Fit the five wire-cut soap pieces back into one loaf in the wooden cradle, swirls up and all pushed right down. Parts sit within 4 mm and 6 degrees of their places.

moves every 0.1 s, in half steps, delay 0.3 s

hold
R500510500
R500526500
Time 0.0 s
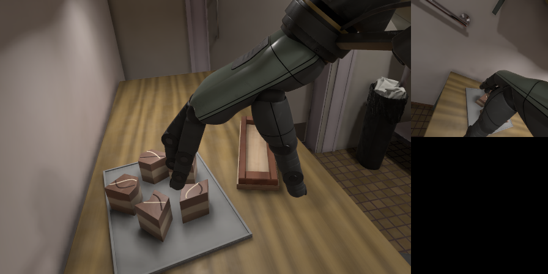C531 R507550311500600500402500521115t519487648i527625649m505626650r484626645e603538341

R500534500
R500532500
R500522500
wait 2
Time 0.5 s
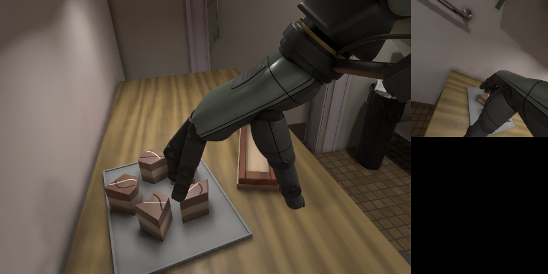C531 R506557311500600500402500521115t519487648i527625649m505626650r484626645e605540343

hold
B505500500
B517500500
B530500500
B539500500
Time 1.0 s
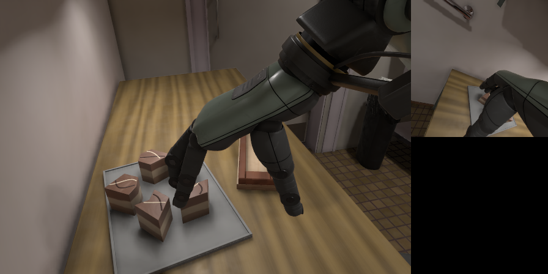C531 R506558311500600500402500521115t519487648i527625649m505626650r484626645e604540343

B540500500
R498502502 B533500500
B519500500
hold
hold
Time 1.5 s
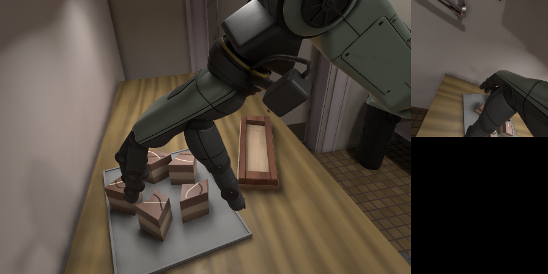C531 R486559315501600500402501521115t519487648i527625649m505626650r484626645e586540347

hold
hold
hold
hold
hold
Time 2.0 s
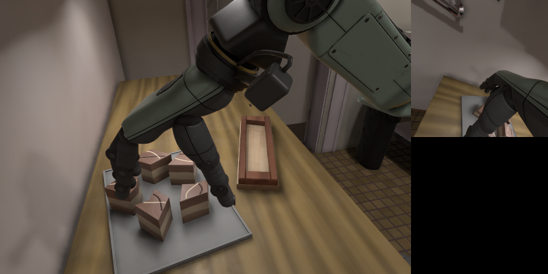C531 R487558315500600500402500521115t519487648i527625649m505626650r484626645e585540347

hold
hold
Ri501500500r500490501
Ri502500500m502500500r500456495
Ri503500500r502427464
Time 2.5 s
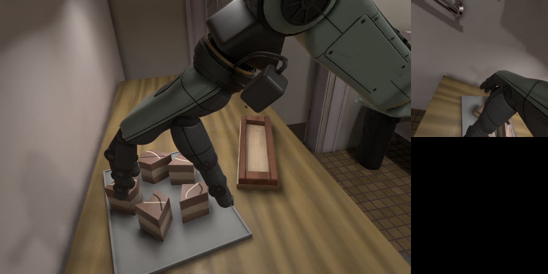C531 R486558315500600500402500521115t519487648i527625649m505626650r484626645e585540347

Rm503500500r503438441
Rr503469446
Rm501500500r501494472
Rr500498491
Rr500500494
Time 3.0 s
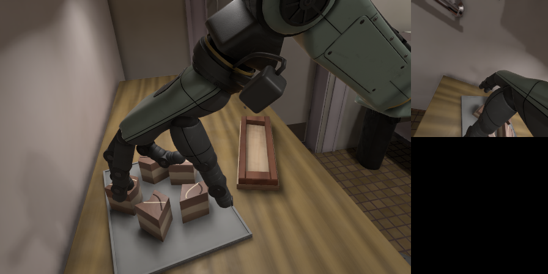C531 R486558315500600500402500521115t519487647i530625649m508626650r486548588e585540347

R500504500
R500518500e500518500
R500534500e500536500
R500544500e500544500
R500544500e502542500
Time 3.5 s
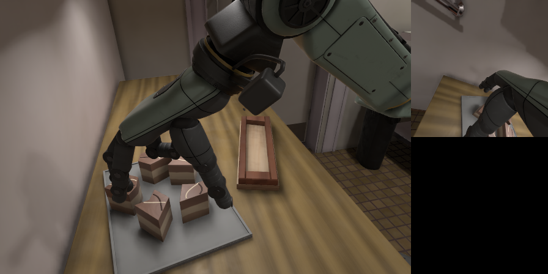C531 R486560315500600500402500521115t519487647i530625649m508626650r486548580e585542347

R500538500e500540500
R502524500e498530498
hold
R500500500
hold
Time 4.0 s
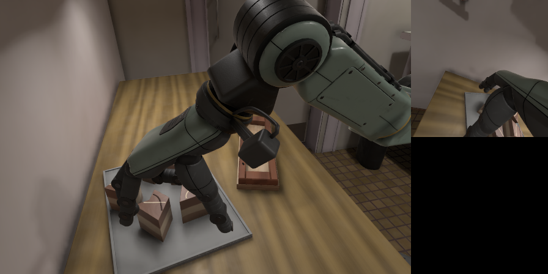C531 R486570315500600500402500521115t519487647i530625649m508626650r486548580e585553347

hold
hold
R499502512500492500500t500503501i500495501m500497500
R499504524500482500500t500506501i500491501m500494500
R498504538500474500500t500509501i500489500m500491500
R499506544500468500500t500510500i500490500m500490500
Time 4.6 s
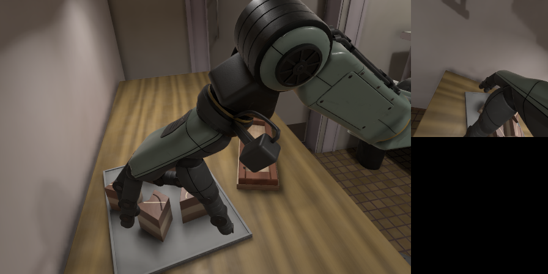C531 R486570316500600500402500521115t519487647i530625649m508626650r486548580e585553348

R497506549498466500500t500510500i500496500m500489500
R499508548498466500500t500504500i500496500m500495500
R497506547500466500500t500504500m500495500
R497508547500466500500t500506500i500496500m500498500r500500499
R497508549500466500500t500501500i500499500m500499500r500501500
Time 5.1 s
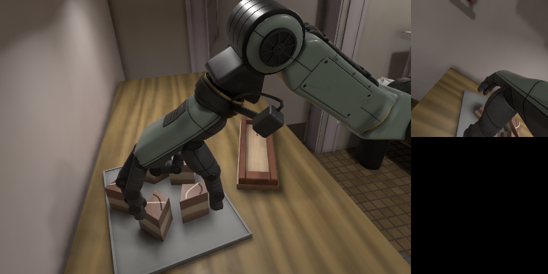C531 R486572327500600500400500493091t520501649i530611650m508611650r486548580e587557358

R499508548500466500500t500503500i500498500m500498500r500501500
R499506548500466500500t500499500i501500500m500499500r500500501
R497506549500466500500
R497506547500468498500i500501500
R497508547500468498500
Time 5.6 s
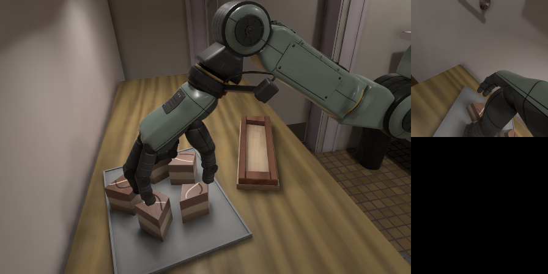C531 R485574340500600500408500460084t520505649i530607650m508608650r486549580e586557367

R497508549500466500500
R499506548500466500500
R499506548500466500500
R497506547500466500500
R497506547500466498500
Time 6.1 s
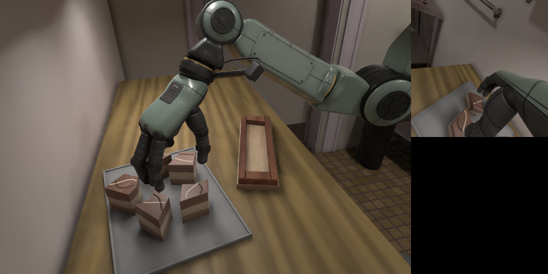C531 R484576353500600500426500433085t520504649i530608650m508608650r486548580e581554376

R497506547500466498500
R497508549500466500500
R499508548500466500500
R499506546500466500500
R497506547500468500500
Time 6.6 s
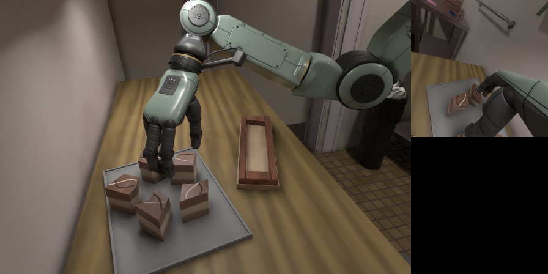C531 R484578367500600500453500412085t520504649i530608650m508608650r486548580e573548384

R497508545500468500500
R498512540502472500500
R499516530502478500500
R498516520500486500500
R499510508500494500500
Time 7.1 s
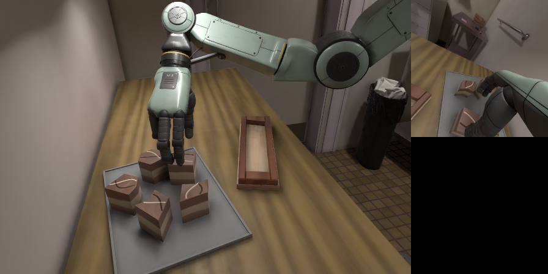C531 R483581380500600500485500401085t520504649i530608650m508608650r486548580e565539391

R500502502502498500500
hold
hold
R500516498t500502500i500498500m500498500
R500532498t500505500i500495500m500495500
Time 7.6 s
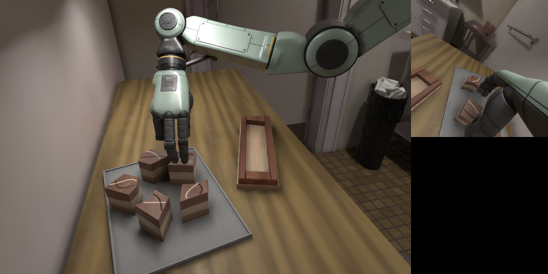C531 R483583383500600500492500400085t520504649i530608650m508608650r486548580e563536393

R500538500t500508500i500492500m500492500
R500536500t500510500i500490500m500490500
R500536500t500511500i500489500m500489500
R500534500t500510500i500489500m500489500
R500520500t500510500i500490500m500490500
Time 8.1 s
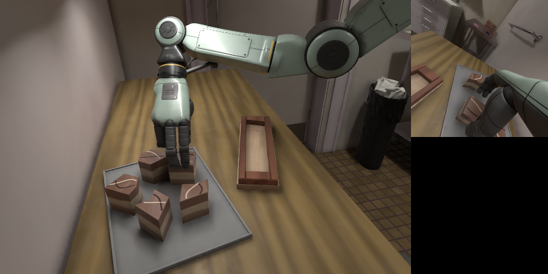C531 R483590383500600500492500400073t520510649i530602650m508602650r486548580e563537392

R500506500t500503500i500499500m500499500
R500502500t500504499i500499499m500499499r500500499
Rt501515498i499495499m500495498r500500496
Rt502524495i499488498m500489497
Rr500500496
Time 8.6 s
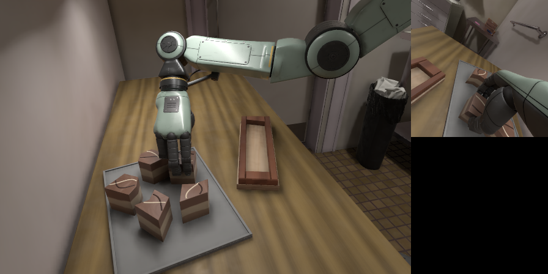C531 R483595383500600500492500400052t520520649i531591650m508591650r486548580e563537392

Rt502526495i499485498m499485497r500500497
Rr500500497
R500496500r500500497
R500476500t501526494m500487496r500501497
R500450500
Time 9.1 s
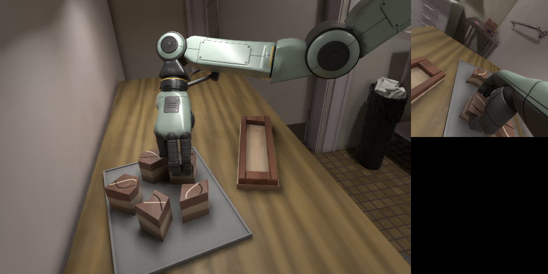C531 R483595383500600500492500400049t520522649i530589650m508589650r487549574e563537392

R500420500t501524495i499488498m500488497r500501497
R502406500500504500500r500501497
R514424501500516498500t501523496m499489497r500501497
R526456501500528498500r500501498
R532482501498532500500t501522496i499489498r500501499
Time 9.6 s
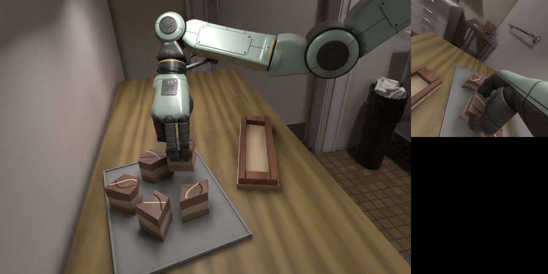C531 R483579383499600500491500400049t520521649i530589650m508589650r486550570e563537392

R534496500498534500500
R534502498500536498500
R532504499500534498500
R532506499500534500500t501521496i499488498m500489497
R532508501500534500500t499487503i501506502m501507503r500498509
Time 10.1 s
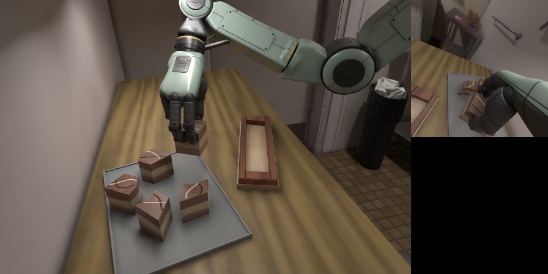C531 R491574383500600500461500408043t520525648i530587650m508587649r486551568e575548391

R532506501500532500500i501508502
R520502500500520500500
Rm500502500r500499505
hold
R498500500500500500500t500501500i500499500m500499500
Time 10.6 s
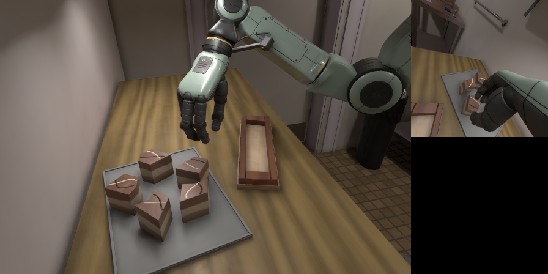C531 R499575383499600500436500423039t519528649i530585650m508586650r486549576e588557388

R494502497500496500500t500498500i500503500m500502500r500500501
R487508491500488500500t500494500i500506500m500506500
R476512484500480500500t500491500i500510500m500509500
R468518479500472500500t500489500i500510500m500511500
R465522478500472500500t500489500i500511500m500511500
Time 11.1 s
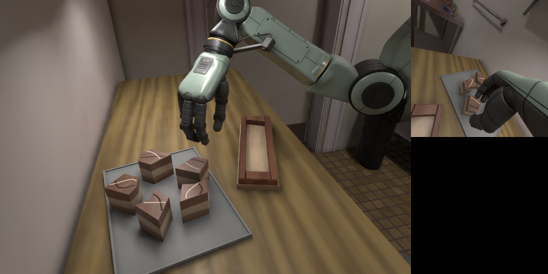C531 R498576382500600500439500421045t519524649i530588650m508588650r487548580e586556388

R468528479500474500500t500490500i500510500m500510500
R476530484500480500500
R487532491500488500500
R494522497
hold
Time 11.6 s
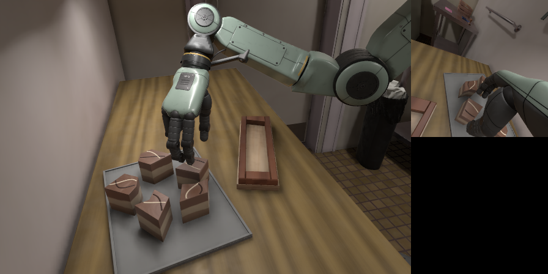C531 R489583377501600500460500408075t519509649i530604650m508604650r487548580e577550388

hold
R500524500t500501500m500499500
R500544500t500505500i500497500m500496500
R500546500t500508500i500493500m500492500
R498536500t500511500i500490500m500490500
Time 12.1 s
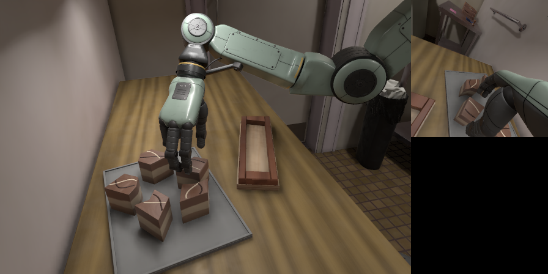C531 R489589376500600500462500408076t519509649i530605650m508604650r487548580e576550387

R500520500t500511500i500489500m500489500
R502506500t500510500i500489500m500489500
Rt500502500i500495500m500495500
R500500500t500499500i500499500m500499500
Rt501509498i500496499m500496498r500500498
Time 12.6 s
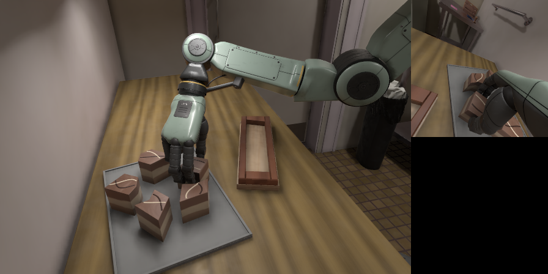C531 R489595376500600500462500408052t519521649i530592650m508592650r487548580e578551387

Rt502521496i499491498m499491497r500500496
Rt502527494i499488498m499487496
Ri499488498r500500496
R500496500t502527494i499486497m500486496r500500497
R500476500r500500497
R500448500r500501497
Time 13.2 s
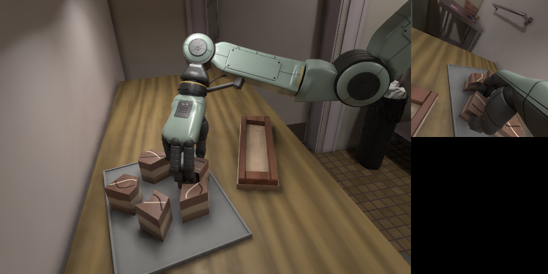C531 R488596376500600500462500408049t520522648i530590650m508590650r487548575e578551387

R500422500
R502408502500502500500r500501497
R514424502500514500500
R527454505500526500500r500501497
R535482506500532498500
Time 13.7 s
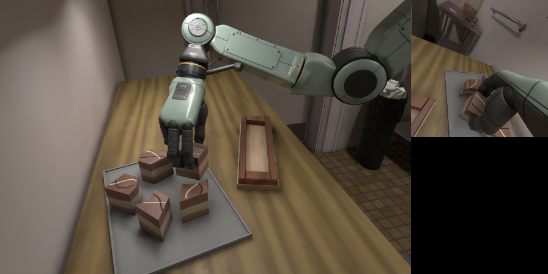C531 R489578376499600500460500408049t520522648i531590650m509590650r487550570e575549388

R535496506500534498500
R533504505500534500500r500501499
R533504505500532500500
R535504506500532500500
R533504507500534500500
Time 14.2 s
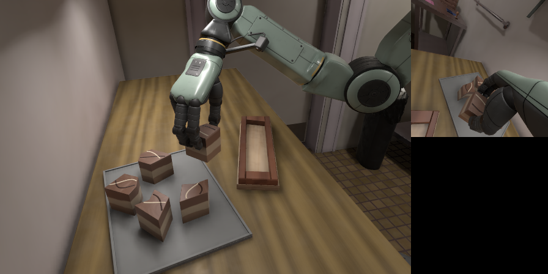C531 R498575378500600500434500425049t520522649i531590650m509590650r487551568e587557386

R535506506500534498500
R533506505500532498500
R533504505500532500500
R533504507500534500500
R535504506500534500500
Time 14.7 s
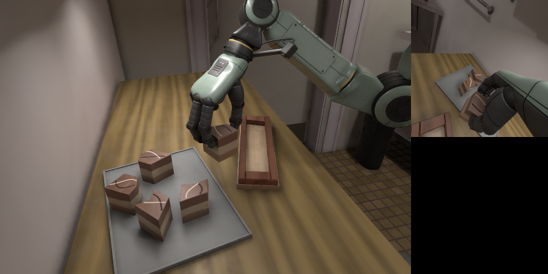C531 R507576380500600500413500450049t520522649i531590650m509590650r486551567e600564382

R535504506500534500500
R533504507502534500500
R533504507502532498500
R533506507500532500500
R533508505500532500500
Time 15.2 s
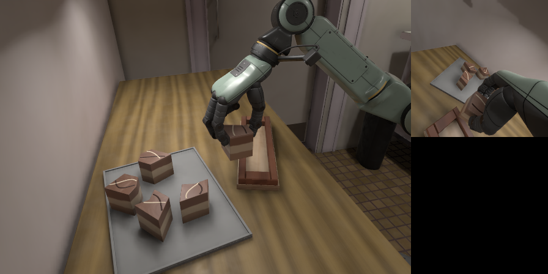C531 R516577381500600500402500479049t520522649i531590650m509590650r486551567e614568378

R533514505500532500500
R529520505500528500500
R520528502500518498500
R512532501502510498500
R504520502502506500500
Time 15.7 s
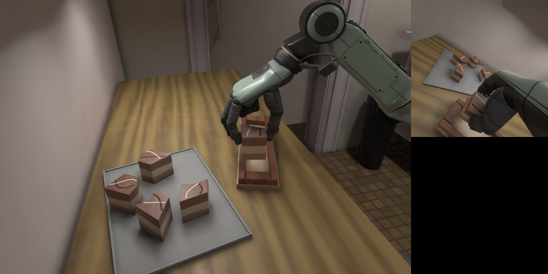C531 R525581383500600499401500510049t520522649i531590650m509590650r486551567e627571375

hold
R500500500
hold
hold
R502506502502500500500
R502514504504498500500
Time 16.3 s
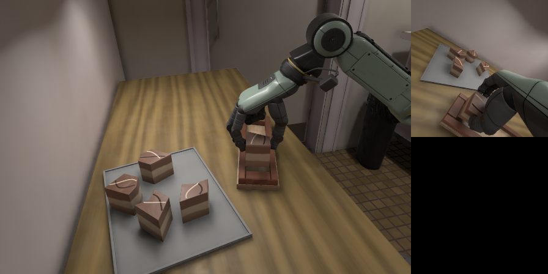C531 R526585383500600500401500514049t520522649i531590650m509590650r486551567e631571374

R502516502
R500512500t501527494i499487498
R500508498
R500506496
R500510498
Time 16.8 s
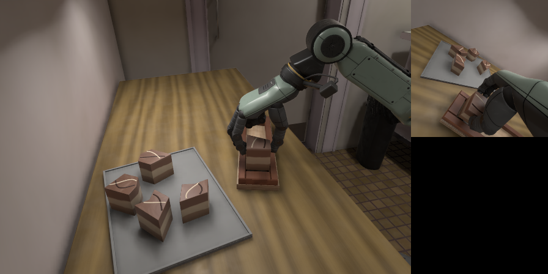C531 R527589384500600502401500513049t519522648i531590650m509590650r486551567e633571374

R500516500
R500524500
R500526500
R500522500
R500520500
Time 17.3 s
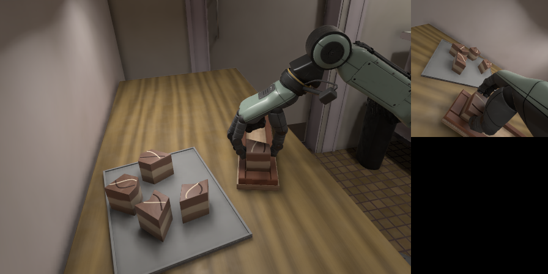C531 R527592383500600502401500513049t519522648i531589650m509590650r486551567e634571374

hold
hold
R500512498t502521496i499490498m499490497
R500504498t501507499i500497499m500497499
R500502498t500499500i500501500m500501500
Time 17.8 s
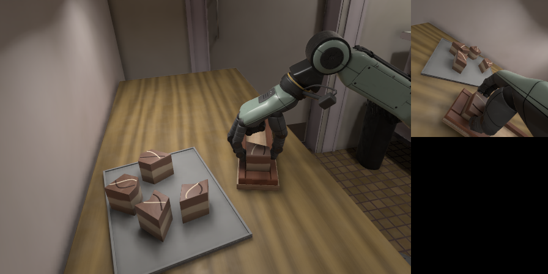C531 R527593383500600502401499514049t518521648i531589650m509589649r486551567e635571374

R500498500500500500500
R502478500i500501500m500501500
R498456498t501500500i500501500m500501500
R480440500500490500500t500498500i500503500m500503500
R460440502500480500500t501494500i500507500m500506500r500499503
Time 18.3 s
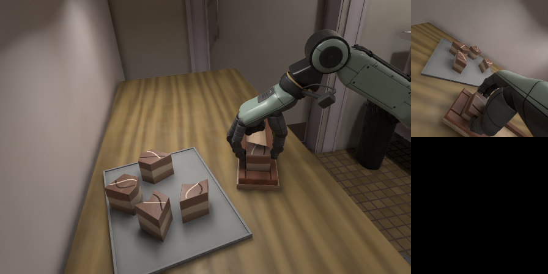C531 R527591383500600502401500514053t518519648i531591650m508591650r486551567e634571374

R446460504500472500500t501491500i500510500m500509500r500498507
R438484503500468498500t501490500i500511500m500511500r500497508
R436496503498466498500t500493500i500508500r500498508
R434500505498466500500t500496500m500505500
R434502505500466502500r500500503
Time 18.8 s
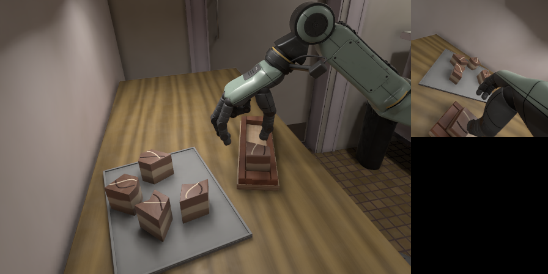C531 R515579383500600502400500494071t519511648i531601650m508601650r487549574e616569377

R436502503500468502500r500500502
R436502503498468502500
R436500503498466500500
R436500503498466500500
R436502503498468502500
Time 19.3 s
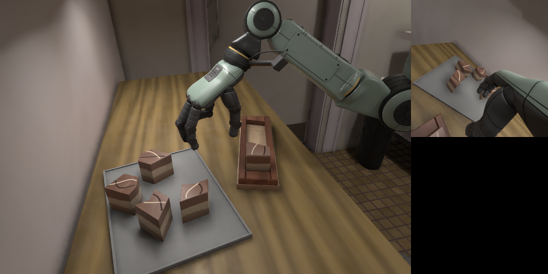C531 R497580384500600501408500462080t519507648i531605650m509605649r487548579e597563383

R436502503500468502500
R436502503500468500500
R438500503500468500500
R440502502500470502500
R448506502498474502500
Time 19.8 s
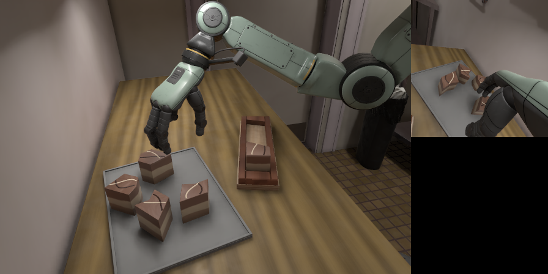C531 R479580385501600500425501434080t519507648i531605650m509605649r487548580e577550389

R454510501498476502500
R460514502500480502500
R472522501500486502500
R484524500500490500500
R494514501
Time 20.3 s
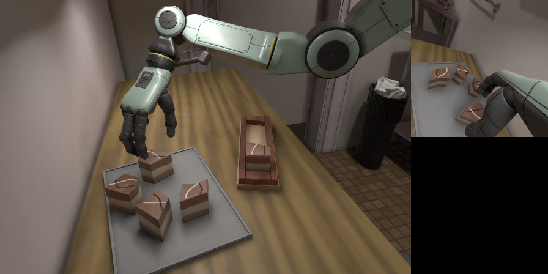C531 R465582386501600500444500417080t519507648i531605650m509605649r487548580e560534393

hold
hold
hold
R500522500t500504500i500496500m500497500
R500542500t500507500i500493500m500494500
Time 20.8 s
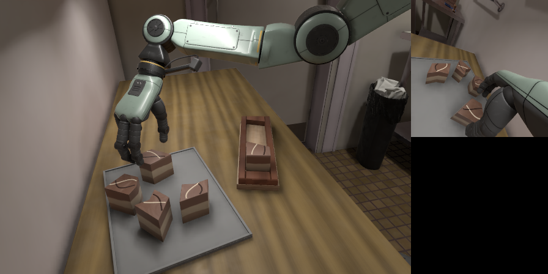C531 R463586386501600500448500415080t519507648i531605650m509605649r487548580e557530393

R500546500t500510500i500490500m500491500
R500536500500502502500t500511500i500489500m500489500
R500520500t500511500i500489500m500489500
Rt500510500i500495500m500489500
R500500500t500497500i500495500m500501500
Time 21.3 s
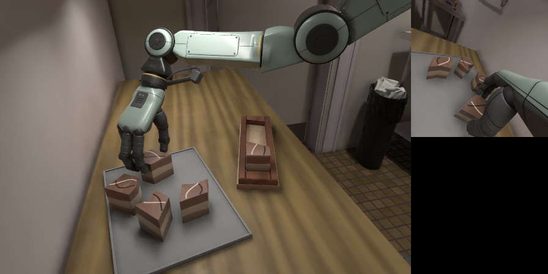C531 R463595386500600500447500415060t519516649i531595650m508596650r487548580e557530393

Rt500507499m499497499r500501499
Rt501518497i499492499m499493498r500500497
Rt502527495i499489498m499488497r500500496
hold
Rt502527494i499486497m500486496r500500497
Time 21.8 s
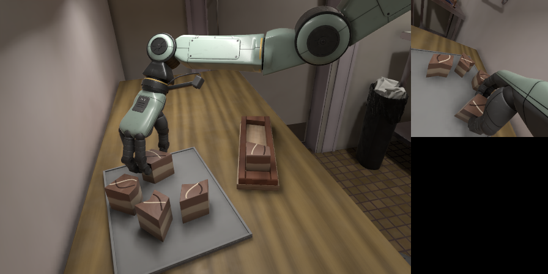C531 R463596386500600500447500415050t519521648i531589650m508591649r487548578e558530393

R500496500r500500497
R500474500r500500497
R502448500r500501497
R510430503500506500500r500501497
R521426504500512500500
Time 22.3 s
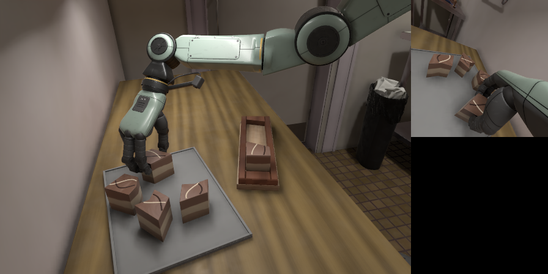C531 R463592386500600500447500415049t520522648i531589650m508591649r487548573e558530393

R529432505500514498500r500501497
R539452506500520498500
R547470507500526498500
R557482510500530498500m499486497r500502499
R564490511500534500500
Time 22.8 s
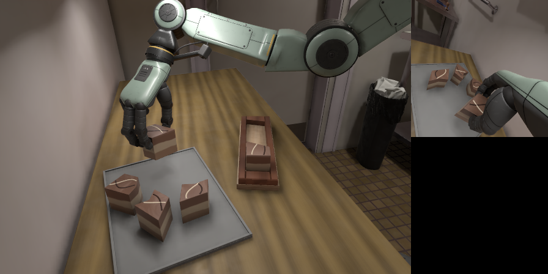C531 R469576387500600500437500422049t520522648i531589650m508591649r487550569e565539392

R568498511500536500500
R570498511500536498500
R568498511500536498500
R566498511500536498500
R568498511500536498500
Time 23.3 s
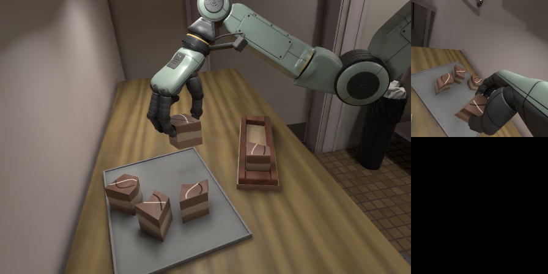C531 R487573390499600500416500446049t520522649i531589650m508590650r487552568e584555389

R568498511500536498500
R568498511500536498500
R568498511500536498500
R568500513500536498500
R566498513502536498500
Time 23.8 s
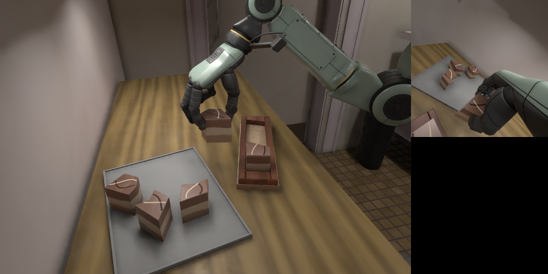C531 R505572393500600500402500479049t520521649i531589650m508590650r487552568e602564384

R564500511502534498500
R559504510500532498500
R549512509500526498500
R533518507502518498500
R516516502502510500500
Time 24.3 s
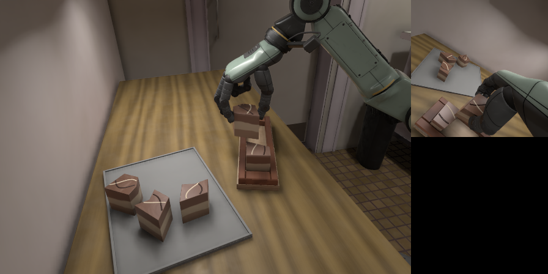C531 R524573396500600499401500513049t520522649i531589650m508590650r487552568e619569379

R506506499
R502500500500500498500
R500500500
hold
R500512498
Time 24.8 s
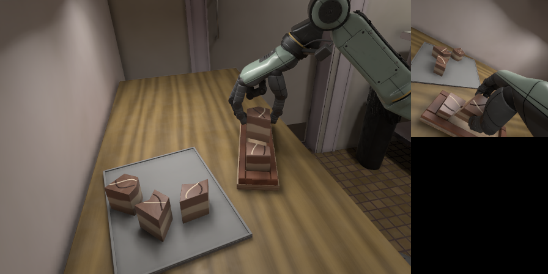C531 R529575397500600500402500522049t520522649i531589650m508590650r487552568e625570377

R502532496500498500500
R501544494
R499544494502498502500
R499538494
R500528498500500500500
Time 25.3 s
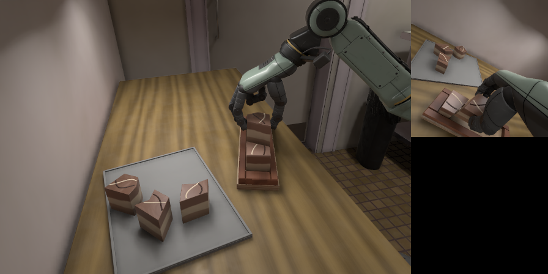C531 R529582396501600500402501521049t520522649i531589650m508590650r487552568e628571376

R502524500
R500526500
R500528498
R502528498
R502524500
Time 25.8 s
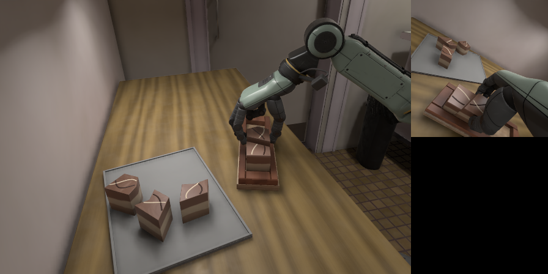C531 R528590396500600501402500520049t519522648i531589650m508590650r487552568e633571374

R502520500
R502520500
hold
hold
R502512500t501519497i499490499m500490498
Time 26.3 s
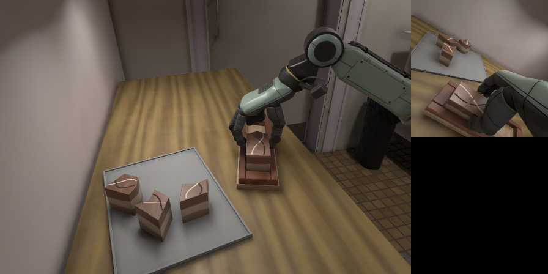C531 R528593395499600501402499520049t519521648i531588650m508590650r487552568e635571374

R502504500t500506500i500497500m500497500
R502504500t500499500i500501500m500501500
R502500500
R502478500i500501500m500501500
R500454498500502500500t500499500i500501500
R487438489498512500500t500497500i500503500m500503500
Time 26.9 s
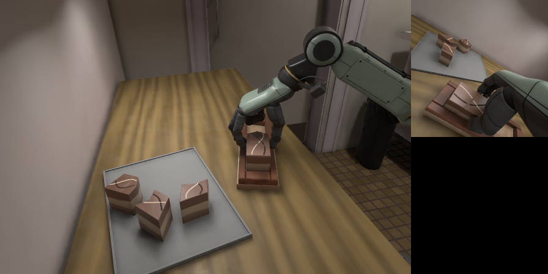C531 R528593395500600501402500520053t519519648i531590650m508592650r487552568e634571374

R476440478496522500500t500493500i500507500m500507500r500498504
R467462471494528501500t500491500i500510500m500510500r500497507
R460486468494534503500t500490500i500512500m500510500r500497508
R460498466496536502500t500490500i500512500m500510500r500499507
R462500466496534502500r500500505
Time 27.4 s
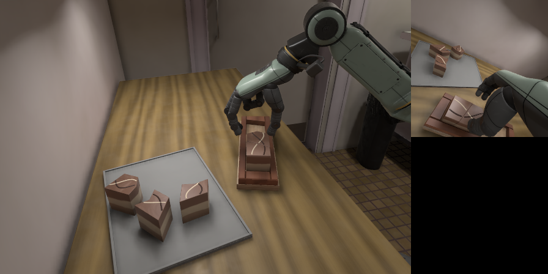C531 R524580391499600498406500534066t519513648i531597650m508599650r487550571e625570375

R462500466494534503500r500500503
R460500466494534505500
R460502466496534504500
R462502466496534504500
R462500466496534504500
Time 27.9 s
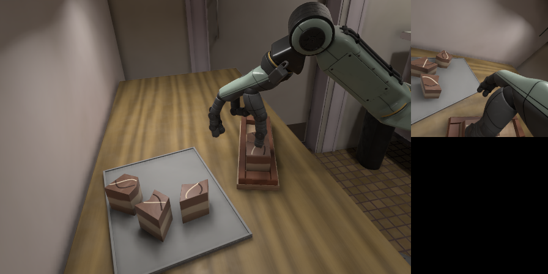C531 R512579382495600494423500564086t519503649i531609650m508608650r487549579e614568372

R462502466496536504500
R460502466496536504500
R460502466496534504500
R462500466496534504500
R462500466499534506500
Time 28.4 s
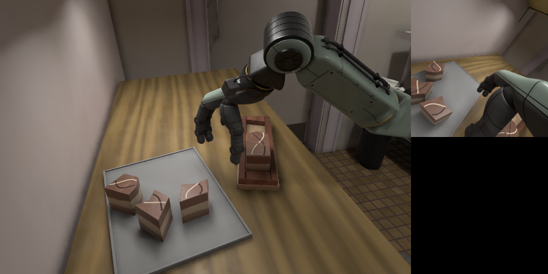C531 R501580372489599493450500586086t519503648i531609650m508609650r487548579e601564366

R462500466499534506500
R462502464499534506500
R462502464499534506500
R462500464498534504500
R460500466499534506500
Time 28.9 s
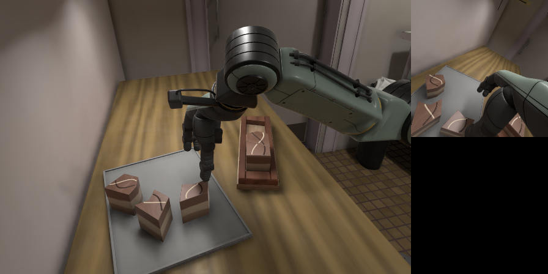C531 R490580363482598497481500598086t519503648i531609650m508609650r487548579e587557358

R462500466499534506500
R462500466501534506500
R462500466501534506500
R469506469500530504500
R471510473500524504500
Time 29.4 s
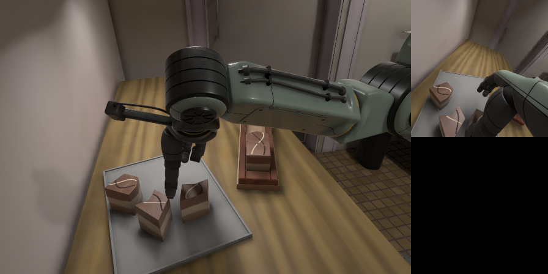C531 R479581353476597504515500599086t519503648i531609650m508609650r487548579e572544349

R476514478500520504500
R484522486500516502500
R491524491498510502500
hold
R500502500
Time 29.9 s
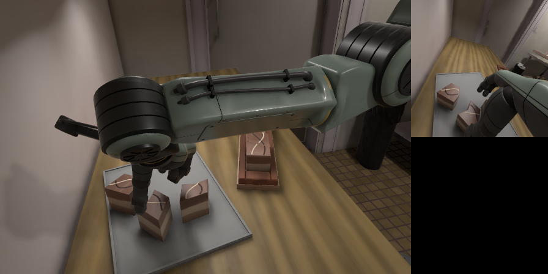C531 R472585346475596511538499592086t519503648i531609650m508609650r487548579e559527342

hold
hold
R502524498t500504500i500497500m500497500
R502544498t500508500i500494500m500493500
R502546498t500511500i500491500m500490500
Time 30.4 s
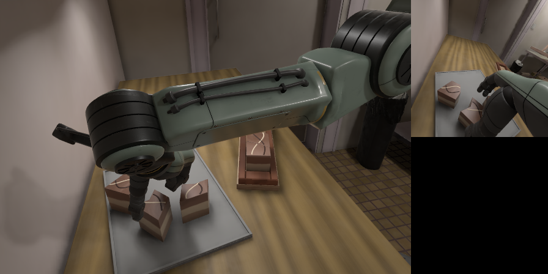C531 R471586346474596510539500592086t519503648i531609650m508609650r487548579e558525342

R500536500t500511500i500489500m500489500
R502522500t500511500i500489500m500489500
Rt500511500i500489500m500489500
R500500500t500509500i500494500m500495500
Rt500496500i499501500m500495500
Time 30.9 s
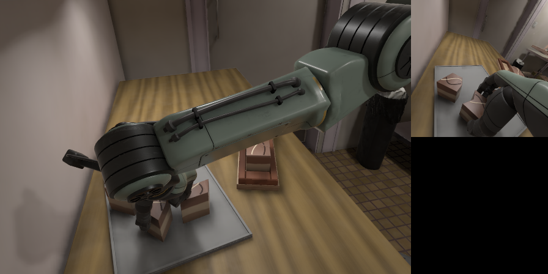C531 R472596346474596511539500592060t519517649i531596650m508595650r487548579e556522341

Rt501503499i499496499m500498499
Rt502514498i499491499m500493498r500500497
Rt502526496i499487498m500490497
Rt502527495i499487498m500489497r500500496
R500496500t503528495i498484498m499487497r500500497
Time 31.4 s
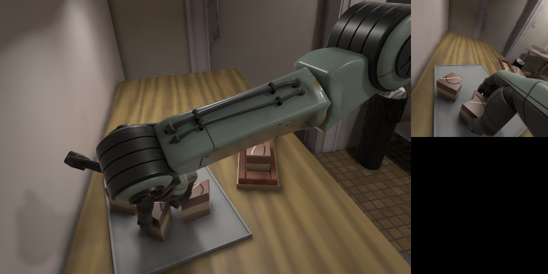C531 R472596346474596510539500592052t519519648i531593650m508588650r487549578e556523341

R500476500r500500497
R500448500m499487496r500500497
R500422500500498500500t503527494r500501497
R502408504
R509430511502492500500t503528494i499485497r500501497
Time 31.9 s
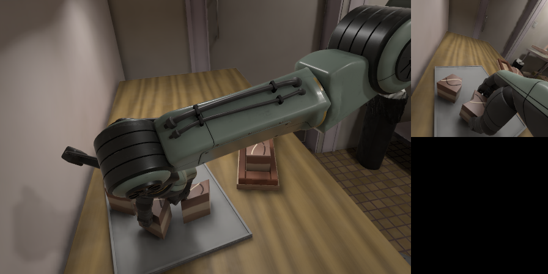C531 R472591346474596510539501592051t519520649i530592650m508588650r487549573e558525341

R516462520502484500500
R521478524500480500500r500501497
R525484527500476500500
R529492531500472500500
R532496537502470500500r500501499
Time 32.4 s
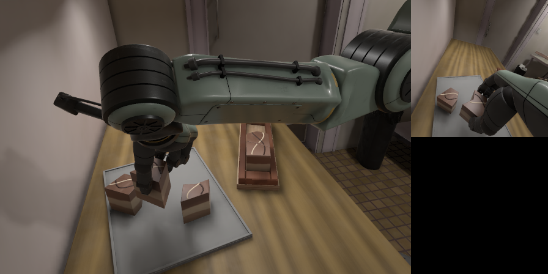C531 R475575349473596507528501596050t518520649i531592650m508588650r487550569e565535345

R535498541502468500500
R535500541500466500500
R534500539500466500500
R535498541500466502500
R534498539500466500500
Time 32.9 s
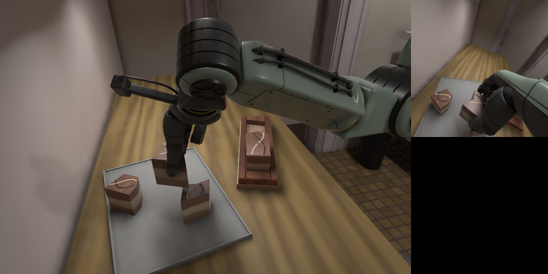C531 R484574359473596499498501600050t518520649i531592650m508588650r487551567e580551354

R535498541502466500500
R535500541500466500500
R534500539500466500500
R534498539500466500500
R535498541500466500500
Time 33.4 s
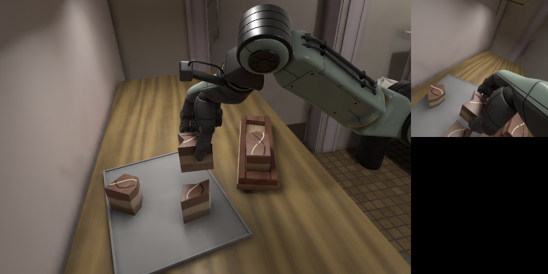C531 R493573370474596490465501594050t518520649i531592650m508588650r487551567e596562364

R533498541500466500500
R532500539500466500500
R534500539500466500500
R534498539500466502500
R534498539500466502500
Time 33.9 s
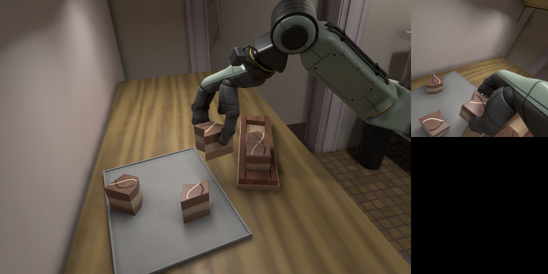C531 R503573380479596482436501577050t518520649i531592650m508588650r487551567e609567372

R535498541500466500500
R532498539500466498500
R532498539500466500500
R532498539500466500500
R532498539500466500500
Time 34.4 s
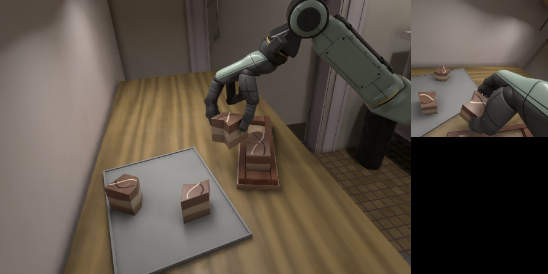C531 R512573391486596476414500551050t518520649i531592650m508588650r487551567e617569378

R532498539500466500500
R532500539500466498500
R532500539500466498500
R532500537500466500500
R530502535500468500500
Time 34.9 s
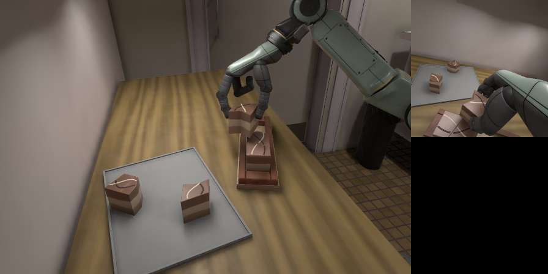C531 R522573401495596473402500520050t518520649i531592650m508588650r487551567e618569383

R525508529500474498500
R518516520500482498500
R509516511500488498500
R505508506
hold
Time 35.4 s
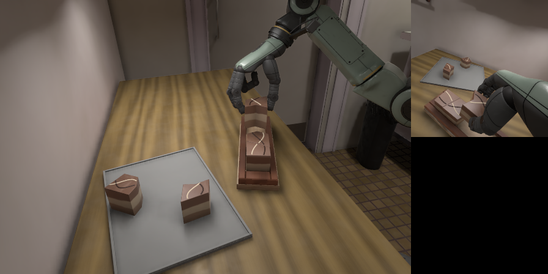C531 R530575410502596472400500493050t518520649i531592650m508588650r487551567e616568389

hold
hold
R500520496500504500500
R499540494500508500500
R499548494
R499542494
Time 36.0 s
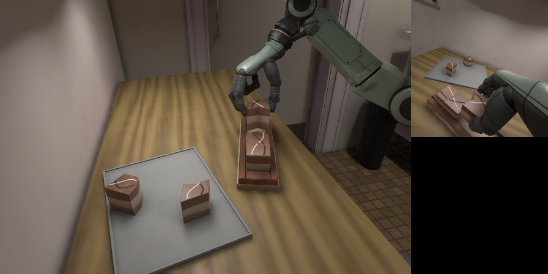C531 R530578410503596472400501492050t518520649i531592650m508588650r487551567e617568389

R500534496
R500526498
R500526498
R500528498
R502526500
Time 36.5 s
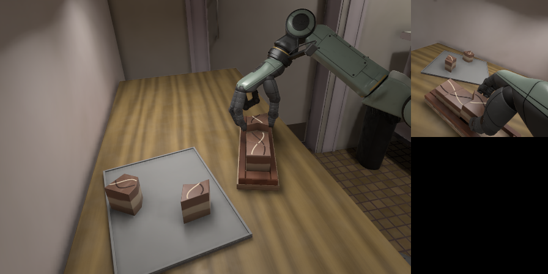C531 R530588409503596472400501494050t517520649i531592650m508588650r487551567e622569385

R500528500
R500526498
R500522498
hold
hold
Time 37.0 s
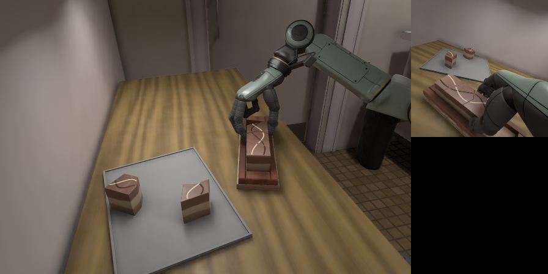C531 R530593409502596472400500494050t518520648i531591650m508587649r487551567e623570384

R500514498t502521497i499489499m500491498
R502506498t501507500i500496500m500497500
R502504498t500499500i500501500m500501500
hold
Ri500501500
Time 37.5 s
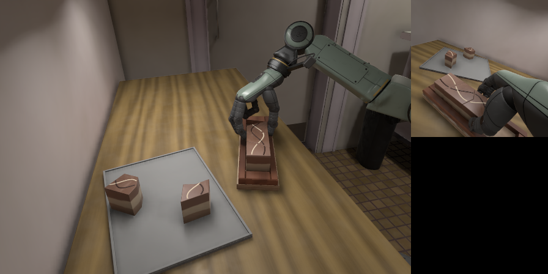C531 R530593409502596472400501494051t518520648i531592650m508587649r487551567e623570384

R502500498t501500500i500501500m500501500
R500478498t500498500i500503500m500503500
R497454494t501493500i500507500m500509500r500499503
R484438478504500500500t501491500i500510500m500514500r500497507
R467440455508502501500t501491500i500509500m500513500r500497508
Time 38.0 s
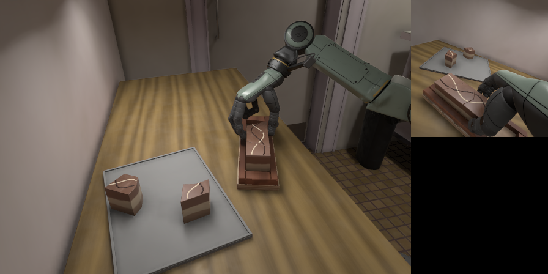C531 R530593409502596472400501494055t518518648i531594650m508590649r487551567e623570384

R450460431510502501500t501496500i500505500m500507500r500498508
R441484416510504501500r500500505
R436498412512504501500r500500504
R437502414512504501500
R436502412512502503500r500500501
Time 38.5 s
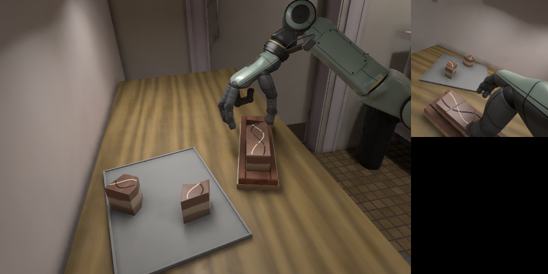C531 R520580395501598479400501496078t520508648i531605650m508604649r487548578e616569383

R436502412512502503500
R436504412512504501500
R437504414512504503500
R441510418510504503500
R448516427508502501500
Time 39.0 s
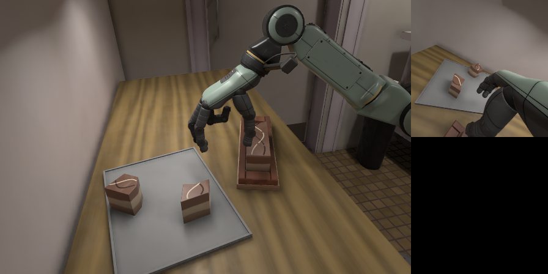C531 R504580374501600491400501499078t520508648i531605650m508604649r487548579e606566376

R462524450506502501500
R479528474504502502500
R491518491
hold
hold
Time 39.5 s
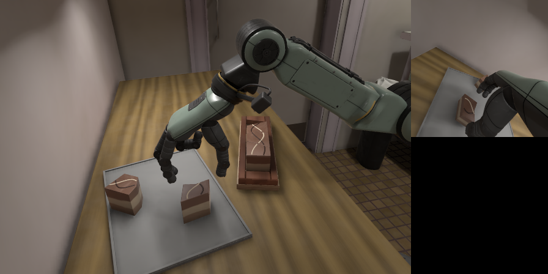C531 R490585355501600499400501502078t520508648i531605650m508604649r487548579e598563369

hold
R504522498t500503500i500498500m500498500
R506542497500502500500t500506500i500495500m500495500
R504544500t500509500i500492500m500492500
R502536500t500511500i500490500m500490500
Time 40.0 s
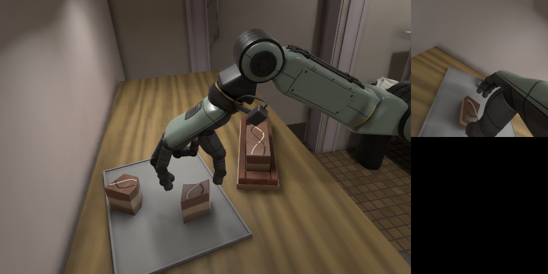C531 R490588355500600500400500502077t520508648i531605650m508604649r487548579e599564369

R500522500t500511500i500489500m500489500
R500508500t500510500i500489500m500490500
Rt500504500i499497500m500498500r500500499
Rt501514498i499495499m500495499r500500497
Rt502524495i498491498m500491497r500500496
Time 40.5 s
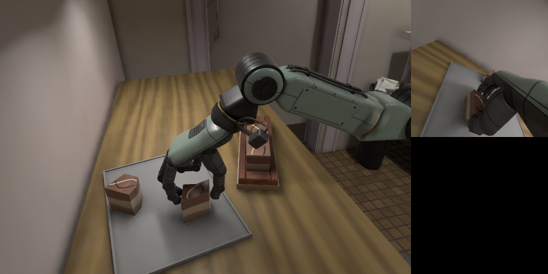C531 R490596354500600500400500503051t520521649i531591650m508591650r487548579e602565369

Rt502525495i499489498m500489497
Rt501526494i499485497m500486496r500500497
Rt501526494r500500497
R500496500r500500497
R500474500r500501497
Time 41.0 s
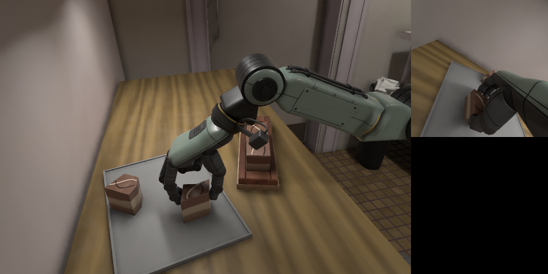C531 R490596354500600500400500503049t520523648i531591650m508591650r487548576e602565369

R502448504r500501497
R512422517
R522412536r500501497
R536428558500502500500
R549454579500504498500
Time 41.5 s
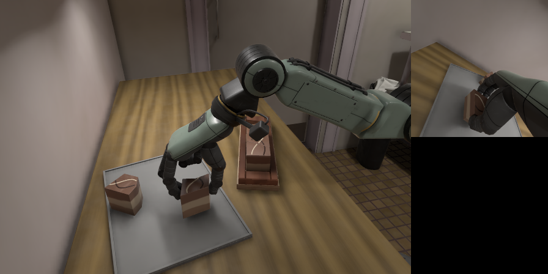C531 R491585356500600500400500503049t520523649i531590650m509591649r487549570e600564369

R556478591500504498500t502527494r500502499
R558490594
R558496592502504498500
R558498592
R558498594500504498500
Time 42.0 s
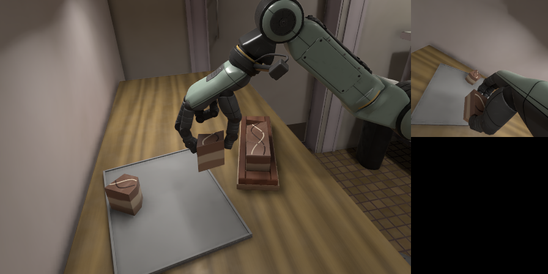C531 R503574374500600499400500506049t520523649i531590650m509591649r487551568e605566375

R558498594500504498500
R558496592502504500500
R558498592502504500500
R556500587500504498500
R548506577500504498500
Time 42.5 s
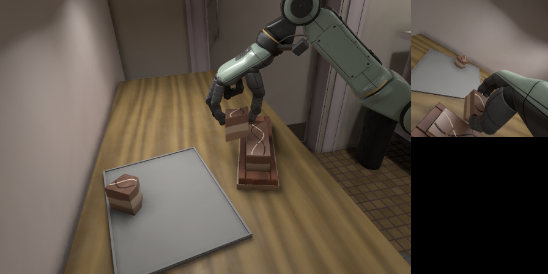C531 R519573400500600499400500509049t520523649i531590650m509591649r487552568e615568381

R534512557
R522516536502502498500
R510510517
R502504504
hold
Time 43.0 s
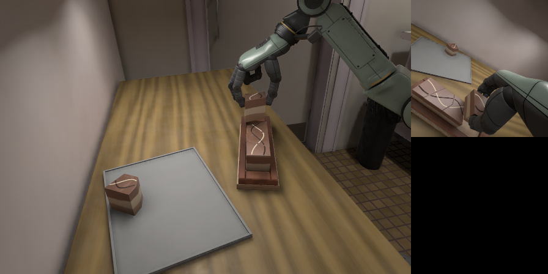C531 R532575421500600499401500512049t520523649i531590650m509591649r487552568e620569384

hold
R500520496502502500500t503527494i499487498
R497542492502504500500
R497548492
R499540492
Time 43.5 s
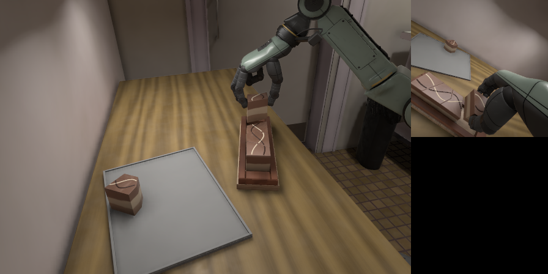C531 R532578421500600500401500513049t520523649i531590650m509591649r487552568e621569383

R499534494
R500526498500500500500
R502526498
R502528498
R500530498
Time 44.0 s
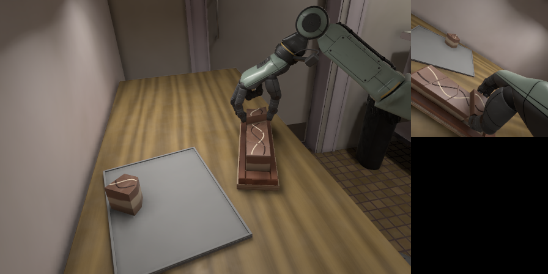C531 R532588420501600500401501514049t520523649i531591650m509591649r487552568e627570380

R500530498
R500526498
R500522498
R500524498
hold
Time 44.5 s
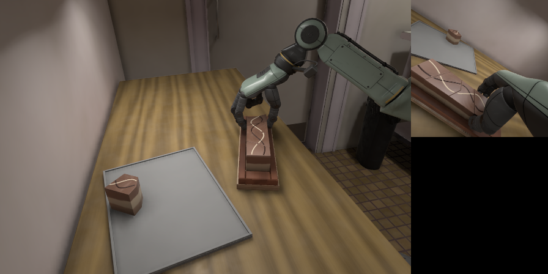C531 R532593420500600501401500514049t520522649i531590650m509590649r487552568e629571379

hold
R500514498t501514498i499493499m500494499
R500506498t500501500i500500501m500500501
R500506498t500499500i500501500m500501500
R500502498
R502480498t501500500i500501500m500501500
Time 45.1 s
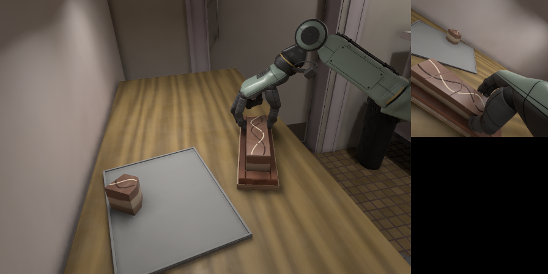C531 R532593420501600501401501514049t520522648i531590650m509590649r487552568e628571379

R498454496500498500500i500501500m500501500
R478438484502490500500t500496500i500505500m500505500r500500501
R456440468502480500500t500491500i500508500m500509500r500498505
R439462456502472500500t500489500i500511500m500511500r500497508
R428484449502466500500t500491500r500497508
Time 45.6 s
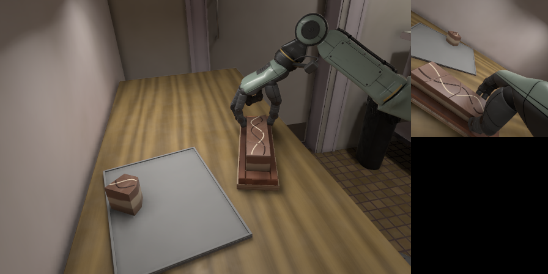C531 R530585418501600501401500511055t520519649i531593650m509593649r487552568e624570381

R426496448502466500500r500499506
R428500447502466502500r500500504
R428502447502464504500
R428502449502466504500
R428502447502466502500r500500501
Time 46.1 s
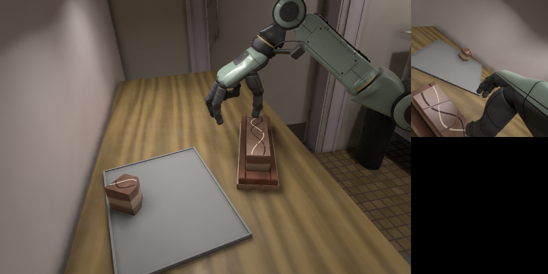C531 R511580405501600504402501480077t520507649i531604650m509604649r487549578e608566385

R426500448502464502500
R426500448502466504500
R428502447502466504500t500501500
R428502449502466504500
R426502450501466506500
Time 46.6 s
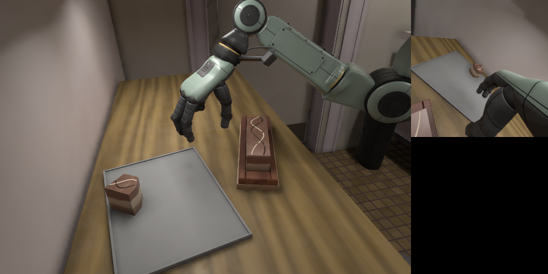C531 R493580392498600507412502452078t520507649i531604650m509604649r487549580e590559386

R426502448501466506500
R428502449500466504500
R432502451500466504500
R435502453501468506500
R441504458500472504500
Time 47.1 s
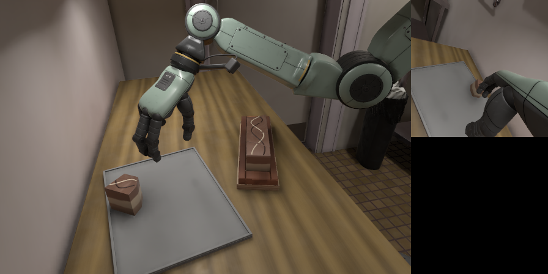C531 R472580377493599507433501426077t520508649i531604650m509604649r487549580e572547384

R448508467500476504500
R455514471500480504500
R467522477500486504500
R478524486500490504500
R489516495
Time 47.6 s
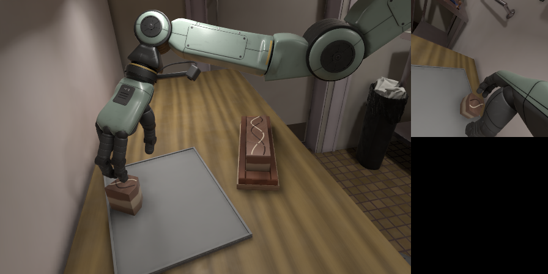C531 R456582365489599506456501410077t520508649i531604650m509604649r487549580e555529382

hold
hold
R502504502t500501500
R500522500t500504500i500496500m500496500
R498540500t500508500i500493500m500493500
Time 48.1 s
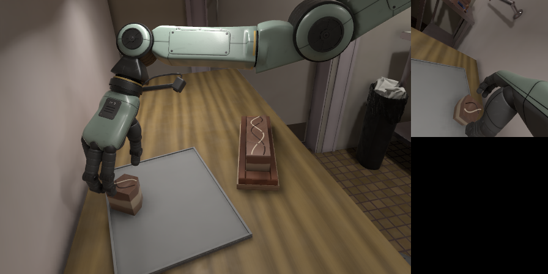C531 R452586362487599506461500408077t520508649i531604650m509604649r487549580e552525381

R498544500t500510500i500490500m500490500
R500538500t500511500i500489500m500489500
R500522500t500510500i500489500m500489500
Rt500508500i500495500m500496500
Rt500502500
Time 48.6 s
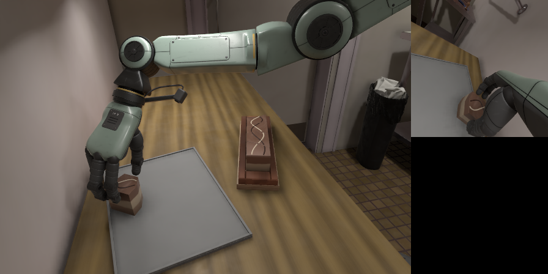C531 R452595362487599506461500408057t520518649i531594650m509594649r487549580e550523381

Rt501513498i499495499m499496499r500500497
Rt502523495i498489498m499490497r500500496
Rt502526495i498487498m499488497
Rt502527494i499484497m500486496r500500497
Ri499484497r500500497
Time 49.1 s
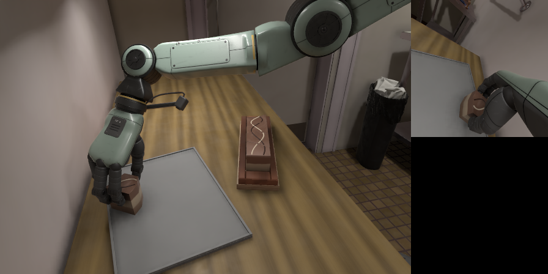C531 R452596362487599506461500408050t520521649i531590650m508590650r487549578e550522381

R500496500r500500497
R502476500i498485497m499487497r500501497
R502452502500502500500t501527494r500501497
R509438507500504500500
R518436514500508500500t501526494i499486497r500501497
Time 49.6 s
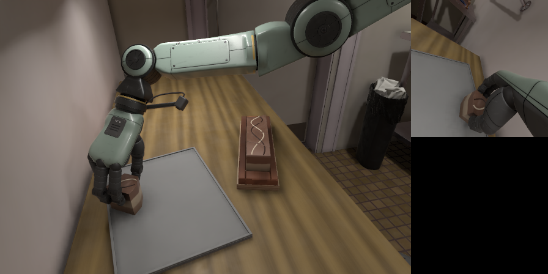C531 R452595362487599506461500408049t520522649i531589650m509589649r487549573e551524381

R522438520500510500500
R531452527500514498500
R542466536500520498500t502525495r500501498
R549476543500522498500
R558484550500526500500
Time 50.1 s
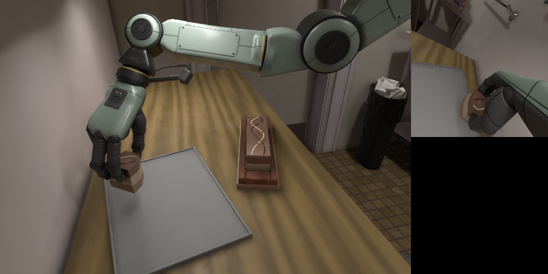C531 R456579366487599507455500411049t519521649i531589650m508589650r487551569e558533382

R569492559500530500500t502525495i499487498m500488497
R575498564500534498500t502524495
R576498568500536498500
R576498568500534498500
R576498568500534498500
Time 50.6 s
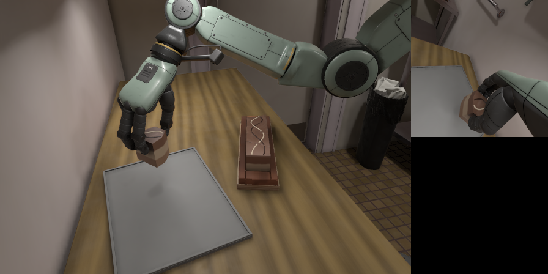C531 R474574382489599510431500427049t520521649i531589650m508589650r487551567e575549386

R575498566500536498500t501523496i498488498m500489497
R575500566502536498500
R576500568502536498500
R576498568502536498500t502522496i499488498m499489497
R576498568500534498500
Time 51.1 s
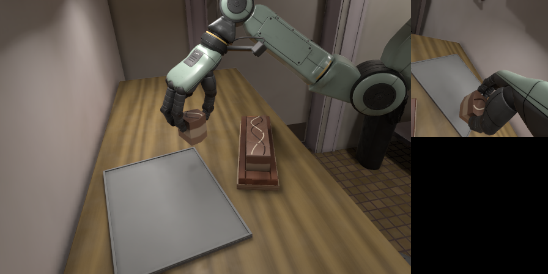C531 R493573398492599512413499451049t520521649i531589650m509589650r487551567e594560388

R576498568500534498500
R576498568502536498500
R575498566502536498500
R571502563502534498500
R567506559502530498500
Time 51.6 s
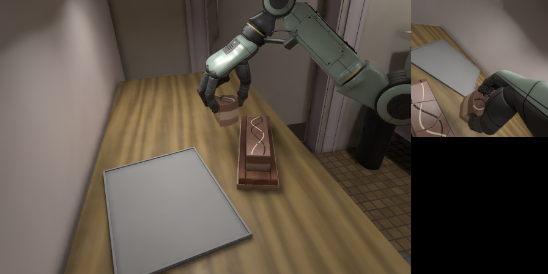C531 R515573417497599513401499483049t520521649i531589650m508589650r487551567e609566388

R551512547500524498500
R534518533500516500500
R516514518502508500500
R505506506
hold
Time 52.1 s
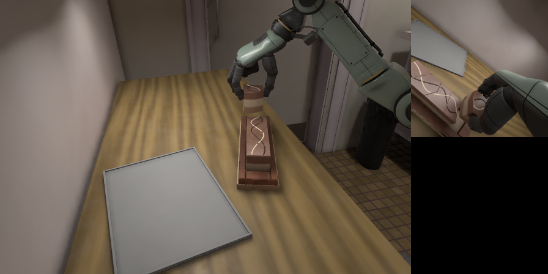C531 R532574432501599513401500510049t520521649i531589650m508589650r487551567e619569386

hold
R498520498
R498542496
R499548494
R499542492
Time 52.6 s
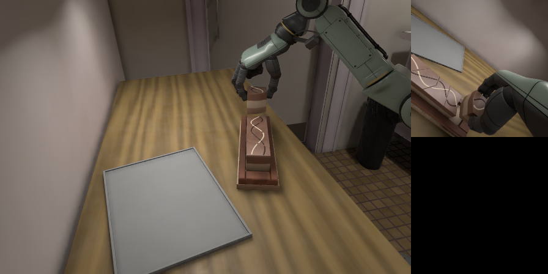C531 R533576433501599514401500513049t520521649i531589650m508589650r487551567e620569385

R499532494
R500524498
R500524500
R500528500
R500528500
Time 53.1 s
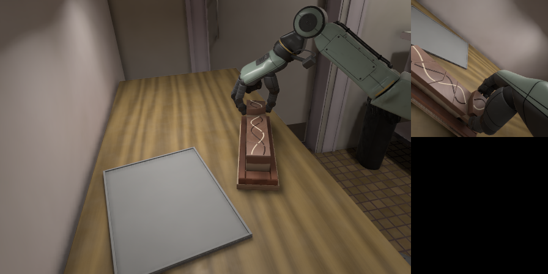C531 R533588432502599514401500513049t520521649i531589650m508589650r487551567e625570381

R500528500t501522496i499489498m500490497
R500524500
R500522500500500498500
Rt502525495i499488497m500489497
R500522500t502527494i499487497m500488497
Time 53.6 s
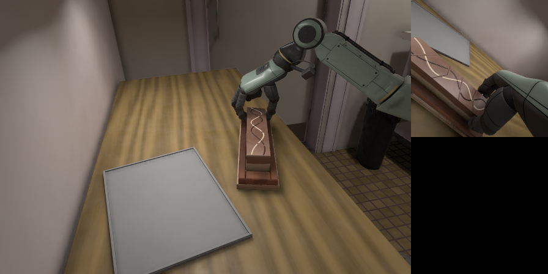C531 R533593432501599514401499513049t519520649i531588650m508588649r487551567e627570380

Rt503528494
hold
Rt502522496i499490498m500491498
R500514500t500507500i500497500m500497500
R500506500t500499500i500501500m500501500
R502504500
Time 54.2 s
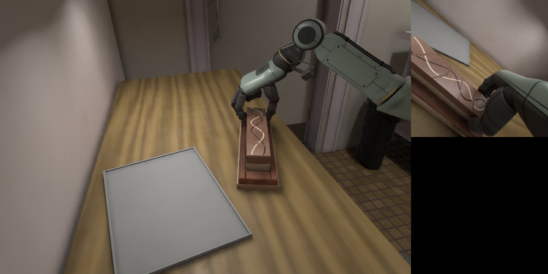C531 R533593432502599514401500513049t519520648i531587649m508588649r487551567e627570380

R502502500t500500499i500501500m500501500
R502484500t500499500i500501500m500501500
R502462502t500498500i500503500m500503500
R501438506t500494500i500509500m500508500r500499504
R503424512498500500500t500492500i500512500m500511500r500499506
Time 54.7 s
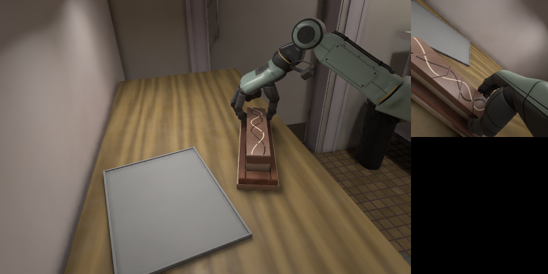C531 R533592432502599514401500513053t519517648i531590650m508590649r487551567e626570381

R509424527492500501500t500490500i500512500m500513500r500499507
R515434547488500501500t501490500i500511500m500512500r500499507
R521450560486500501500t501490500i500510500m500511500r500499506
R521466562486500501500t500494500r500498505
R517478550488500499500
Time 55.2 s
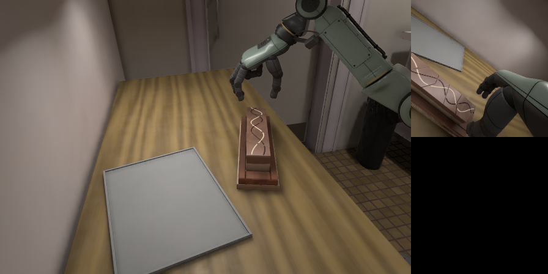C531 R535573438501600509401500513080t519506648i531605650m508605649r487550575e618568390

R512486535492500499500
R506492517
hold
R500500498500500500500
hold
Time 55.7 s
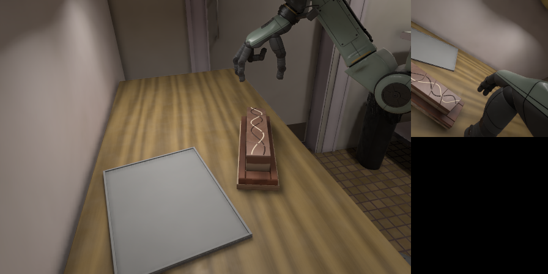C531 R539567449500600500401500512092t519500648i531611650m508612649r487548580e613565400

R500500500
hold
hold
hold
hold
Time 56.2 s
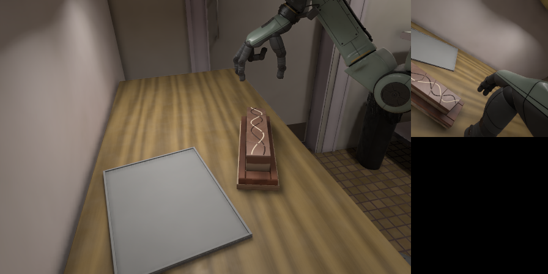C531 R539567449500600500401500512092t519500648i531611650m508612649r487548580e613565400

hold
hold
hold
hold
hold
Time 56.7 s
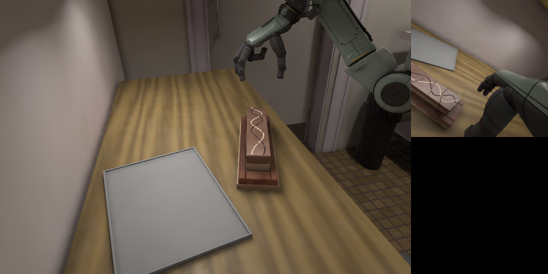C531 R539567449500600500401500512092t519500648i531611650m508612649r487548580e613565400

done
